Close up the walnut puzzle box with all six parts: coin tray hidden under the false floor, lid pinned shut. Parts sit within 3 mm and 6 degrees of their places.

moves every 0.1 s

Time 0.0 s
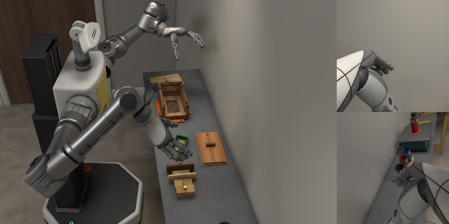C538 R513706477566565539526529408104t509490633i525612635m507613635r489613631e410709439 L526704617546568443411537473104t509510633i525388635m506387635r489387631e489707720

R499499501 L499499501
B499497500
B497489500
B495477500
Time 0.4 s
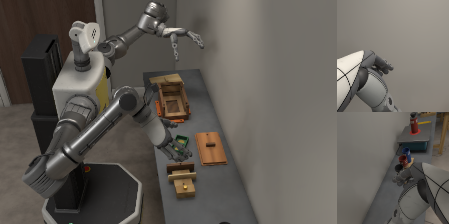C538 R512706475566565538526528408104t509490633i525612635m507613635r489613631e410709438 L526704615546568443411537472104t509510633i525388635m506387635r489387631e488707718

B493466500
B490456500
B488448500
B486441500
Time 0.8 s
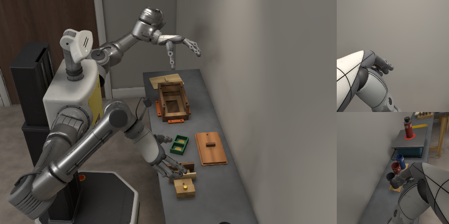C538 R507706455566565539526528408104t509490633i525612635m507613635r489613631e405709420 L520704595546568443411537473104t509510633i525388635m506387635r489387631e484707700

B485436500
B485434499
B485434499
B485436500
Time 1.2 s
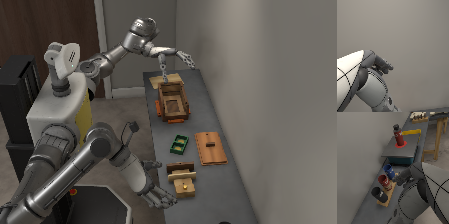C538 R499707427566565539526529408104t509490633i525612635m507613635r489613631e397709393 L512704567546568443411537473104t509510633i525388635m506387635r489387631e476707673

B486440500
B488447500
B490455500
B492464500
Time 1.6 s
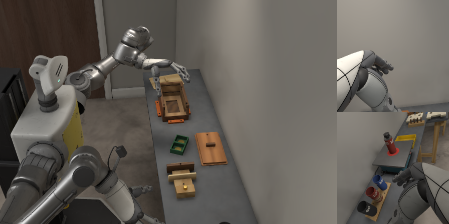C538 R493707406566564539526529408104t509490633i525612635m507613635r489613631e391709371 L506704546546568444411537473104t509510633i525388635m506387635r489387631e470707651

B494475500
B497488500
hold
hold
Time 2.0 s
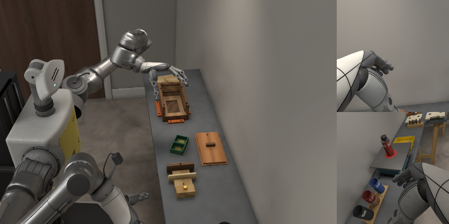C538 R491706402566565539526529408104t509490633i525612635m507613635r489613631e389709364 L505704542546568443411537473104t509510633i525388635m506387635r489387631e467708645

hold
hold
hold
hold
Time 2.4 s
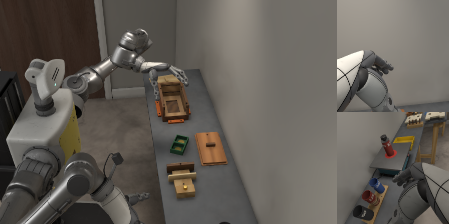C538 R491707401566564539526529408104t509490633i525612635m507613635r489613631e389709364 L505704541546568443411537473104t509510633i525388635m506387635r489387631e468707644

hold
hold
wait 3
Lr500511501
Lr499545493
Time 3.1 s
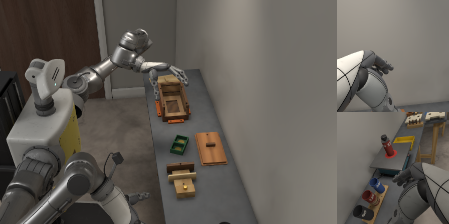C538 R491706402566565539526529408104t509490633i525612635m507613635r489613631e389709364 L505704541546568443411537473104t509510633i525388635m506387635r489390632e468707645

Li501500500r499563468
Lr500552443
Lr500523451
Lr501504474
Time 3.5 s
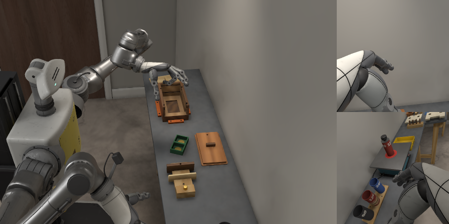C538 R491706402566565539526529408104t509490633i525612635m507613635r489613631e389709364 L505704542546568443411537473104t509510633i526388635m506387635r488457579e468707645

Lr501499493
Lt500498501i500501500
L500506501500498501500t501494501i500504501m500504500
L501516501501496503500t501491501i500507501m500507500
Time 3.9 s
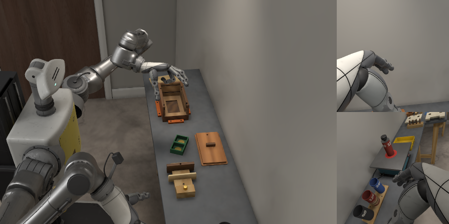C538 R491706402566565539526529408104t509490633i525612635m507613635r489613631e389709364 L505705542546569444411537472103t509508634i526389635m506388635r489456572e468707644

L502530502502492506500t502490500i500510500m500510500
L503541502502489508500i500510500m500510500
L504547502502487509500i500509499m500511500
L504548502503486510500t500498499i500509500m500511500e516496482
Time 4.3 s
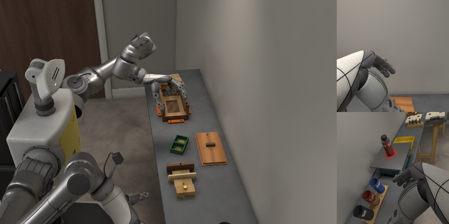C538 R491706402566565539526529408104t509490633i525612635m507613635r489613631e389709364 L507721542546575452413528460079t511498634i526402636m506402635r489456572e474711639

L504542502504485511500t501495500i500510500m500511500e514484480
L503533501504485511500t501491500i500511500m500510500e514479477
L502526501504485511500t502490500i500511500m500510500e515481475
L501521501504485511500t502489500i500511500m500511500e515484474
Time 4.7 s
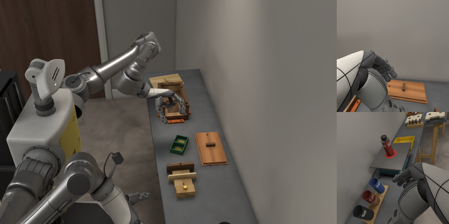C538 R491706402566565539526529408104t509490633i525612635m507613635r489613631e389709364 L509737543543584466420518443057t512489634i526416635m506415635r489456572e480703630

L502517501503485512500t502489500i500511500m500511500e513486474
L502514500503485512500t502490500i500510500m500511500e511485475
L501511500503485511500t502490500i500506500m500505500e510486475
L501510500504485511500t502490500i500505500m500505500e510489476
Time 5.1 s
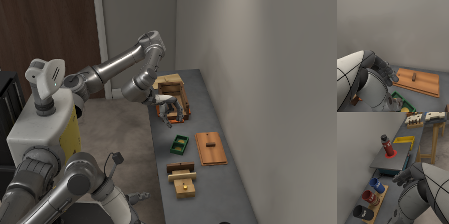C538 R491707402566565538526529408104t509490633i525612635m507613635r489613631e389709364 L509744543534591478432508427032t514476634i526429636m506428635r489456572e484697620

L502510500504485511500t500497500i500501500m500501500e508488478
L503510501503485511500t500493498i499507498m500507498r500500498e506488479
L503510501503485511500t500500501i500501500m500502500r500500499e506491481
L504512502503485511500t500497500e506494482
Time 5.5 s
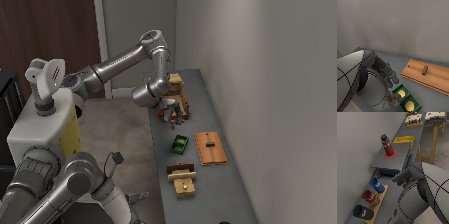C538 R491706402566565539526529408104t509490633i525612635m507613635r489613631e389709364 L510748544523597489449503414019t515469633i525434635m506433634r489456571e487693611

L506515503503486511500t500498501r500500501e505495484
L509518505502487510500t501489497i499505498m500504498r500500499e504496486
L510519507502489508500t502480494i498511497m500510496r500500497e503497490
L511518507501493505500t500501500i500499500m500499500r500500501e501496493
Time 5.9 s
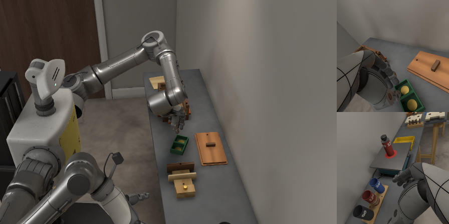C538 R491707402566565539526529408104t509490633i525612635m507613635r489613631e389709364 L514756546510599497466500406006t517459632i525437634m506437633r489456570e489691605

L508513505t498508503e500497496
L503505503
hold
hold
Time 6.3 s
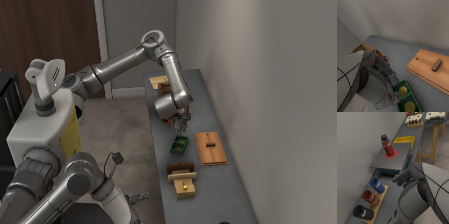C538 R491706402566565539526529408104t509490633i525612635m507613635r489613631e389709364 L516760547508600497468500405018t516467635i525432635m506432635r489456572e488690604

hold
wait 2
L498499502
hold
hold
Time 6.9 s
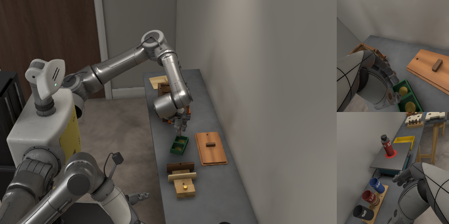C538 R491706402566565539526529408104t509490633i525612635m507613635r489613631e389709364 L516759547508600497468500405019t516467635i525432635m506432635r489456572e488690605

hold
L499510500e502500494
L499522501500499500500e502497491
L498529501e503497488
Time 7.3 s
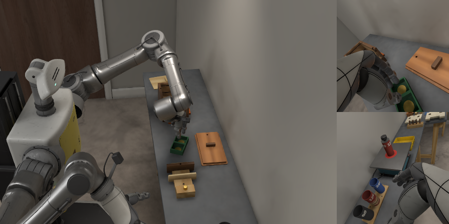C538 R491706402566565539526529408104t509490633i525612635m507613635r489613631e389709364 L516764547508600497469500405019t516467635i525432635m506432635r489456572e489689603

L498531502e504501489
L499528501e506509492
L499523501500500500500
L499513501
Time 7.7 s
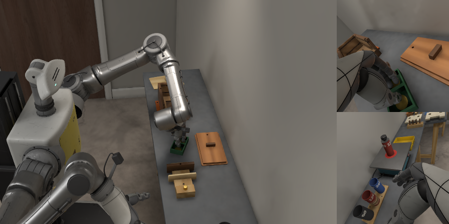C538 R491707402566565539526529408104t509490633i525612635m507613635r489613631e389709364 L515776547508600497469500405019t516467635i525432635m506432635r489456572e491692600

hold
hold
hold
Lt501493500i500504500m500504500
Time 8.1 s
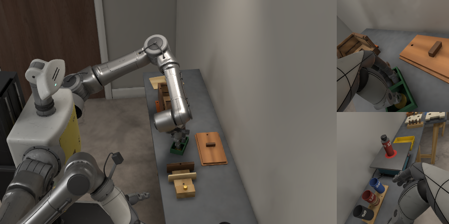C538 R491706402566565539526529408104t509490633i525612635m507613635r489613631e389709364 L515777547508600497469500405019t516467635i525432635m506432635r489456572e491693600

Lt502490499i500507498m500507497
Lt502489498i499507498m500507497
Lt502488497i499507498m500507497
Lt503486496i499507498m500507497
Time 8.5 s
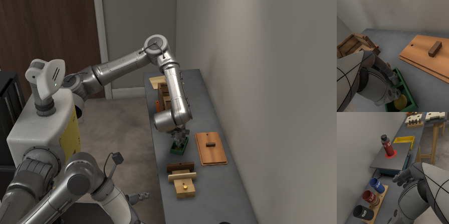C538 R491707402566565539526529408104t509490633i525612635m507613635r489613631e389709364 L515777547508600497469500405004t517459634i525438634m507438633r489456572e491693600

Lt503485495i499507497
Lt503484495
Lm499506496
hold
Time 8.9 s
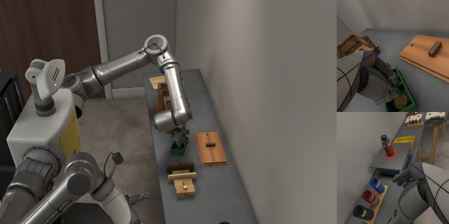C538 R491707402566565539526529408104t509490633i525612635m507613635r489613631e389709364 L515777547508600497469500405003t517457634i525438634m507438633r489456572e491693600

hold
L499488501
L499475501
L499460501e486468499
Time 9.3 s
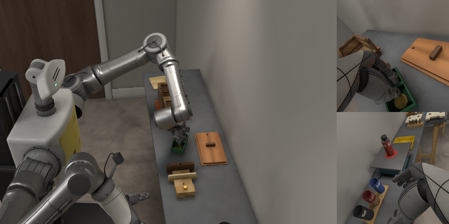C538 R492707402566565539526529408104t509490633i525612635m507613635r489613631e389709364 L515773547508600497469500405003t517457634i525438634m506438632r489456572e490690600

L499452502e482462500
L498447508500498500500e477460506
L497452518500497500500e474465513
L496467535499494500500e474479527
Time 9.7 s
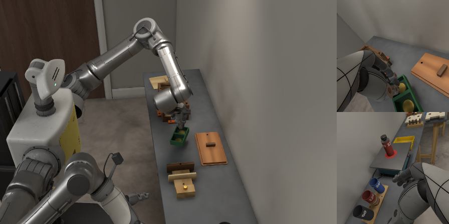C538 R491707401566564539526529408104t509490633i525612635m507613635r489613631e389709364 L515752550509600497471500404000t518451632i525440633m506443630r489456572e480673603

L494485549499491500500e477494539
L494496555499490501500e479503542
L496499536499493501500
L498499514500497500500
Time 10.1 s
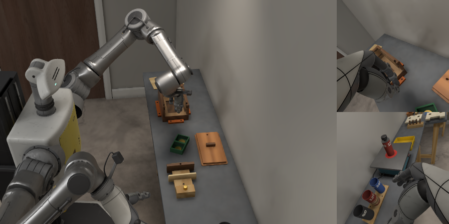C538 R491706402566565539526528408104t509490633i525612635m507613635r489613631e389709364 L513748569508600496483497402000t519450632i525440633m506443629r489456572e471673619

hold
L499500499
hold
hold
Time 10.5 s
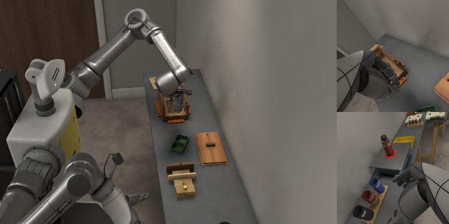C538 R491707401566565539526529408104t509490633i525612635m507613635r489613631e389709364 L513748569509600497483498401000t519450632i525440633m506443629r489456572e471673619

L500507494500503500500t500500499i500499502m501495505
L501516485500507500500t497515502i501493503m501490506
L502525476501510500500t497516502i501492502m501489505
L503530470501511500500
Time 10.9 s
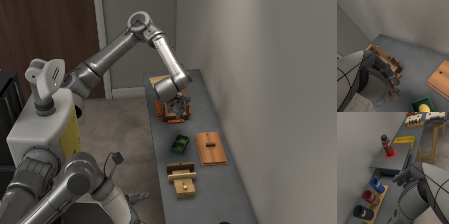C538 R491706402566565539526529408104t509490633i525612635m507613635r489613631e389709364 L514755563508600497475499403011t517462634i526434635m507434635r489456572e476675614

L503533468501510500500m500497500
L503531470500508499500
L502525476t500501500
L501517483499502499500
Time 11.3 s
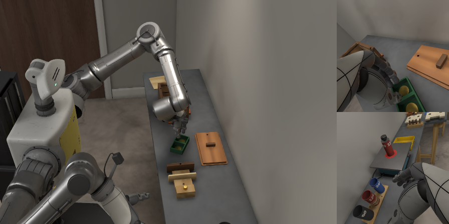C538 R492707402566565539526529408104t509490633i525612635m507613635r489613631e389709364 L515768551508600497464500407019t516467634i526432635m507431635r489456572e485681602

L500508492
hold
hold
L499499501
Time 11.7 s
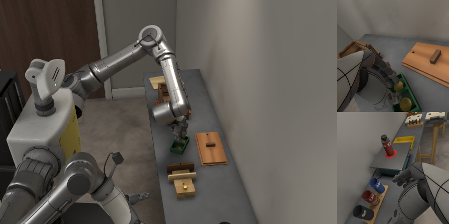C538 R491706402566565539526529408104t509490633i525612635m507613635r489613631e389709364 L516770548508600497463500407019t516467634i526432635m507431635r489456572e486682600

L499501500
L499508500
L499514500e505506494
R499499501 L499517501500500501500
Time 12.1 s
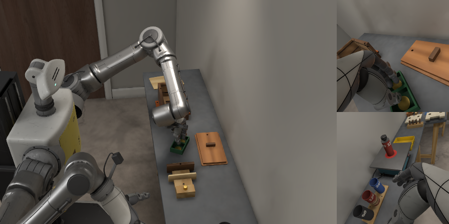C538 R491706402566565539526529408104t509490633i525612635m507613635r489613631e389709364 L516773548508600497463500407019t516467634i526432635m507431635r489456572e487683599

L499515501
L499509501
hold
hold
hold
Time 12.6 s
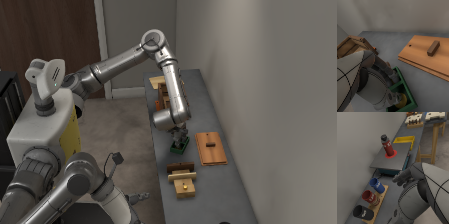C538 R491707402566565539526529408104t509490633i525612635m507613635r489613631e389709364 L516777548508600497463500407019t516467634i526432635m507431635r489456572e489686598

Lt501494500i499503500m500504500
Lt502491499i499507498m499507497
Lt502490499i499507498m499507497
Lt502489498i499507498m499507497
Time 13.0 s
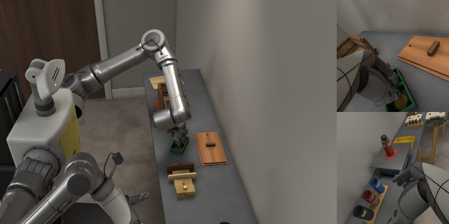C538 R491707402566565539526529408104t509490633i525612635m507613635r489613631e389709364 L516777548508600497463500407005t517459634i525437634m506437633r489456572e489686598

Lt502489497i499507497m500507496
Lt503486496i499507497
Lt503485495
hold
hold
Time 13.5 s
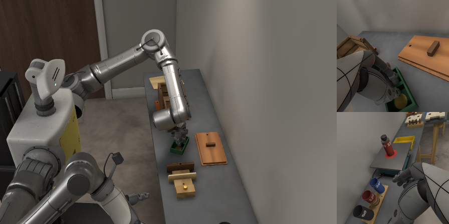C538 R491707402566565539526529408104t509490633i525612635m507613635r489613631e389709364 L516777548508600497463500407003t517457634i525438634m507438632r489456572e489686598

L499488501
L499475501
L499461501
L499452502
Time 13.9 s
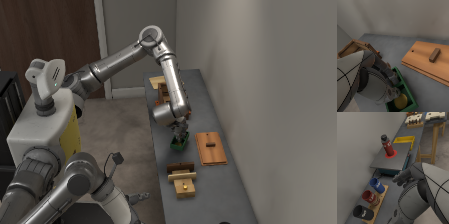C538 R491707402566565539526529408104t509490633i525612635m507613635r489613631e389709364 L516768548508600497463500407003t517458634i525438634m507438632r489456572e486681600

L498448508500499500500
L497452518500497500500e478477518
L496468534499493500500e477486529
L494484548498490500500e478497537
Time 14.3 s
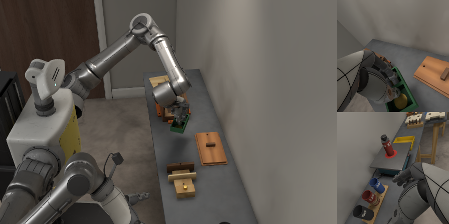C538 R491707401566564539526529408104t509490633i525612635m507613635r489613631e389709364 L515750555508600496468499405003t517458634i525438634m507438632r489456572e476672609

L493495556499488500500e478504542
L493498557499488500500e477506541
L493500556499488501500e476508539
L493500557499488501500e474509538
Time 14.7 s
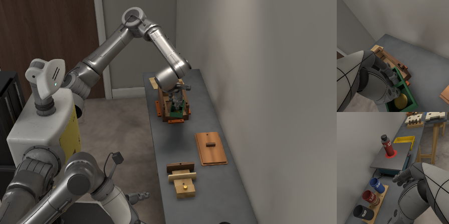C538 R491706402566565539526529408104t509490633i525612635m507613635r489613631e389709364 L513748578508600495485496401003t517458634i525438634m507438632r489456572e466674628

L493500557499488500500e472510536
L493500557499488500500e471510533
L493500557499488500500
L493502554499488500500
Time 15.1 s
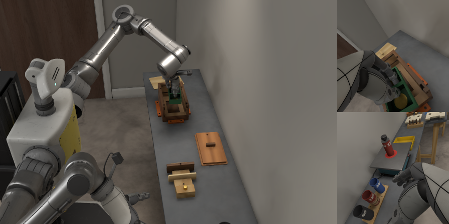C538 R491706402566564539526529408104t509490633i525612635m507613635r489613631e389709364 L511749602509599494502494400003t517458634i525438634m507438632r489456572e453678643

L494516544500490500500
L496532531500493500500
L498544516
L499545505e512512499
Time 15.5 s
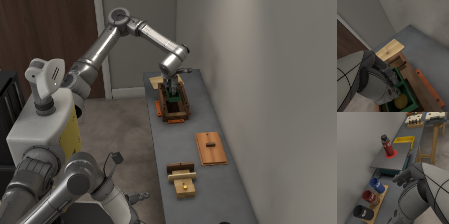C538 R491706402566565539526529408104t509490633i525612635m507613635r489613631e389709364 L509761616509599494513493401003t517458634i525438634m507438632r489456572e449685650

L499537500e514509495
L498526499e510506496
L499513500500500500500e506504498
hold
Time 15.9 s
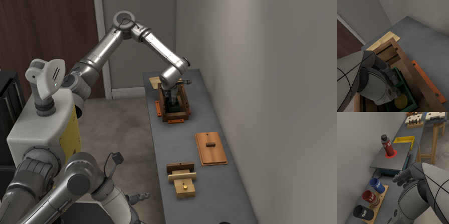C538 R491707402566565539526529408104t509490633i525612635m507613635r489613631e389709364 L509773616509599495512494401003t517458634i525438634m507438632r489456572e453688649

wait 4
L499499500
hold
hold
L499499500498501501500
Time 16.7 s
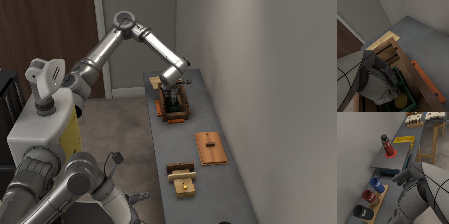C538 R491706402566565539526529408104t509490633i525612635m507613635r489613631e389709364 L509773616509599494512493401003t517458634i525438634m507438632r489456572e453688649

L499499501493502504500
L499501502492503504500
L499503502495502502500
L500503502
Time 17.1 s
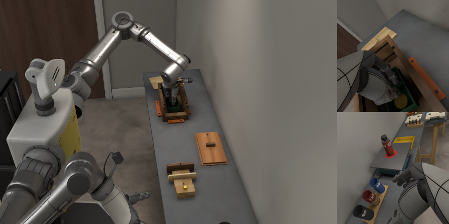C538 R491706402566565539526529408104t509490633i525612635m507613635r489613631e389709364 L509774616504599486510486402003t517458634i525438634m507438632r489456572e450689651

L501502503
L501502503501500499500
L499503501503500497500
L497503499504500495500
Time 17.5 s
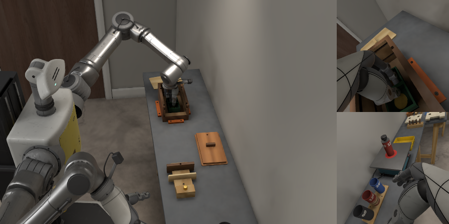C538 R491706402566565539526529408104t509490633i525612635m507613635r489613631e389709364 L510775617507599489509488401003t517458634i525438634m507438632r489456572e451690651

L497503498505500494500
L497502498504500495500
hold
L499500500
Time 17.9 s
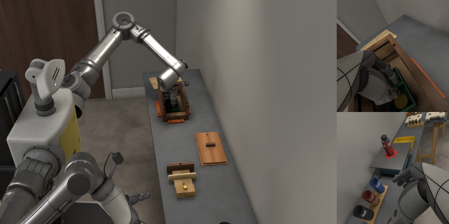C538 R491706402566565539526529408104t509490633i525612635m507613635r489613631e389709364 L509776616512599493509492401003t517458634i525438634m507438632r489456572e451690650

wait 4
L499500501
hold
hold
Lt499505500i499496500m500496500
Lt499504499m499496500
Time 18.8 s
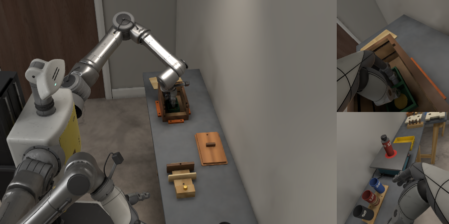C538 R491706402566565539526529408104t509490633i525612635m507613635r489613631e389709364 L509776616512599493509492401007t517459634i525436633m506437632r489456572e451690650

hold
Lt499505499i499496499m500496499
Lt499503500i500495500m501495501
Lt500502501i501498501m501498502
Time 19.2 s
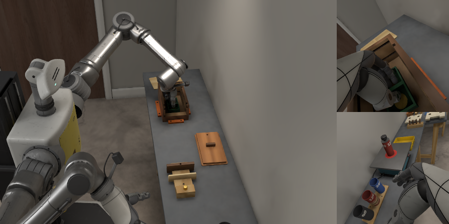C538 R491706402566565539526529408104t509490633i525612635m507613635r489613631e389709364 L509776616512599493509492401017t516464633i524431633m506431632r489456572e451690650

Li501503500m500502501
Li500503500m500503501
Li500502500m500501501
hold
Lm500498502
Li500500501
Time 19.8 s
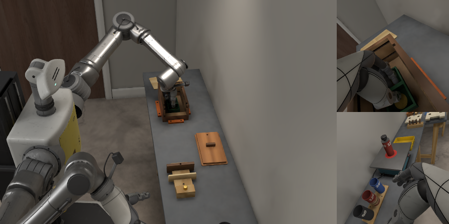C538 R491706402566565539526529408104t509490633i525612635m507613635r489613631e389709364 L509776616512599493509492401015t516464634i525434634m507432635r489456572e451690650

L499498500t499505500i501496502m500497501
L499489500
L499476500
L499462501t500501500
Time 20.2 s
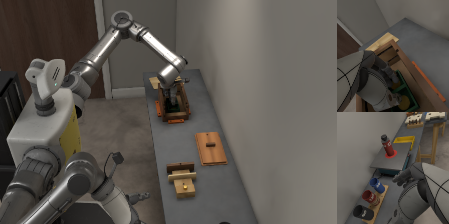C538 R492706402566565539526529408104t509490633i525612635m507613635r489613631e389709364 L509769616512599493509492401023t515469634i526430636m507430636r489456572e450688651

L499453501
L498451505502504498500e481486503
L497455511503508496500
L495467516505512494500
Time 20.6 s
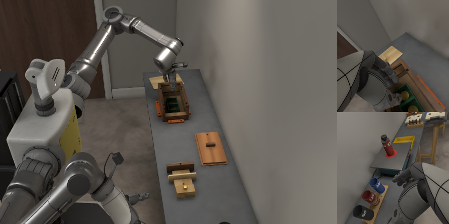C538 R491707402566565539526529408104t509490633i525612635m507613635r489613631e389709364 L509750619516599494501494400023t515469634i526430636m507430636r489456572e441684653

L494481520506515492500
L494491521506516491500
L494496522506516491500
L495499522506516492500
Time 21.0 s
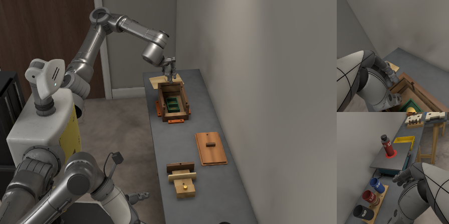C538 R491706402566565539526529408104t509490633i525612635m507613635r489613631e389709364 L507747628527596498477504403023t515469634i526430636m507430636r489456572e426688661

L495501522506516492500
L494501522505517493500
L494501523505518494500
L494501524505518496500
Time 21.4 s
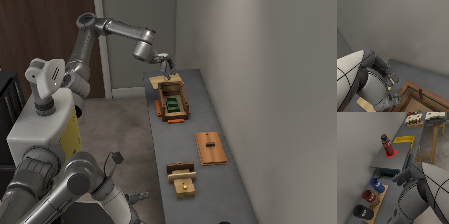C538 R491706402566565539526529408104t509490633i525612635m507613635r489613631e389709364 L506747638534594497454514412023t515469634i526430636m507430636r489456572e408698667

L494502525504518498500
L495501525504518500500
L496501525503518502500e469522501
L496501525503518504500
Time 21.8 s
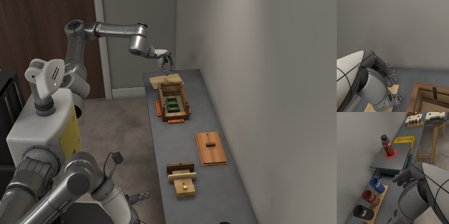C538 R491706402566565539526529408104t509490633i525612635m507613635r489613631e389709364 L504748648531595494433517428023t515469634i526430636m507430636r489456572e393708668

L496501524503518506500
L497501524503517507500
L498501523503516508500
L498503523503516509500
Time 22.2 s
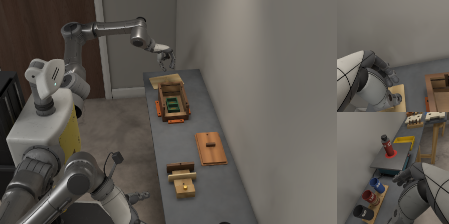C538 R491706402566565539526529408104t509490633i525612635m507613635r489613631e389709364 L503749658518598492416512448023t515469634i526430636m507430636r489456572e388711668

L497507524503516509500e503502501
L496515526503516509500
L496523528503515509500
L496533526502511507500
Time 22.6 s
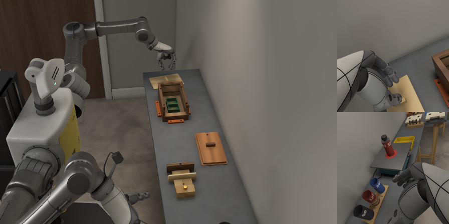C538 R491706402566565539526529408104t509490633i525612635m507613635r489613631e389709364 L502757669503600494405501468023t515469634i526430636m507430636r489456572e390710668

L496538522501506503500
L496533515501502501500e499503500
L496524509e499503500
L498512504e499502500
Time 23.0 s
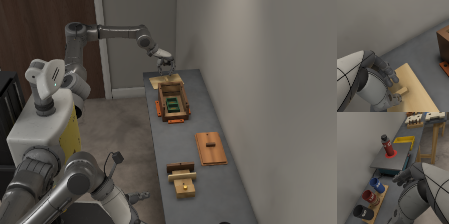C538 R491706402566565538526529408104t509490633i525612635m507613635r489613631e389709364 L501770675501600495404499471023t515469634i526430636m507430636r489456572e390711669

hold
hold
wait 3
L500498499
hold
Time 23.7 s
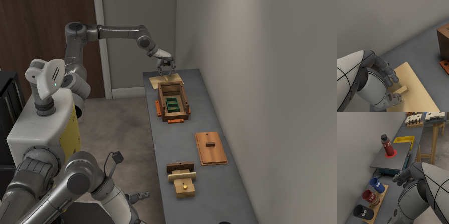C538 R491706402566565539526529408104t509490633i525612635m507613635r489613631e389709364 L501770675501600495404500471023t515469634i526430636m507430636r489456572e390711669

hold
hold
L499507499500501499500
L500515499
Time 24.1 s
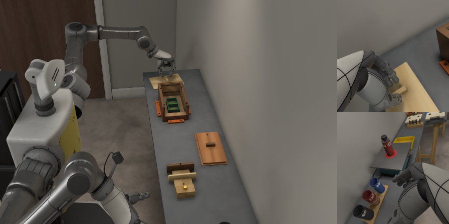C538 R491706402566565539526529408104t509490633i525612635m507613635r489613631e389709364 L501772675502600495404500472023t515469634i526430636m507430636r489456572e390711669

L500519500e505493500
L499516501e505492500
L498509500
hold
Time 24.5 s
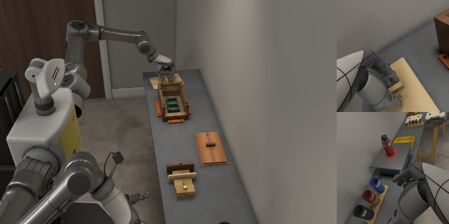C538 R491706402566565539526529408104t509490633i525612635m507613635r489613631e389709364 L501778675502600495404500472023t515469634i526430636m507430636r489456572e392709669

L499499500
hold
Lt501493500i500504500m500504500
Lt502490500i499509498m500508497
Lt502490499m500508496
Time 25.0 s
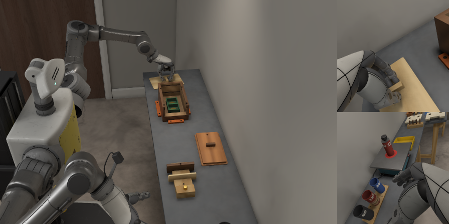C538 R491706402566565539526529408104t509490633i525612635m507613635r489613631e389709364 L501778675502600495404500472013t516463634i525434635m507434635r489456572e392709669

Lt502488498i499508497m500508496
Lt503486496i499508497m499508496
Lt503484495i499508497m499508496
Lt503483495i499508497
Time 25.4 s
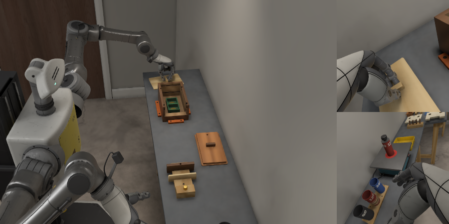C538 R491706402566565539526529408104t509490633i525612635m507613635r489613631e389709364 L501778675502600495404500472007t517460634i525437634m506437633r489456572e392709669

hold
hold
Li499509497
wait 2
L499488499
L499475499
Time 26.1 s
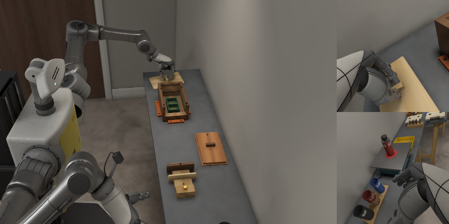C538 R492706402566565538526529408104t509490633i525612635m507613635r489613631e389709364 L501775675502600495404500472007t517460635i526437634m506437632r489456572e391709668

L499462500
L499452499
L500446497e500501500
L501447493500498500500
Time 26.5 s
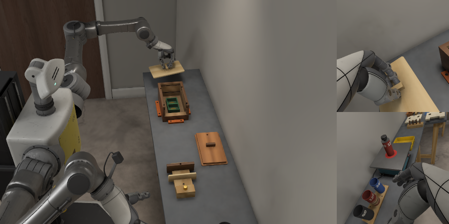C538 R491706402566565538526529408104t509490633i525612635m507613635r489613631e389709364 L501755674502600495404501472007t517461635i526438634m506437632r489456572e390709668

L503461477500492500500
L505477459500486501500
L507490448499483501500
L508497445499481501500
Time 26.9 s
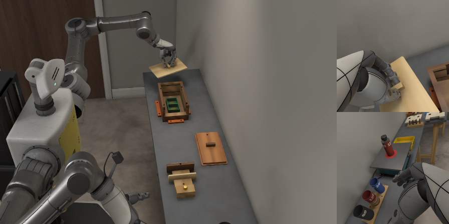C538 R491706402566565538526529408104t509490633i525612635m507613635r489613631e389709364 L503747657503600494412500453007t517461635i526438634m506437632r489456572e394705668

L507500445499481501500
L507500445500481501500
L507500445499481501500
L508500445499482501500
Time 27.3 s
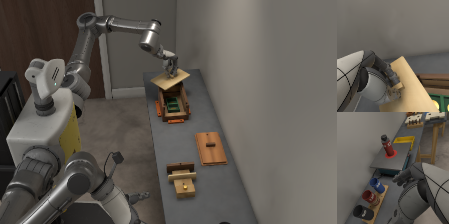C538 R491706402566565538526528408104t509490633i525612635m507613635r489613631e389709364 L506747635504600494429499430007t517461635i526438634m506437632r489456572e409698667

L508500445499482501500e559474484
L508500444499481501500e563471477
L507500444499481501500e563471471
L507501445499481502500
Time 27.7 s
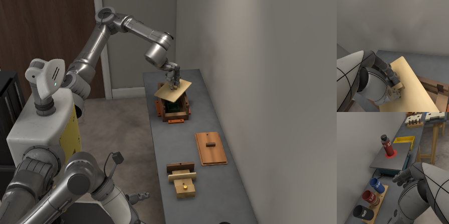C538 R492707402566565538526529408104t509490633i525612635m507613635r489613631e389709364 L509748611505600494450497413007t517461635i526438634m506437632r489456572e433687658

L507500445499481502500
L507501445499481501500
L507501445499481501500
L507501445499482501500e552488449
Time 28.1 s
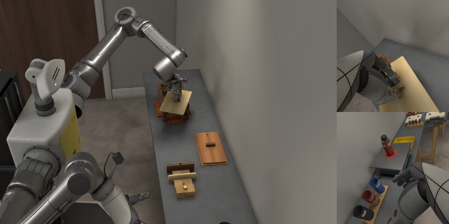C538 R492707402566565538526529408104t509490633i525612635m507613635r489613631e389709364 L512748588505600495476496403007t517461635i526438634m506437632r489456572e458680640

L507501445499482501500e544485445
L507501446499481501500e538485442
L507502449499482500500e531486442
L506506455498483500500e525490448
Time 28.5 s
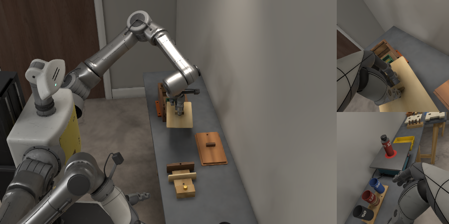C538 R492707401566565538526529408104t509490633i525612635m507613635r489613631e389709364 L515749566506600496503496400007t517461635i526438634m506437632r489456572e474673616

L503516474498488500500e518501469
L501525495499494500500e513511490
L499528510499498500500e508515504
L497526514e504513508
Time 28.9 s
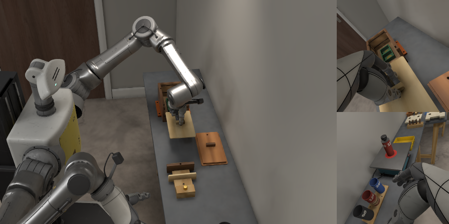C538 R492706402566565539526529408104t509490633i525612635m507613635r489613631e389709364 L516760563506600496512495401007t517461635i526438634m506437632r489456572e479676608

L497523513e503511508
L498518511e503509506
L498510507
L498504503
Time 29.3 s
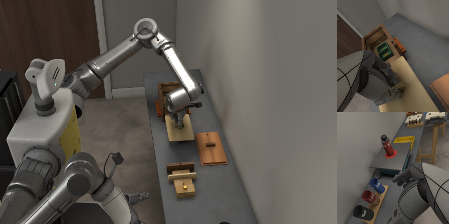C538 R491707402566565539526529408104t509490633i525612635m507613635r489613631e389709364 L515766567506600495512495401007t517461635i526438634m506437632r489456572e480679611

hold
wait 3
L499499502
hold
L499499502
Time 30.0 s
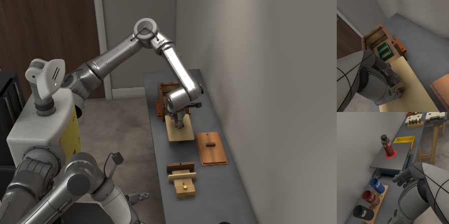C538 R491707402566565539526529408104t509490633i525612635m507613635r489613631e389709364 L515766567506600495512495401007t517461635i526438634m506437632r489456572e480679611

hold
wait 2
L499501503499499500500
L499503504
L498504505498499499500
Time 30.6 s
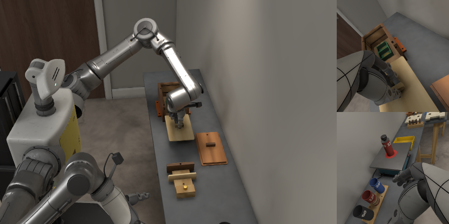C538 R491707402566565539526529408104t509490633i525612635m507613635r489613631e389709364 L515767567506600494513494401007t517461635i526438634m506437632r489456572e480680612

L498504505
L498503506498499499500
L498503506
L498501506
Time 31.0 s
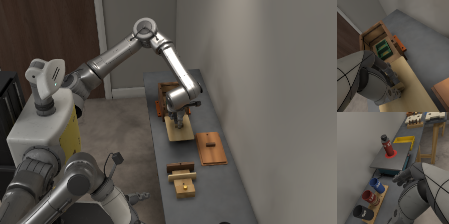C538 R491707402566565539526529408104t509490633i525612635m507613635r489613631e389709364 L515769569507599492514491401007t517461635i526438634m506437632r489456572e479681615

L498500506
L498499506
L498499507
L499499507
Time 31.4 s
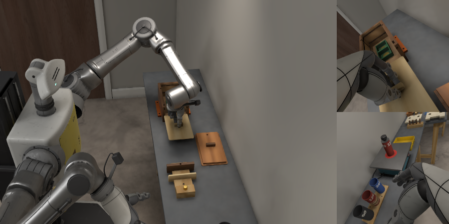C538 R491707402566565539526529408104t509490633i525612635m507613635r489613631e389709364 L514769572507599492514491401007t517461635i526438634m506437632r489456572e478681617

L499499505
hold
hold
L499499501
hold
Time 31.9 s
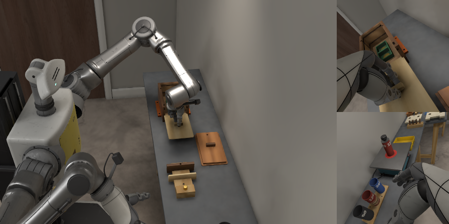C538 R491707402566565539526529408104t509490633i525612635m507613635r489613631e389709364 L514769573507599492514491401007t517461635i526438634m506437632r489456572e478681618

L498499506
L497499515
L496500524
L495500530
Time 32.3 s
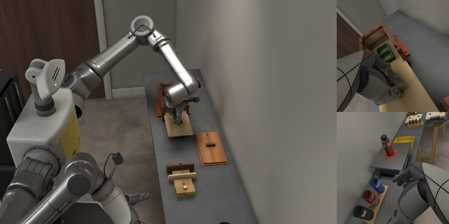C538 R491707402566565539526529408104t509490633i525612635m507613635r489613631e389709364 L514769578507599492514491401007t517461635i526438634m506437632r489456572e475681622

L494499533
L494499534e481500523
L494500534e480500522
L494499534e480502522
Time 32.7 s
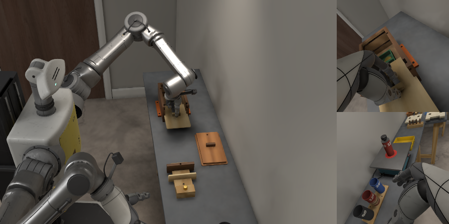C538 R491707402566565539526529408104t509490633i525612635m507613635r489613631e389709364 L512769592508599492514491401007t517461635i526438634m506437632r489456572e467681633

L494499535e479503522
L494500535
L494500534
L494499533
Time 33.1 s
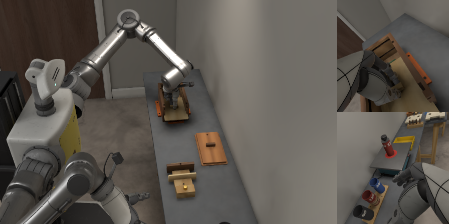C538 R491706402566565539526529408104t509490633i525612635m507613635r489613631e389709364 L510769606507599492514491401007t517461635i526438634m506437632r489456572e457683643

L495500531
L496500525
L497500519
L497500513
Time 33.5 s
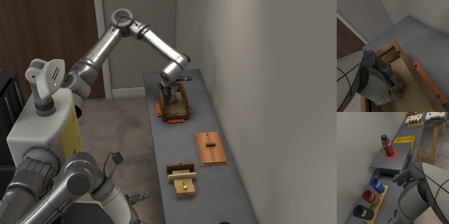C538 R491706402566565539526529408104t509490633i525612635m507613635r489613631e389709364 L509769617507599492514491401007t517461635i526438634m506437632r489456572e450685649

L498500508
hold
hold
hold
Lt499506499i499496500m500496499
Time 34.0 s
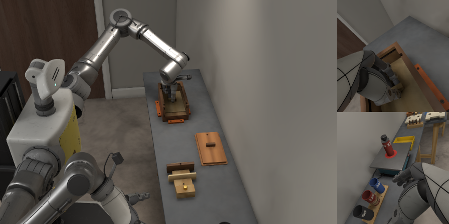C538 R491707402566565539526529408104t509490633i525612635m507613635r489613631e389709364 L508769619507599492514491401007t517461635i526438634m506438632r489456572e449686650

Lt499505499m499496500
Li499496500m499496500
L499499501t499506500i500496500m499496500
Lt500502500i500496500m501495501
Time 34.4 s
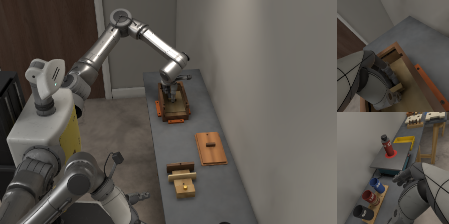C538 R491706402566565539526529408104t509490633i525612635m507613635r489613631e389709364 L508769619507599492514491401017t516467634i525434634m505433632r489456572e449686650

Lt500499500i500498501m501498502
Li500500501m501502501
Lm500503501
Lm500501501
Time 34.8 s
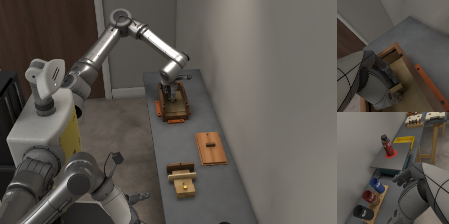C538 R491706402566565539526529408104t509490633i525612635m507613635r489613631e389709364 L508769619507599492514491401018t516466634i525432635m506433633r489456572e449686650

hold
Lm500499501
hold
L499497500t500501500m501499501
L499489500m501500501
L500479498e496491498
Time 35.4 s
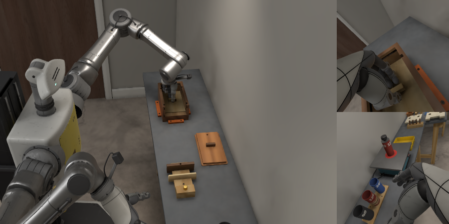C538 R492706402566565539526529408104t509490633i525612635m507613635r489613631e389709364 L508768619507599492514491401019t516467634i525432635m507431635r489456572e448685650

L501472485
L503472470500501499500
L504477458501501497500
L504483452501500494500
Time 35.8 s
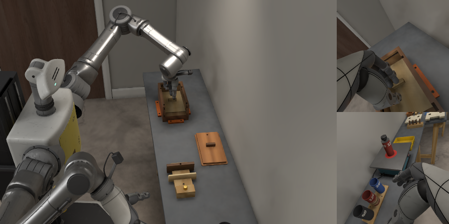C538 R491706402566565538526529408104t509490633i525612635m507613635r489613631e389709364 L510757608510599492513491401019t516467634i525432635m507432636r489456572e452680645

L502490450502499489500e524484472
L501495452503500484500e523484469
L500499456503500482500e523486469
L499501460503500482500
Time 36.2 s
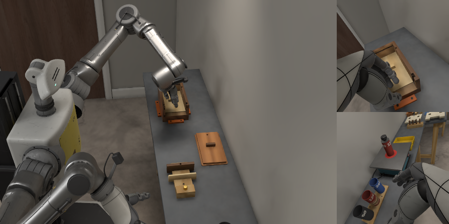C538 R491707402566565539526529408104t509490633i525612635m507613635r489613631e389709364 L511754588530595497512493401019t516467634i525432635m507432636r489456572e461673632

L499503462503500482500
L499504462503500482500
L499504462503500482500
L499503461503500482500e527495447
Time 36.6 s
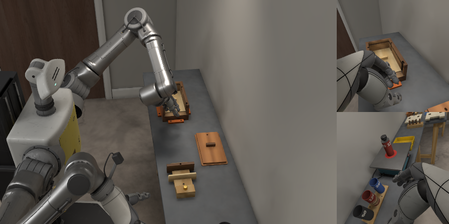C538 R491707402566565538526529408104t509490633i525612635m507613635r489613631e389709364 L512755572554584501510495401019t516467634i525432635m507432636r489456572e472670614

L500503456502500484500e526498439
L501504451502499487500e525502434
L502504448502499494500e520504437
L503503448501500502500e509498440
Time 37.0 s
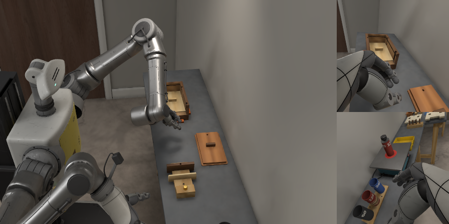C538 R491707401566565538526529408104t509490633i525612635m507613635r489613631e389709364 L513757551568573505511497401019t516467634i525432635m507432636r489456572e482670588

L504502449500500510500e504498452
L505501450499500515500
L506501450498500518500
L506501451497501518500
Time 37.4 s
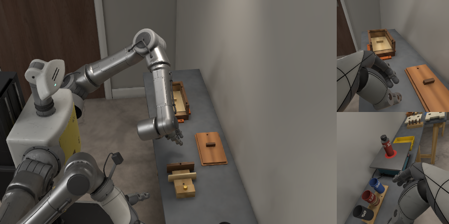C538 R491706402566565538526529408104t509490633i525612635m507613635r489613631e389709364 L514758529553584506512499401019t516467634i525432635m507432636r489456572e484672570

L506503451497501518500e508517467
L505506451498500517500e502513459
L505510453498500514500e501516457
L505514458498501510500
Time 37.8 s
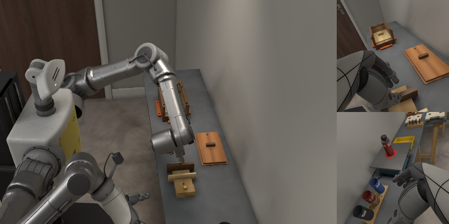C538 R491707401566565538526529408104t509490633i525612635m507613635r489613631e389709364 L515761508532595505513501401019t516467634i525432635m507432636r489456572e486679553

L504515470498501506500
L502513481498501503500
L500507492
hold
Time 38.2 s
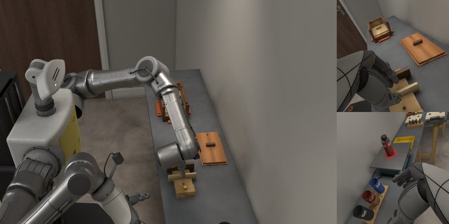C538 R492707402566565539526529408104t509490633i525612635m507613635r489613631e389709364 L516767498525597504512500401019t516467634i525432635m507432636r489456572e486686545

hold
hold
L502507502
L503515502
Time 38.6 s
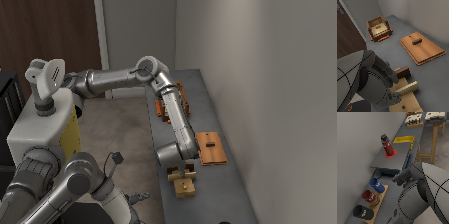C538 R491706402566565539526529408104t509490633i525612635m507613635r489613631e389709364 L516768498526597503512500401019t516467634i525432635m507432636r489456572e487686545

L502518502500499500500
L500515502
L499509501
hold
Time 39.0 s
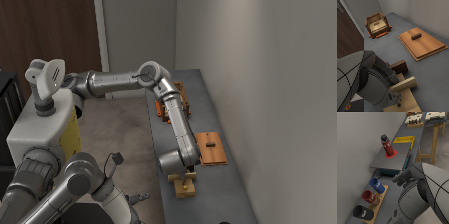C538 R491707402566565539526529408104t509490633i525612635m507613635r489613631e389709364 L517775499526597503513500401019t516467634i525432635m507432636r489456572e488690544

hold
hold
Lt501494500i500504500m500504500
Lt502490499i500507498m499507497
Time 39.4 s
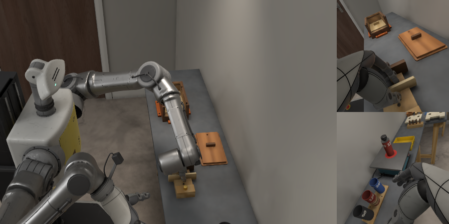C538 R491707402566565539526529408104t509490633i525612635m507613635r489613631e389709364 L517775499526597503513500401014t516464634i525434635m507434636r489456572e488690544

Lt502489498i500507498m499507497
Lt502488497i499507497m499507496
Lt502487496i499507497m500507496
Lt503486496
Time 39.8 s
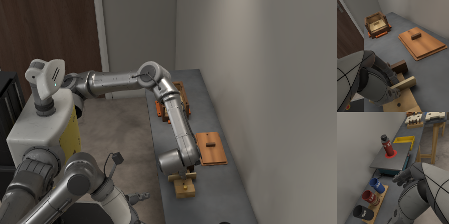C538 R491707402566565539526529408104t509490633i525612635m507613635r489613631e389709364 L517775499526597503513500401003t517458634i525439633m506438633r489456572e488690544

Lt503485495m500506497
hold
hold
L499492501
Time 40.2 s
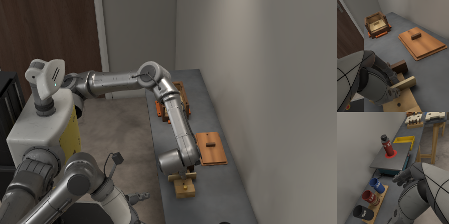C538 R491707402566565539526529408104t509490633i525612635m507613635r489613631e389709364 L517774498526597503513500401003t517458634i526438633m506438633r489456572e488690544

L499484501
L499473502
L498466505
L498465519e490471516
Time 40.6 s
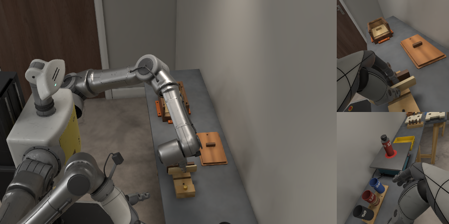C538 R491707402566565539526529408104t509490633i525612635m507613635r489613631e389709364 L517763500526597503513500401003t517458634i526438633m506438633r489456572e486685546

L497471536499500500500e489465528
L497480549e493470540
L497487555499500500500e497480548
L497491557e497486551
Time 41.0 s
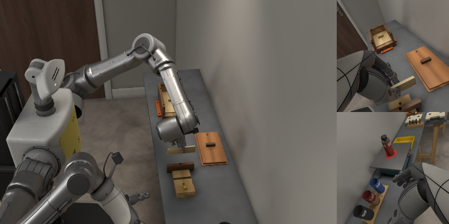C538 R491706402566565539526529408104t509490633i525612635m507613635r489613631e389709364 L516755520527596501512498401003t517458634i526438633m506438633r489456572e483672563

L496493558e494488551
L496493558499499500500e491490551
L496492558e489491552
L496492558e486493551
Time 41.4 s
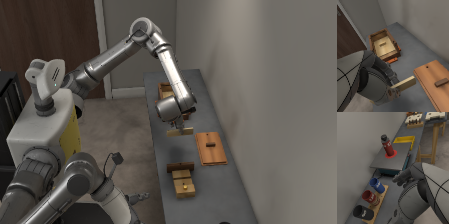C538 R491706402566564539526529408104t509490633i525612635m507613635r489613631e389709364 L516752543527596499512496401003t517458634i526438633m506438633r489456572e480666586

L496492558500500501500e484495551
L497492557e481498551
L497492558499499500500e478499550
L496494558e475502549
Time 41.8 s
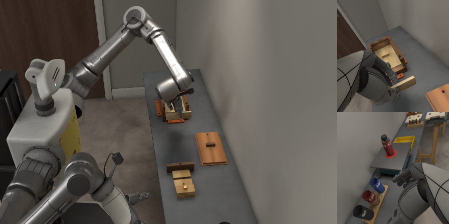C538 R491707402566564539526529408104t509490633i525612635m507613635r489613631e389709364 L515749567527596497513494401003t517458634i526438633m506438633r489456572e471665608

L495494558e473504547
L494495557500500500500e471506545
L494496557e471512547
L492499557
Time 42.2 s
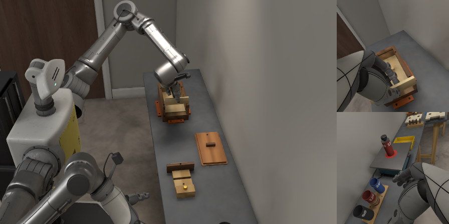C538 R491706402566564539526529408104t509490633i525612635m507613635r489613631e389709364 L513747591527596496512493401003t517458634i526438633m506438633r489456572e459668629

L492501558
L492500557
L491500557
L491502554
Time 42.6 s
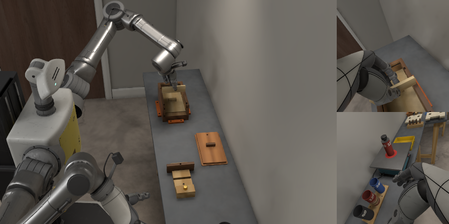C538 R491706402566564539526529408104t509490633i525612635m507613635r489613631e389709364 L510748614526596496512493401003t517458634i526438633m506438633r489456572e444675647

L492503550
L494507539e477513517
L496509526
L498506513
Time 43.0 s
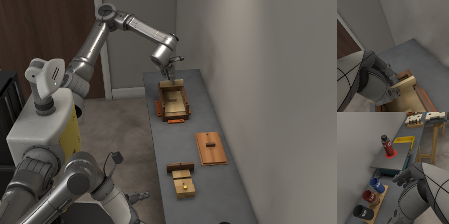C538 R491706402566565539526529408104t509490633i525612635m507613635r489613631e389709364 L508751628526596497512493401003t517458634i526438633m506438633r489456572e433682655

hold
hold
hold
hold
L499500500
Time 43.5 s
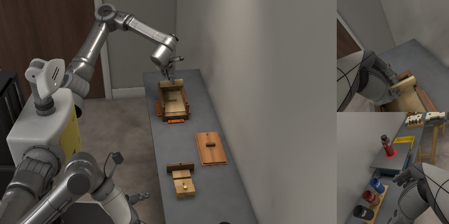C538 R491706402566565539526529408104t509490633i525612635m507613635r489613631e389709364 L508751629527596497513494401003t517458634i526438633m506438633r489456572e433682656

L498502500499503499500
L498503501498505497500
L497504501
L498505501499501499500
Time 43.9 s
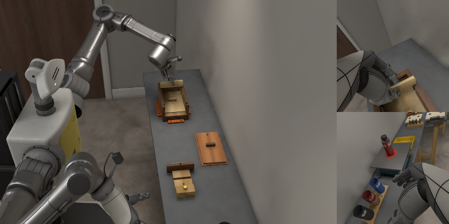C538 R491706402566565539526529408104t509490633i525612635m507613635r489613631e389709364 L508753629529596494508492401003t517458634i526438633m506438633r489456572e430684658

L499506500
L500505500
L499505500
L499505500
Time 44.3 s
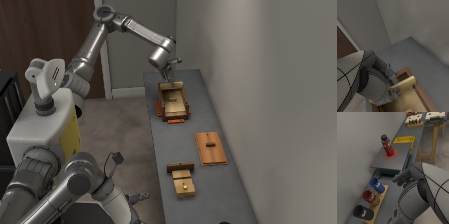C538 R491706402566565539526529408104t509490633i525612635m507613635r489613631e389709364 L508755629529596494508491401003t517458634i526438633m506438633r489456572e431685658

L499505501
L499505500501500500500
L499505500503500501500
L499505499505500501500
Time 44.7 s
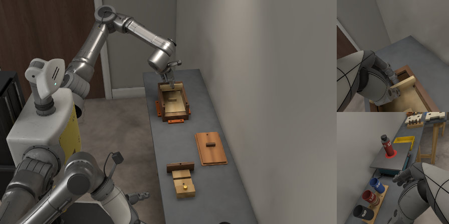C538 R491706402566565539526529408104t509490633i525612635m507613635r489613631e389709364 L508758629528596496508493401003t517458634i526438633m506438633r489456572e432684657

L499505499506500500500
L499504499507500500500
L499504499508500501500
L499504499509500502500
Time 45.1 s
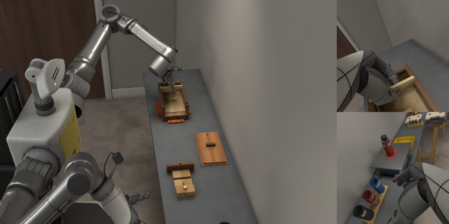C538 R491706402566565539526529408104t509490633i525612635m507613635r489613631e389709364 L508760629528596506508503400003t517458634i526438633m506438633r489456572e438683654

L499504499509500502500e519491487
L500504499509500501500
L500503499509500501500
L499504499508500501500
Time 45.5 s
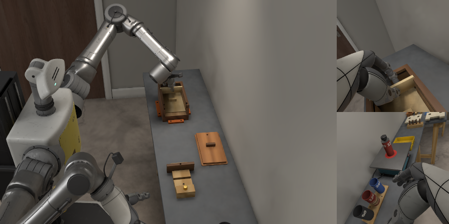C538 R491706402566565539526529408104t509490633i525612635m507613635r489613631e389709364 L508761629526595518508517402003t517457634i526437633m506438633r489456572e445680649

L499504499508500501500
L499505499509500501500
L499506499508500502500
L500507500505500501500
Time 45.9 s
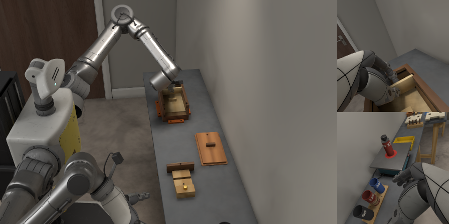C538 R491707402566565539526529408104t509490633i525612635m507613635r489613631e389709364 L508763628524593529507528404003t517457633i526436634m506438633r489456572e452679644

L500506501503500501500i499507498
L499507501502500500500
L499508501502500500500
hold
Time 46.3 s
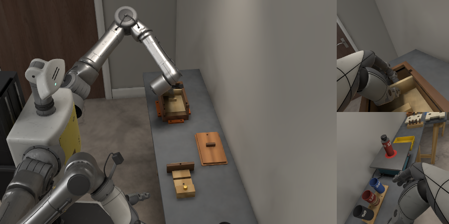C538 R492707402566565539526529408104t509490633i525612635m507613635r489613631e389709364 L508766628524591533507532405004t517457633i526436634m506438633r489456572e456679642

hold
Li498508497
hold
Lt501495498i499501499m500499499
Lt499505500i500497500m500496500
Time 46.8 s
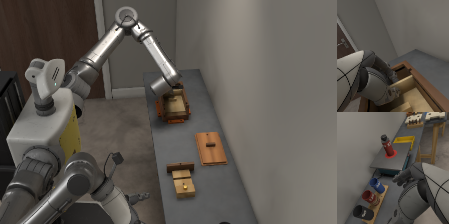C538 R491707402566565539526529408104t509490633i525612635m507613635r489613631e389709364 L508766628524591533507532406004t517457633i526435634m506437633r489456572e456680642

Lt499506500i500497500
Lt499507500i501497500m499496500
Lt500503500m500496500
Lt500499500i500499500m500496501
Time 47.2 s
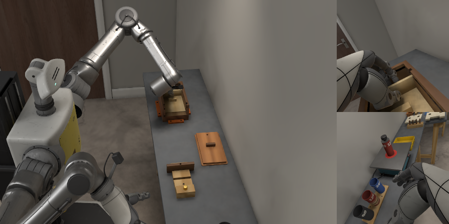C538 R491706402566565539526529408104t509490633i525612635m507613635r489613631e389709364 L508766628524591533507532406015t516464633i526432634m506434632r489456572e456680642

L499500501i499501500m501495502
Lt500498500
Lm501496502
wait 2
L500489502t499507501i500497501m500498501
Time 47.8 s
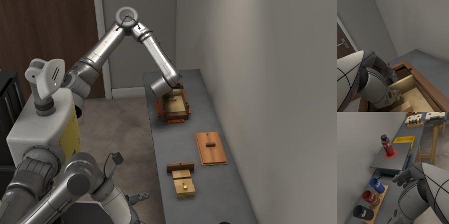C538 R491707402566565539526529408104t509490633i525612635m507613635r489613631e389709364 L508766628524591533507532406013t517461633i525432634m507431634r489456572e456680641

L500479499m500498502
L501474485t499506501i500498501e499487491
L503476469e512485479
L506482456500500497500m500501499e523486470
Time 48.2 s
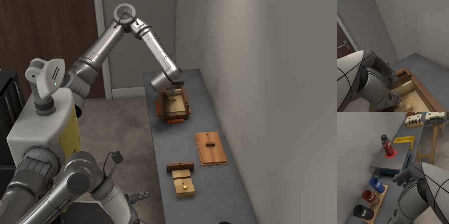C538 R491706402566565538526529408104t509490633i525612635m507613635r489613631e389709364 L509756620525591533508532406022t515468634i525430635m507429636r489456572e456675638

L505489450499500494500e527488467
L503495449498501490500
L501498449498501486500
L500501450497501483500e526489453
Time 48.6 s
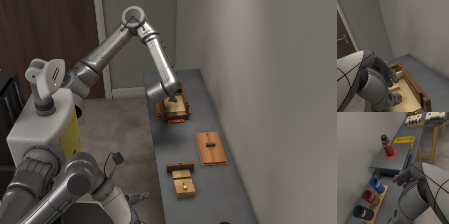C538 R491707402566565538526529408104t509490633i525612635m507613635r489613631e389709364 L511754598540587531512528405022t515469635i525430635m507430635r489456572e467671623

L500503451497501482500e525489448
L500503452497501482500e524494448
L500504452497501483500e521494442
L501504452496501485500e518496441
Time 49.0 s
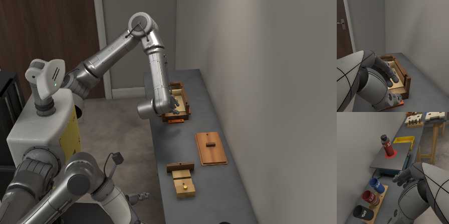C538 R491707402566565538526529408104t509490633i525612635m507613635r489613631e389709364 L512755577561575527517521404022t515469635i525430635m507430635r489456572e477667600

L501503450495500489500e512495442
L502502449494500496500e506495448
L503502449494501503500e504498461
L504501450493502509500e504503476
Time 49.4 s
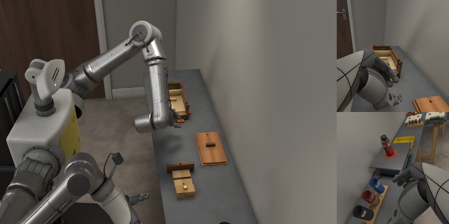C538 R491707401566565539526529408104t509490633i525612635m507613635r489613631e389709364 L513756555564574521518513402022t515469635i525430635m507430635r489456572e480666578

L505500452491502514500e505507485
L505500453491501517500
L505500454492501517500
L506502453492502517500
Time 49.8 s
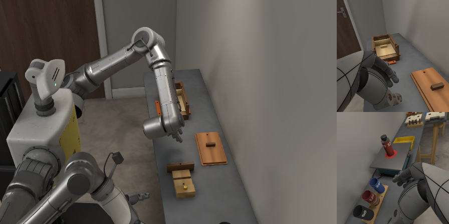C538 R491706402566565538526529408104t509490633i525612635m507613635r489613631e389709364 L514757534545589512515506401022t515469635i525430635m507430635r489456572e482669571

L506505452492502516500
L505510455493502513500
L504514460494502510500
L502515471496501506500
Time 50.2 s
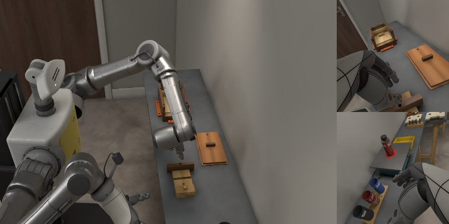C538 R491707401566565539526529408104t509490633i525612635m507613635r489613631e389709364 L515763515528596505513501401022t515469635i525430635m507430635r489456572e487678561

L501513481
L500507492
L500502499499501500500
hold
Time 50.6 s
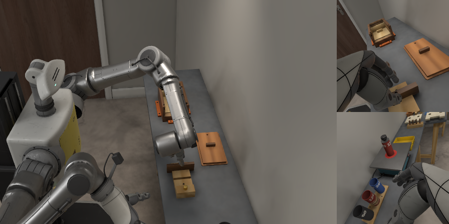C538 R491707402566565539526529408104t509490633i525612635m507613635r489613631e389709364 L515765511527596503513500401022t515469635i525430635m507430635r489456572e488682557

hold
L499508500
L499516500
L499519500e503510493
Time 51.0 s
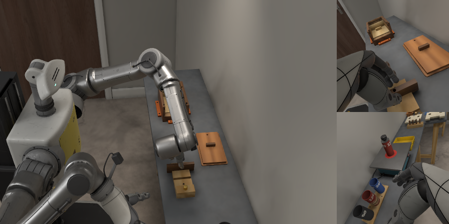C538 R491707401566565539526529408104t509490633i525612635m507613635r489613631e389709364 L515770511527596503512500401022t515469635i525430635m507430635r489456572e489684556

L499515501
L499509501
hold
hold
hold
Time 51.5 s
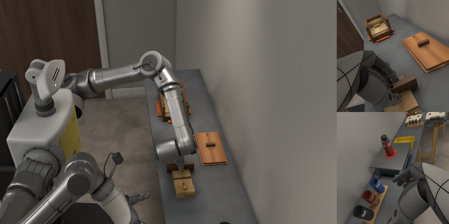C538 R491707402566565539526529408104t509490633i525612635m507613635r489613631e389709364 L515774511527596503512500401022t515469635i525430635m507430635r489456572e489686555

Lt502489499i500505500m500507498
Li500508498m499508497
Lt502489499i500508498m499507497
Lt502488497i499508497m499507496
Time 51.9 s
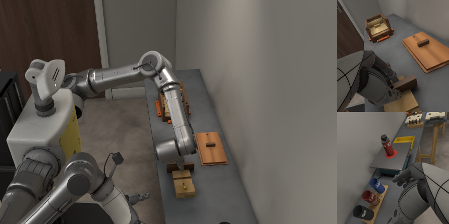C538 R491707402566565539526529408104t509490633i525612635m507613635r489613631e389709364 L515773511527596503512500401008t517461635i526436634m506436633r489456572e489686555

Lt503485496i499508497m500507496
Lt503485495
Lt503484495
hold
hold
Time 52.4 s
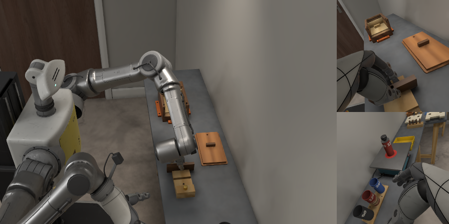C538 R491707402566565539526529408104t509490633i525612635m507613635r489613631e389709364 L515773511527596503512500401007t517460635i526437634m507436632r489456572e489686555

L499493501
L499485501
L499476501
L499470503
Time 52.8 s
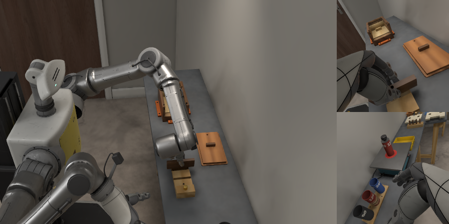C538 R491707402566565539526529408104t509490633i525612635m507613635r489613631e389709364 L515767511527596503512500401007t517460635i526437634m507437632r489456572e488683556

L498466514
L498468526499500500500
L498476540
L497486549499500500500
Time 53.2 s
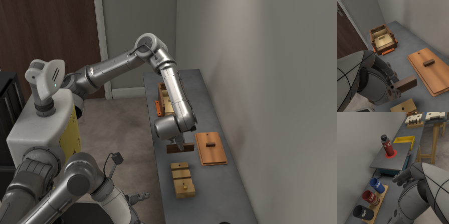C538 R491706402566564539526529408104t509490633i525612635m507613635r489613631e389709364 L515755523527596502512498401007t517460635i526437634m507437632r489456572e485674568

L497491553499500500500e492487547
L498491553
L497491552499499500500
L497492552
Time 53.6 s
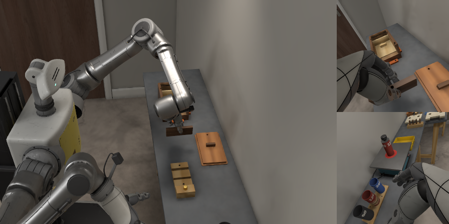C538 R491707402566564539526529408104t509490633i525612635m507613635r489613631e389709364 L514752545528596499512496401007t517460635i526437634m507437632r489456572e481669589

L497492553499499500500
L498491553
L497491553e477497545
L497492552500500500500e475499544
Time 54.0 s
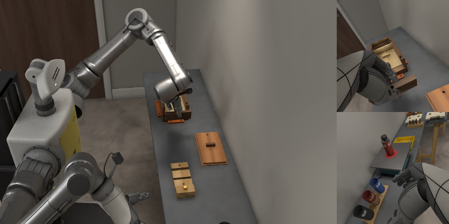C538 R491707402566565539526529408104t509490633i525612635m507613635r489613631e389709364 L514749567528596498512495401007t517460635i526437634m507437632r489456572e473668610

L497493552499500500500e473502544
L496494552e472505543
L495498550e473507538
L494502544
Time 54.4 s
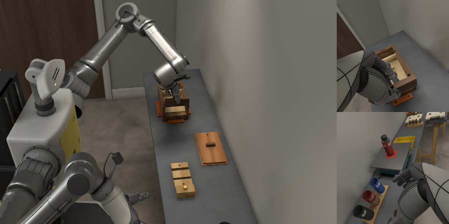C538 R491706402566564539526529408104t509490633i525612635m507613635r489613631e389709364 L513747588528596497512493401007t517460635i526437634m507437632r489456572e461670629

L495507533
L496509522
L498506511
hold
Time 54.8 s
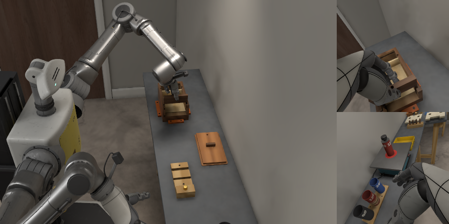C538 R491706402566565539526529408104t509490633i525612635m507613635r489613631e389709364 L512750596528596497512494401007t517460635i526437634m507437632r489456572e456673637

hold
hold
L499500501
L499501502497501499500
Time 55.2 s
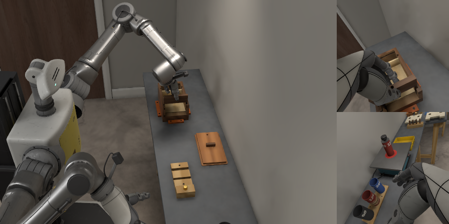C538 R491707402566565539526529408104t509490633i525612635m507613635r489613631e389709364 L512750595528596497512494401007t517460635i526437634m507437632r489456572e456673637

L498503502496501498500
L498504502497501498500
L499504500
L499505500
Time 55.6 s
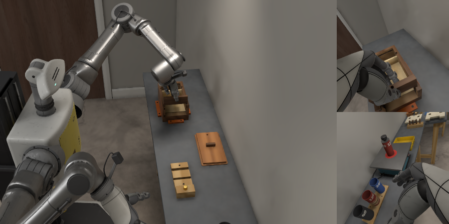C538 R491706402566565539526529408104t509490633i525612635m507613635r489613631e389709364 L512752596530595493511490401007t517460635i526437634m507437632r489456572e454675639

L499505500
L499506501
L499505501499500500500
L499505501
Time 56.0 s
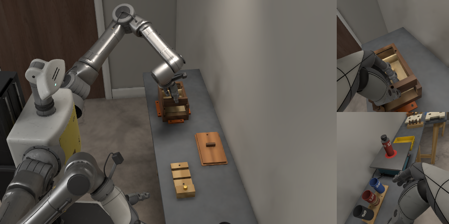C538 R491706402566565539526529408104t509490633i525612635m507613635r489613631e389709364 L512755596529595493511489401007t517460635i526437634m507437632r489456572e455675639

L499505501
L499505501
L499505500
L499505500
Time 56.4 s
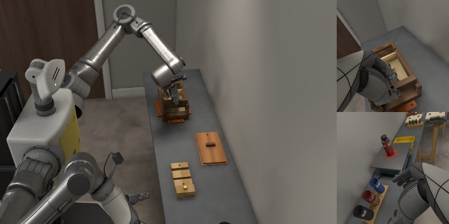C538 R491706402566565539526529408104t509490633i525612635m507613635r489613631e389709364 L512757596530595493511489401007t517460635i526437634m507436632r489456572e456676639

L499506501
L499506501
L499505501
L499505500
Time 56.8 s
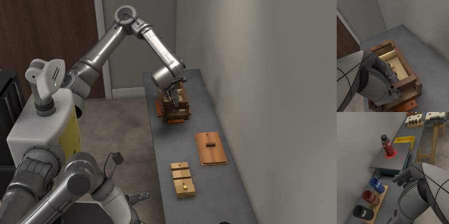C538 R491707402566565539526529408104t509490633i525612635m507613635r489613631e389709364 L512760596529595493511489401007t517460635i526437634m507436632r489456572e457677639

L499505500
L499505501e503499497
L499505501
L499505501
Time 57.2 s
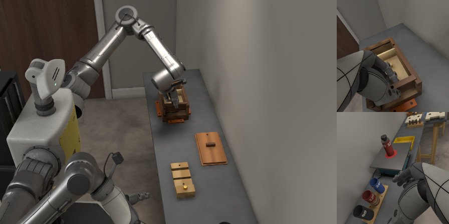C538 R491706402566565539526529408104t509490633i525612635m507613635r489613631e389709364 L512762596530595493511489401007t517460635i526437634m507436632r489456572e458677638

L499505500
L499505501
L499505501
L499506501
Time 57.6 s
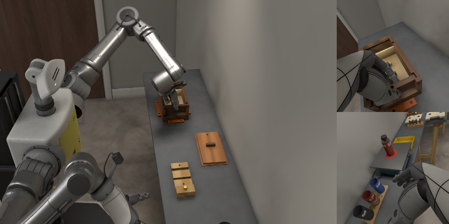C538 R491707402566565539526529408104t509490633i525612635m507613635r489613631e389709364 L512765596529595493511489401007t517460635i526437634m507436632r489456572e459678638

L499505500
L499504500
L499502501
L499501501
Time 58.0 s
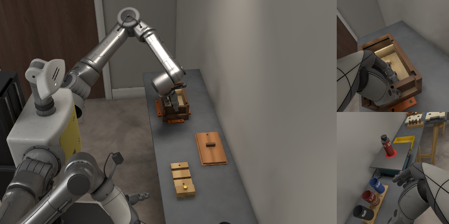C538 R491707402566565539526529408104t509490633i525612635m507613635r489613631e389709364 L512766596530595493511489401007t517460635i526437634m507436632r489456572e460679638

hold
hold
Lt499507500i499496500m500496500
Lt499505499m499496499
Li499496500
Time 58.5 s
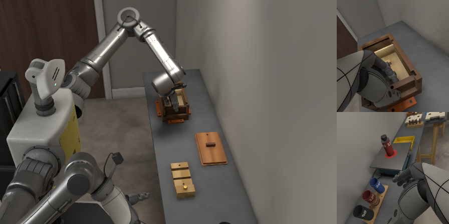C538 R491707402566565539526529408104t509490633i525612635m507613635r489613631e389709364 L512766596529595493511489401013t516463634i525434634m506434632r489456572e460679638

Lt499505500i500496500m500495500
Lt500502500i500496500m501496502
Li500498501m501499501
Lt500499500i500501501m500502501
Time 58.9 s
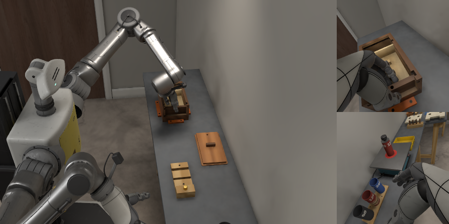C538 R491707402566565539526529408104t509490633i525612635m507613635r489613631e389709364 L512766596529595493511489401021t516466634i525429634m507429633r489456572e460679638

Lm500502501
Li500501500
Lm500500501
Lm500499501
Li500500501m500499502
L499498500t500503500i500499501m500499501
L499488500
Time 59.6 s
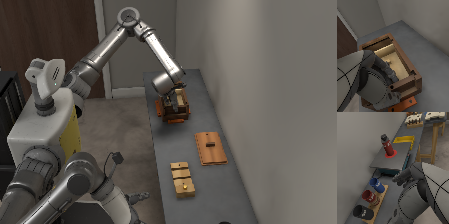C538 R491707402566565539526529408104t509490633i525612635m507613635r489613631e389709364 L512766596529595493511489401020t516466634i525430636m507430635r489456572e460679638

L499478498
L500473488500498500500
L501474477499494499500
L500482475497489499500
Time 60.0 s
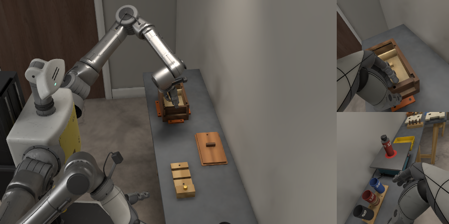C538 R491706402566565538526529408104t509490633i525612635m507613635r489613631e389709364 L512756591530595493514488402022t515469634i525430636m507430635r489456572e460675635

L497492481496485499500e512493483
L495498487496482498500
L494500489495481498500
L494500489495482498500
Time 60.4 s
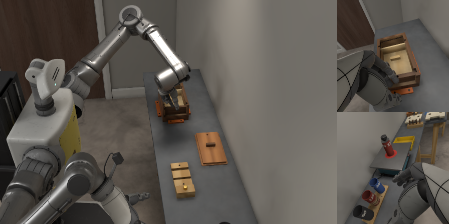C538 R491707402566565539526529408104t509490633i525612635m507613635r489613631e389709364 L511754584534594496538482409022t515469634i525430636m507430635r489456572e464673629

L494501489495482498500
L494501490495482498500
L494501491495482499500
L494500491495482499500
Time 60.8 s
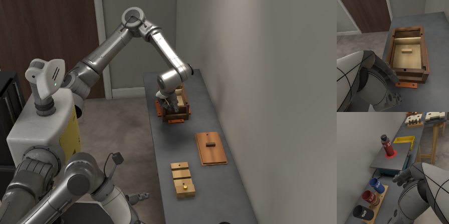C538 R491707402566565539526529408104t509490633i525612635m507613635r489613631e389709364 L509755579537593499560475424022t515469634i525430636m507430635r489456572e467674626

L495501491495482498500e504500495
L495501491495482498500
L494501491495482498500
L495501492495482499500
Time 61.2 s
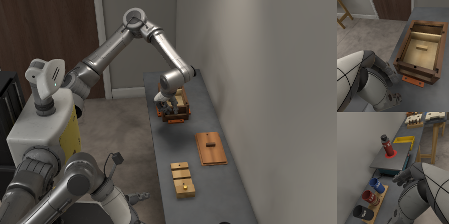C538 R491707402566565539526529408104t509490633i525612635m507613635r489613631e389709364 L507755575540592503577469444022t515469634i525430636m507430635r489456572e468674625

L496501492495482499500
L497501492495482499500
L498501492495482498500
L499501492495482498500
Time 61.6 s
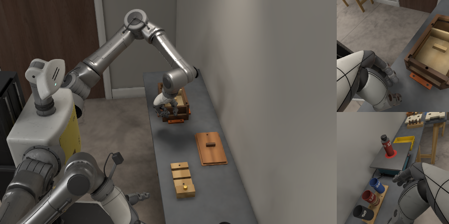C538 R491707402566565539526529408104t509490633i525612635m507613635r489613631e389709364 L506756571540591508588465469022t515469634i525430636m507430635r489456572e469676625

L499501492494482499500
L500501493494482499500e501502501
L502501493495482499500e501501500
L503501493495482499500e501502500
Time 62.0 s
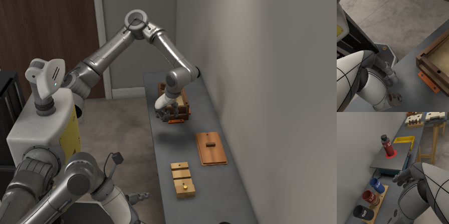C538 R491706402566565539526529408104t509490633i525612635m507613635r489613631e389709364 L506756568538592512592462496022t515469634i525430636m507430635r489456572e470676625

L504501493494482500500
L505501493494482500500
L506501494494482500500
L508501494495483500500
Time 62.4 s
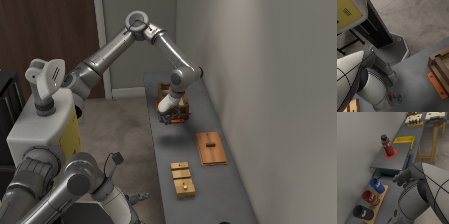C538 R491707402566565539526529408104t509490633i525612635m507613635r489613631e389709364 L508757565534593515590463524022t515469634i525430636m507430635r489456572e470678626

L510500494494483500500
L511501494494482500500
L512501495494482500500
L514501495494482500500
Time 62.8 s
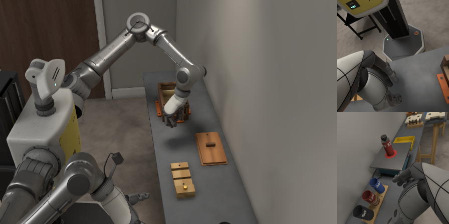C538 R491707402566565539526529408104t509490633i525612635m507613635r489613631e389709364 L513758562529594516581466549022t515469634i525430636m507430635r489456572e471681627

L516500495494482500500
L517501495494482501500
L517501496493483501500e503505500
L517501496493483500500
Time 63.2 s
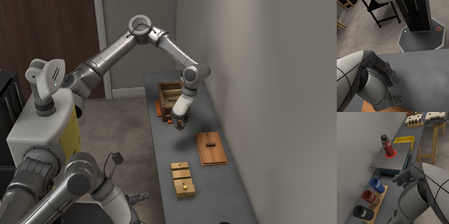C538 R491707402566565539526529408104t509490633i525612635m507613635r489613631e389709364 L520759559523596515565473571022t515469634i525430636m507430635r489456572e472683627

L517500496494482500500
L517501496494482501500
L517501496493482501500
L517501495493482500500
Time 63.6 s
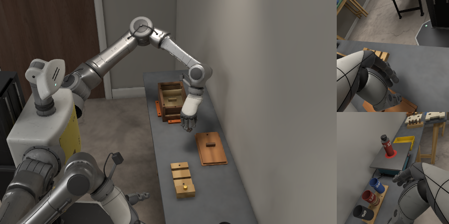C538 R491707402566565539526529408104t509490633i525612635m507613635r489613631e389709364 L528759556518598512545481587022t515469634i525430636m507430635r489456572e473685628

L517501495494482500500
L518502495494483500500
L518503495494483500500
L519505494494482501500
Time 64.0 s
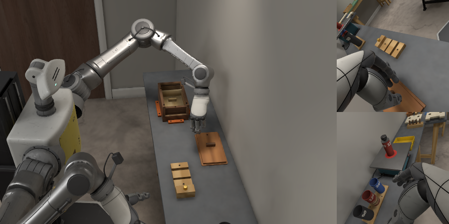C538 R491707402566565539526529408104t509490633i525612635m507613635r489613631e389709364 L535760554514599508521489597022t515469634i525430636m507430635r489456572e475688628

L520506492493482501500
L522509490494483500500
L522512488495485500500
L518514487496490500500
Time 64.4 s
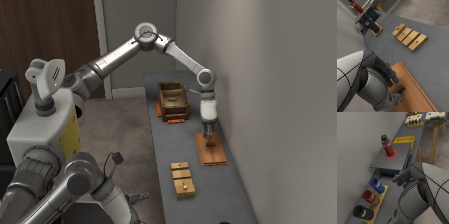C538 R491706402566565539526529408104t509490633i525612635m507613635r489613631e389709364 L545764549510599503496497600022t515469634i525430636m507430635r489456572e478692626

L513513489497494499500
L506509494
hold
L499499500
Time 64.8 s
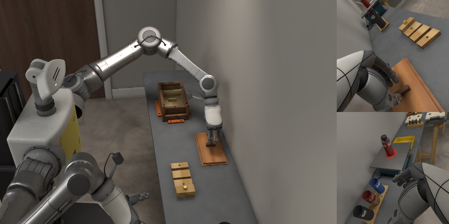C538 R492707402566565539526529408104t509490633i525612635m507613635r489613631e389709364 L548768545510599501491500600022t515469634i525430636m507430635r489456572e481694623

hold
L499501501
L499507501
L499514501
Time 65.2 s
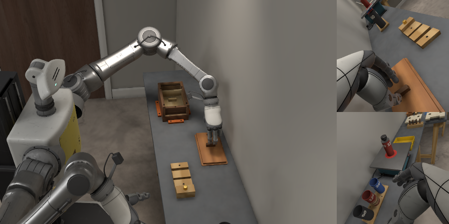C538 R491707402566565539526529408104t509490633i525612635m507613635r489613631e389709364 L549769545511599501491500600022t515469634i525430636m507430635r489456572e481695624

L499517501
L499515501
L499508501
hold
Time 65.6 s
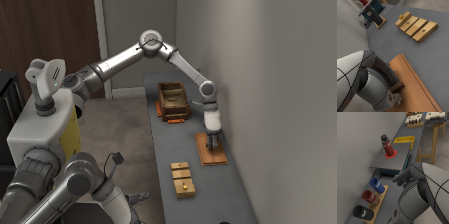C538 R492707402566565539526529408104t509490633i525612635m507613635r489613631e389709364 L549775545510599501491500600022t515469634i525430636m507430635r489456572e482698624

hold
Lt501491500i501505500m500507498
Lt502490499i500509497m500509496
Lt502489499i500509497m500508496
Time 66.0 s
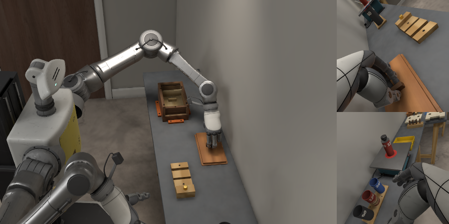C538 R491707402566565539526529408104t509490633i525612635m507613635r489613631e389709364 L549775545511599501491500600009t517462634i526436634m507436633r489456572e482698624

Lt502488498i499509497m499508496
Lt502487498i498509497m499508497
Lt503485496m499508497
Lt503482495m500508496
Lt503482494
hold
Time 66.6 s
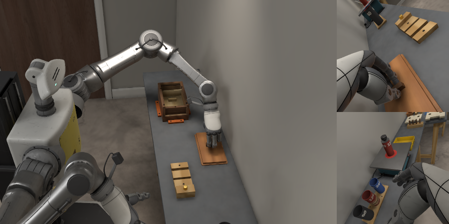C538 R491707402566565539526529408104t509490633i525612635m507613635r489613631e389709364 L549775546511599501491500600007t517460635i525437634m507437632r489456572e482698624

hold
L495489500
L490477499
L483465499500503500500
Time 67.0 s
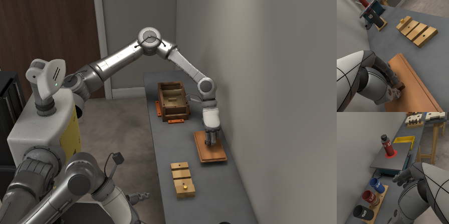C538 R492707402566565539526529408104t509490633i525612635m507613635r489613631e389709364 L546769545511599501491500600007t517460635i525437634m507438632r489456572e481695624

L478461499500508500500
L478470500500513500500
L479483501500517500500
L481492502500519500500e500501501
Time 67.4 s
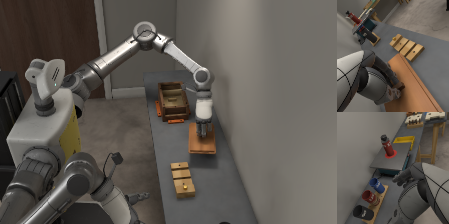C538 R491707402566565539526529408104t509490633i525612635m507613635r489613631e389709364 L537759545512599499511499599007t517460635i525437634m507438632r489456572e477690627

L482496503500520500500e502502499
L482498502500520500500
L482499502501520501500
L482499502501520501500
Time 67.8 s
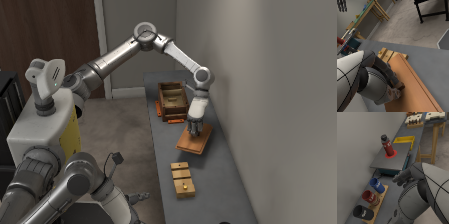C538 R491707402566565539526529408104t509490633i525612635m507613635r489613631e389709364 L530758546511599497539499592007t517460635i525437634m507438632r489456572e477691627

L482499502500520500500
L482499502500520500500
L482498502501520500500
L483498502501520500500
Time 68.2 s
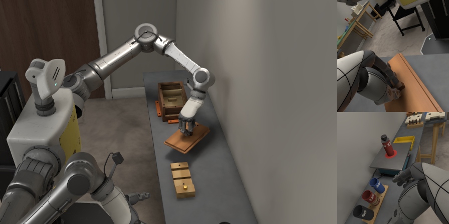C538 R491707402566565539526529408104t509490633i525612635m507613635r489613631e389709364 L523758546511599494564498577007t517460635i525437634m507438632r489456572e478692626

L483499502500520501500
L482499502500520501500
L482498502501519500500
L482498502501519500500
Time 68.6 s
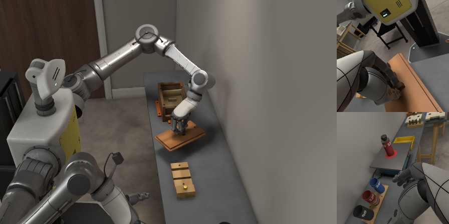C538 R491707402566565539526529408104t509490633i525612635m507613635r489613631e389709364 L516758547509599492583497556007t517460635i525437634m507438632r489456572e479693625

L483499502501520500500
L484499502500520500500e505498491
L486498502500520500500e505497490
L488498502500519500500
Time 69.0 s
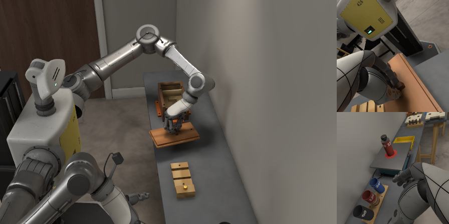C538 R491707402566565539526529408104t509490633i525612635m507613635r489613631e389709364 L510758548507599490595497530007t517460635i525437634m507438632r489456572e481692622

L490499503501519500500
L493499504501520500500
L496498504500520500500
L498498504500519500500
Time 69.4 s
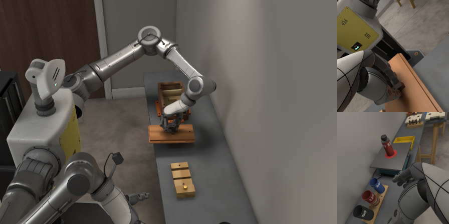C538 R491707402566565539526529408104t509490633i525612635m507613635r489613631e389709364 L507758549504599488600496502007t517460635i525437634m507438632r489456572e483692619

L499499505501519500500
L500498505501519500500
L500498504500520500500
L501498504500519499500e505497488
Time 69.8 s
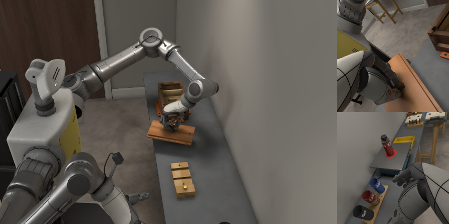C538 R491707402566565539526529408104t509490633i525612635m507613635r489613631e389709364 L508757550500599488596496473007t517460635i525437634m507438632r489456572e485692615

L502499505500519499500e504496488
L503499505500519499500
L504498505500519500500
L504498505501520500500
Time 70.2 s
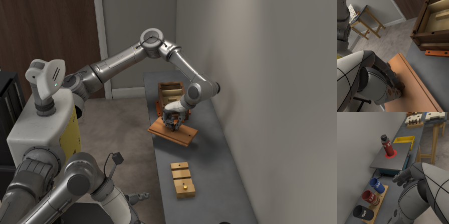C538 R491707402566565539526529408104t509490633i525612635m507613635r489613631e389709364 L509757552497599488585496448007t517460635i525437634m507438632r489456572e486691611

L504499505501520499500e502492488
L504498505500519499500e498482486
L504498505500519499500e496478486
L504498506500519499500e496481487
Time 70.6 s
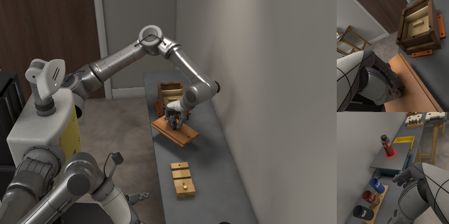C538 R491706402566565539526529408104t509490633i525612635m507613635r489613631e389709364 L511757554495599489567495426007t517460635i525437634m507438632r489456572e485685606

L504498506500519499500e495482488
L504498507500519499500e496487492
L504497507500520499500e498493496
L504498508500520499500e498496499
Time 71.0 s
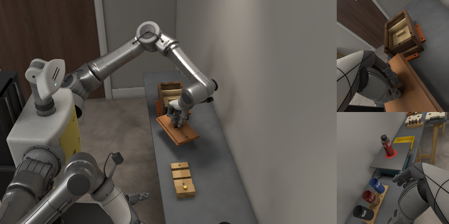C538 R491707402566565539526529408104t509490633i525612635m507613635r489613631e389709364 L514757556493599490543494410007t517460635i525437634m507438632r489456572e483679604

L504498509500519500500
L504498510500518500500
L503498511500517499500
L501498513500513499500
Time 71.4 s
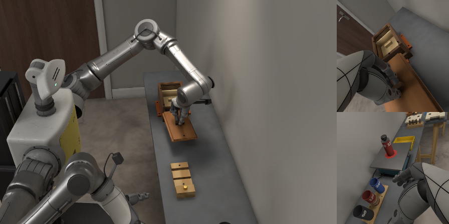C538 R491707402566565539526529408104t509490633i525612635m507613635r489613631e389709364 L515757561491599492518494402007t517460635i525437634m507438632r489456572e482678606

L499498513500509499500
L499499509
L499499504
hold
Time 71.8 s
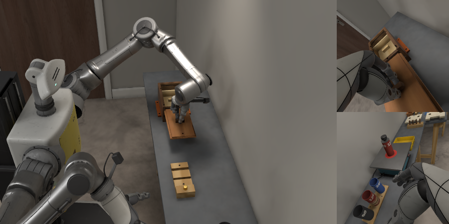C538 R491707402566565539526529408104t509490633i525612635m507613635r489613631e389709364 L516757563491599493513494401007t517460635i525437634m507438632r489456572e480677609

hold
hold
L499498503500501500500
L498498506499501499500
L498498507499501499500
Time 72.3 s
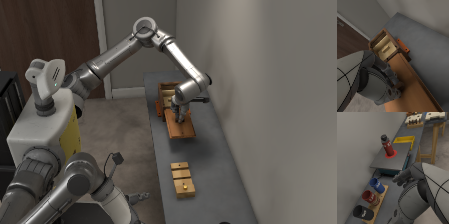C538 R492707402566565539526529408104t509490633i525612635m507613635r489613631e389709364 L515756564491599492512493401007t517460635i525437634m507438632r489456572e479677610

L498498507
L499498506
L499498506
L499499506
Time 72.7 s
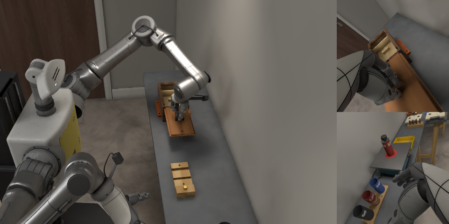C538 R491707402566565539526529408104t509490633i525612635m507613635r489613631e389709364 L515756567491599492512493401007t517460635i525437634m507438632r489456572e478677612

L498499506
L498499506
hold
L499499502
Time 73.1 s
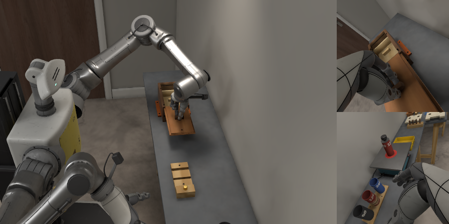C538 R491707402566565539526529408104t509490633i525612635m507613635r489613631e389709364 L515756569491599492512493401007t517460635i525437634m507438632r489456572e478677614

hold
hold
L497499511
L495499521
L495499530e486498520
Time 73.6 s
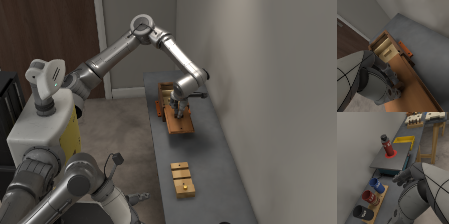C538 R492707401566565539526529408104t509490633i525612635m507613635r489613631e389709364 L514756572491599492511493401007t517460635i525437634m507438632r489456572e476677617

L495499533
L494498534
L494499534
L494499534500500499500
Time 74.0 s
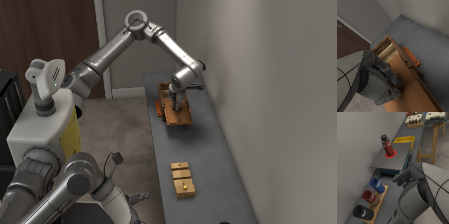C538 R491706402566565539526529408104t509490633i525612635m507613635r489613631e389709364 L513756586491599492511493401007t517460635i525437634m507438632r489456572e469677627

L494499535
L494499535
L494500534
L494499534e482502517
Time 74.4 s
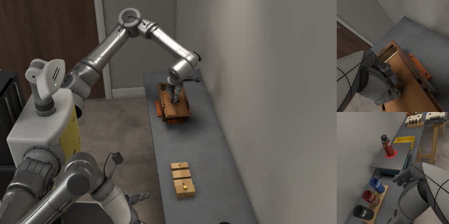C538 R491706402566565539526529408104t509490633i525612635m507613635r489613631e389709364 L511756601492599491511492401007t517460635i525437634m507438632r489456572e460679638

L494499532
L495499527
L496499521
L497499515
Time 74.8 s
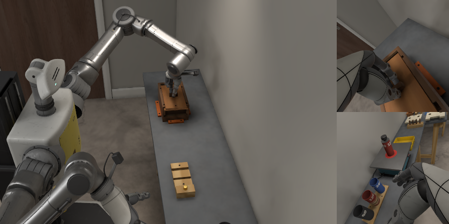C538 R491706402566565539526529408104t509490633i525612635m507613635r489613631e389709364 L509756612492599491511492401007t517460635i525437634m507438632r489456572e453681644

L498499510
hold
L499499502
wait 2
Lt499506499i499496500m500496499
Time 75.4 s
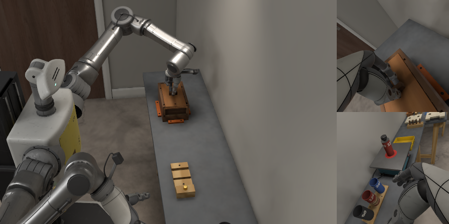C538 R491707402566565539526529408104t509490633i525612635m507613635r489613631e389709364 L509756614492599492511493401007t517461635i525438634m507438632r489456572e452681645

Lt500504498m499496499
Li499496500m499496499
Lt499508499i500496500m500495500
Lt499507501i501496500m501495501
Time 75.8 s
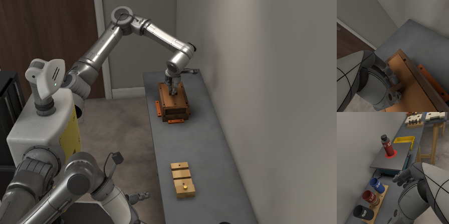C538 R491706402566565539526529408104t509490633i525612635m507613635r489613631e389709364 L509756615492599492511493401017t516467633i524433634m506433631r489456572e452681645

Lt499502501m501496502
Lt500497501i501499501m500501502
Lt501495500i500502501m500503501
Lm500503501
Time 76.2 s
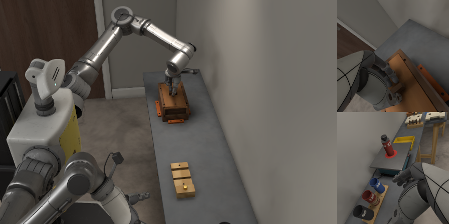C538 R491706402566565539526529408104t509490633i525612635m507613635r489613631e389709364 L509756615492599492511493401020t516468634i525431635m506432633r489456572e452681645

Li500501501m500501502
hold
Lm500499501
L499498501t500503500i501498500m500497501
L499489501
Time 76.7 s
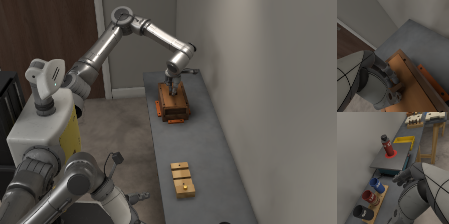C538 R491706402566565539526529408104t509490633i525612635m507613635r489613631e389709364 L509756615492599492511493401019t516467634i525431636m507431635r489456572e452681645

L499479497
L502479481
L504486463500500499500e520487478
L505494451501500495500e525486472
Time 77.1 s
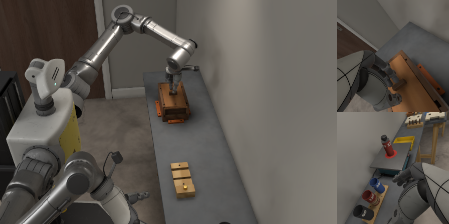C538 R491706402566565538526528408104t509490633i525612635m507613635r489613631e389709364 L510749607493599492511493401023t515469634i526430636m507430636r489456572e455677641

L504499447502500491500e524488471
L502501448502500486500e522490471
L500502451502500483500e520490471
L499502456503500481500e518489470
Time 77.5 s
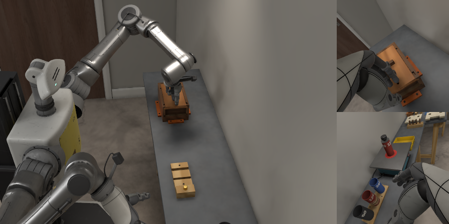C538 R491707402566565539526529408104t509490633i525612635m507613635r489613631e389709364 L512749585511599496510494401023t515469634i526430636m507430636r489456572e464672629

L499503458503500481500e518489467
L499503459502500481500e519490463
L499504460502499482500
L499504460503499482500
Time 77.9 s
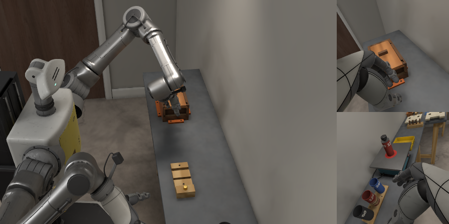C538 R491706402566565539526529408104t509490633i525612635m507613635r489613631e389709364 L513751568538592500510496401023t515469634i526430636m507430636r489456572e471668613

L500504459503500482500
L500504455503500483500
L501504451502500485500e518500436
L502504447502500492500e514503438
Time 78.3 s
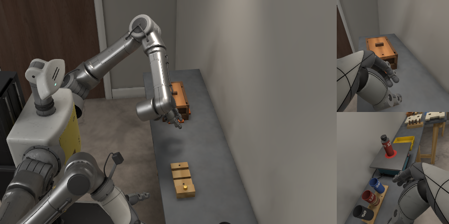C538 R491707402566565538526529408104t509490633i525612635m507613635r489613631e389709364 L514752549560580504509498400023t515469634i526430636m507430636r489456572e479667589

L503503447501500500500e512508447
L505502449499500509500e511512459
L506502452498500515500e506509464
L506502454497500518500e502507465
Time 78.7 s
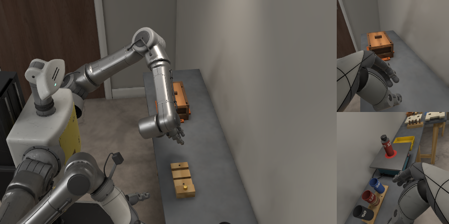C538 R491707402566565538526529408104t509490633i525612635m507613635r489613631e389709364 L515754526552585505511500401023t515469634i526430636m507430636r489456572e483670569

L506501455497500519500e504512468
L506501456497500519500e504514467
L507502457497500519500e502516463
L507503456497501519500e500518458
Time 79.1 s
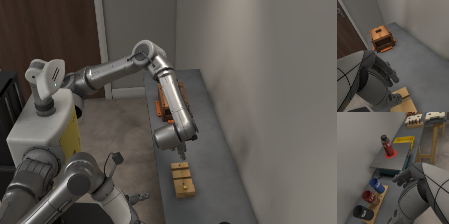C538 R491707402566565538526529408104t509490633i525612635m507613635r489613631e389709364 L517755507526596504512501401023t515469634i526430636m507430636r489456572e484675553

L506505454496501519500e499523455
L506510455497500516500
L506515458497500512500
L504517468498501507500
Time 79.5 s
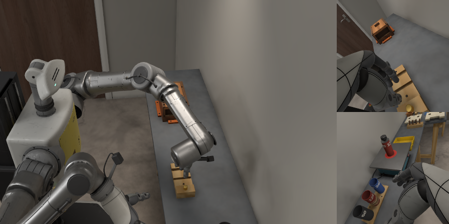C538 R491707401566565538526529408104t509490633i525612635m507613635r489613631e389709364 L518760487503600502512501401023t515469634i526430636m507430636r489456572e483688534

L502514480498501503500
L500507491
hold
hold
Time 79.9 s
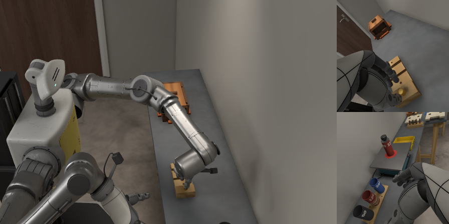C538 R491706402566565539526529408104t509490633i525612635m507613635r489613631e389709364 L518764481500600500512500401023t515469634i526430636m507430636r489456572e482694528

L500499502
hold
hold
L499507502
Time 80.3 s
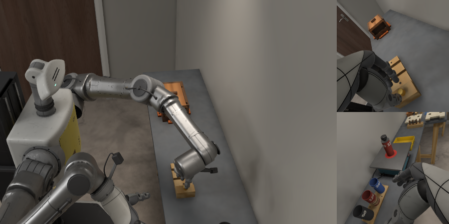C538 R491707402566565539526529408104t509490633i525612635m507613635r489613631e389709364 L519764481500600500511500401023t515469634i526430636m507430636r489456572e483694529

L499514502
L499517502
L499515501
L499509501
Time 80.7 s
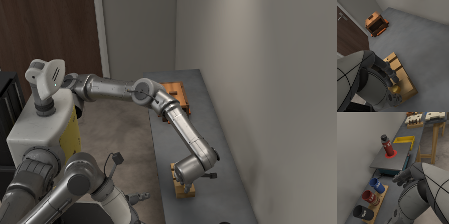C538 R491707402566565539526529408104t509490633i525612635m507613635r489613631e389709364 L519771482500600500511500401023t515469634i526430636m507430636r489456572e484698528

hold
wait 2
Lt501492500i500505500m500506499
Li500507498m500507497
Lt501492499i499507498m500507497
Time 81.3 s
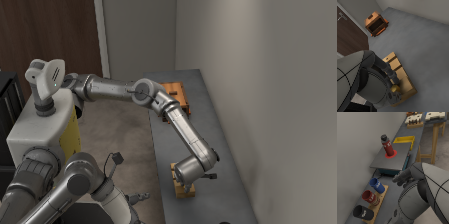C538 R491707402566565539526529408104t509490633i525612635m507613635r489613631e389709364 L519771482500600500511500401013t516464634i526434635m507434634r489456572e484698528

Lt502490498i499507498m500507497
Lt502488498i499506498m500506497
Lt502487497i499507498m499506497
hold
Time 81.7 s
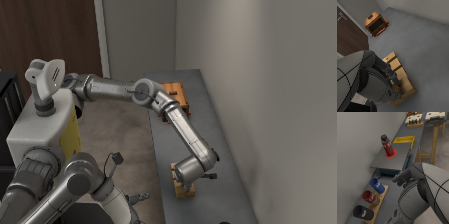C538 R491707402566565539526529408104t509490633i525612635m507613635r489613631e389709364 L519771482500600500511500401007t517461635i526437634m506437633r489456572e484698528

Lt503486496
hold
Lt502487496
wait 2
L499493502
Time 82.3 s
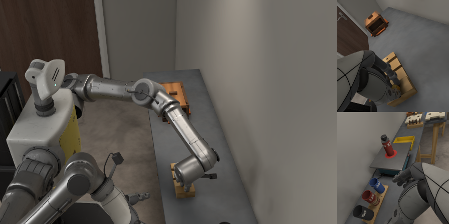C538 R491707402566565539526529408104t509490633i525612635m507613635r489613631e389709364 L519771482500600500511500401007t517460635i526437634m506438632r489456572e484698528

L499486502
L499483502
L498482501
L498478502
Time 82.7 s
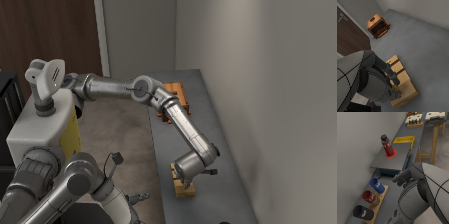C538 R491707402566565539526529408104t509490633i525612635m507613635r489613631e389709364 L519765482500600500511500401007t517460635i526437634m506438632r489456572e483695529

L499473506
L498473520e498476515
L496478536e500468530
L496484548e500466539
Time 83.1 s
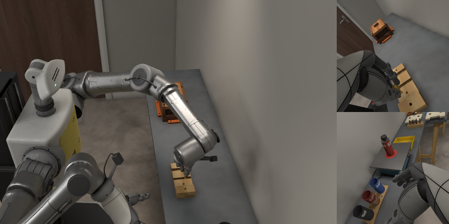C538 R491707401566564539526529408104t509490633i525612635m507613635r489613631e389709364 L518755489500600500511500401007t517460635i526437634m506438632r489456572e482684537

L496490553e499469541
L495493555e499474543
L495493555e499479545
L495493555e498483545
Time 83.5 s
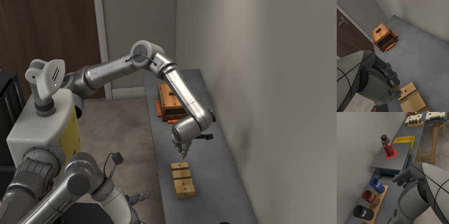C538 R491707402566564539526529408104t509490633i525612635m507613635r489613631e389709364 L517752511501600499511499401007t517460635i526437634m506438632r489456572e482672556

L496494556e497486545
L495494556501499501500e496488545
L495494555e493489544
L496494555
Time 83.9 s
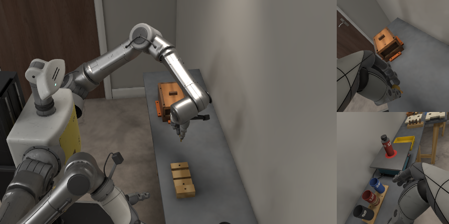C538 R491706402566564539526529408104t509490633i525612635m507613635r489613631e389709364 L516750534500600499512499401007t517460635i526437634m506438632r489456572e480665576

L496494555
L496493555500499500500
L495494555
L495494556e483496541
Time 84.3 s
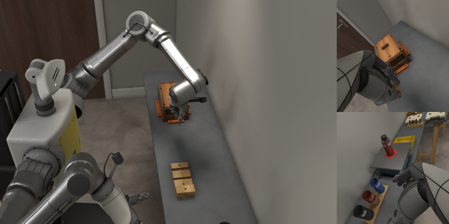C538 R491707402566564539526529408104t509490633i525612635m507613635r489613631e389709364 L515747556500600499512499401007t517460635i526437634m506438632r489456572e474663596

L495495556e483500542
L495495555e482504543
L495496555
L494499552
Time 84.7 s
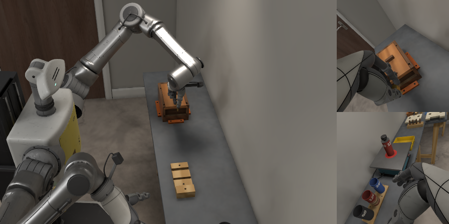C538 R491707402566565539526529408104t509490633i525612635m507613635r489613631e389709364 L513745579500600499512499401007t517460635i526437634m506438632r489456572e466663615

L493502547
L494507536
L496509524
L498507512
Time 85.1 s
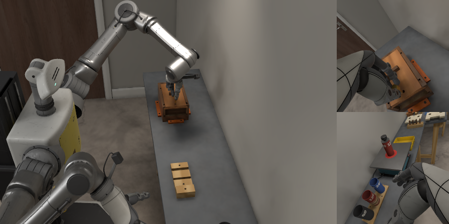C538 R491706402566565539526529408104t509490633i525612635m507613635r489613631e389709364 L511748594500600499512499401007t517460635i526437634m506438632r489456572e460667627

hold
L499499501501500500500
hold
hold
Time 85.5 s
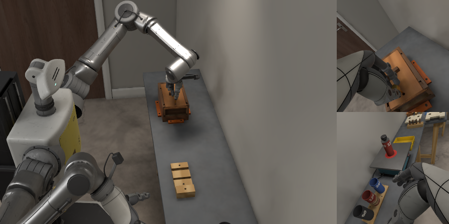C538 R491707402566565539526529408104t509490633i525612635m507613635r489613631e389709364 L511748595500600500512500401007t517460635i526437634m506438632r489456572e460667627

L499501501499499498500
L499502501498499497500
L498504501498500498500
L499505501
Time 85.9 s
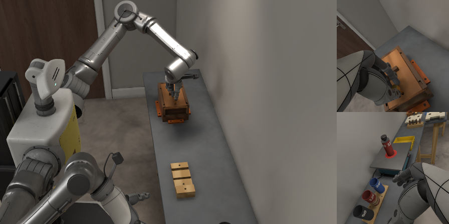C538 R491706402566565539526529408104t509490633i525612635m507613635r489613631e389709364 L511749595503600498513498401007t517460635i526437634m506438632r489456572e459667629

L499505501
L499505501
L499505501
L499506501e503500497
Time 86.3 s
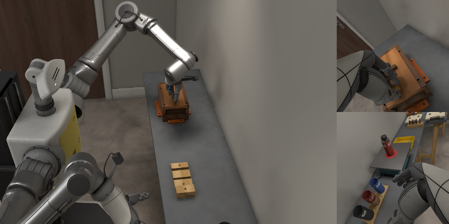C538 R491707402566565539526529408104t509490633i525612635m507613635r489613631e389709364 L511752596503600498513498401007t517460635i526437634m506438632r489456572e460668629

L499506501
L499505501
L499505501
L499505501
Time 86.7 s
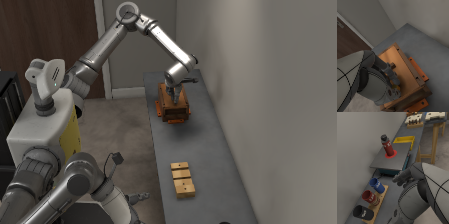C538 R491707402566565539526529408104t509490633i525612635m507613635r489613631e389709364 L511754595503600498513498401007t517460635i526437634m506438632r489456572e461669628

L499505501
L499505501
L499504502
L499502502
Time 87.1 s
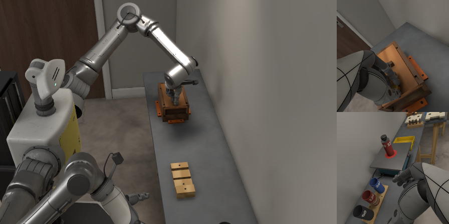C538 R491707402566565539526529408104t509490633i525612635m507613635r489613631e389709364 L511757595503600498513498401007t517460635i526437634m506438632r489456572e462669628

hold
hold
Lt500499499i500497500m500496500
Lt499504499i499497500
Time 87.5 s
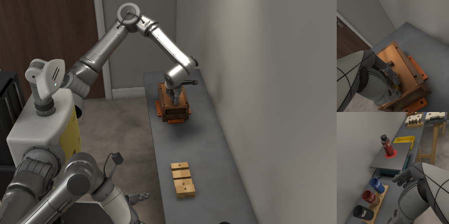C538 R491707401566565539526529408104t509490633i525612635m507613635r489613631e389709364 L511757595503600498513498401008t517461635i526437634m506437632r489456572e462669628

Lt500502499i499497500m499497500
Lt500504499i499497500m499497500
Lt499507500i500497500m500497500
Li501497500m500496500
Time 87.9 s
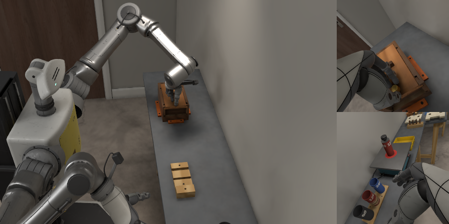C538 R491707402566565539526529408104t509490633i525612635m507613635r489613631e389709364 L511757596503600498513498401017t516466634i525432634m505432632r489456572e462670628

Lt500502501m501498501
Lt500498500i500500501m501501501
Li499501501m501503501
Lt500498500m501502501
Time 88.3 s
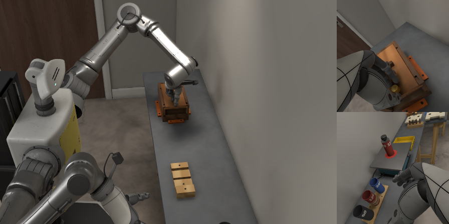C538 R491707402566565539526529408104t509490633i525612635m507613635r489613631e389709364 L511757596503600498513498401020t516467634i525431635m506432633r489456572e462669628

Lt500498500
Lm500499501
L499498500t499503500i501498500m500497501
L499490500t499507500i501494500m500493501
L498480501500500499500t498510500i501491500m500491501
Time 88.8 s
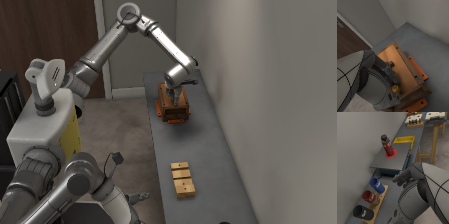C538 R492707402566565539526529408104t509490633i525612635m507613635r489613631e389709364 L511755595503600498513498401024t515469634i526429635m506429635r489456572e461669628

L495473501500500495500t498511500i500489500m500490500
L491470500501500490500t499509500i500491500m500491500
L488474499503500486500e479486505
L487478499503500483500e480487503
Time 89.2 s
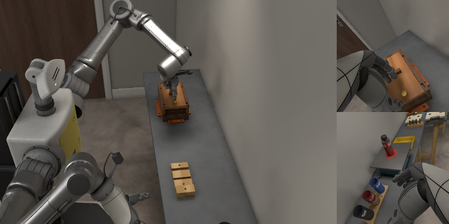C538 R491706402566565539526529408104t509490633i525612635m507613635r489613631e389709364 L509744595516599499512497401047t513480634i526418635m506418635r489456572e453664631

L486481498503499483500
L486482499503499483500
L487482499503500483500
L487482499503500483500
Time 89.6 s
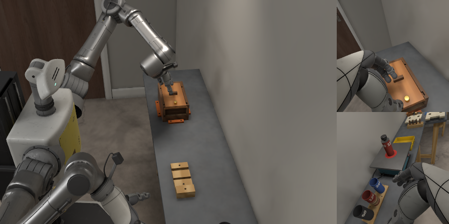C538 R491707402566565539526529408104t509490633i525612635m507613635r489613631e389709364 L505736595540592503512498401048t513481634i526417635m506417635r489456572e445661634

L487482499503499484500
L487483499503499484500
L488484499503500484500
L489486499503500486500e491491495
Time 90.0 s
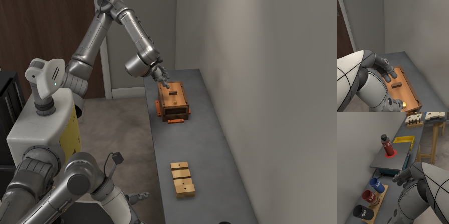C538 R491707402566565539526529408104t509490633i525612635m507613635r489613631e389709364 L501728594561579506512499401048t513481634i526417635m506417635r489456572e440658635

L491489500502499489500e494492494
L494492500502499492500
L497496500
hold
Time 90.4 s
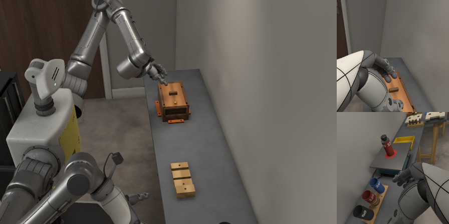C538 R491707402566565539526529408104t509490633i525612635m507613635r489613631e389709364 L498725594570571509513500401048t513481634i526417635m506417635r489456572e438656633

hold
hold
hold
hold
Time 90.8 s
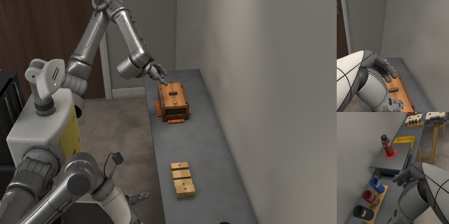C538 R491707402566565539526529408104t509490633i525612635m507613635r489613631e389709364 L499725594570571509513500401048t513481634i526417635m506417635r489456572e438656633

hold
hold
hold
hold
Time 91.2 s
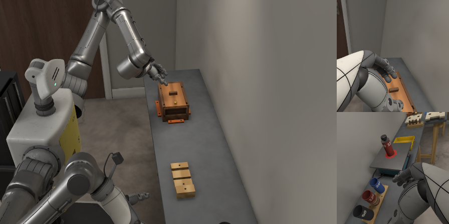C538 R491707402566565539526529408104t509490633i525612635m507613635r489613631e389709364 L499725594570571509513500401048t513481634i526417635m506417635r489456572e438656633

done
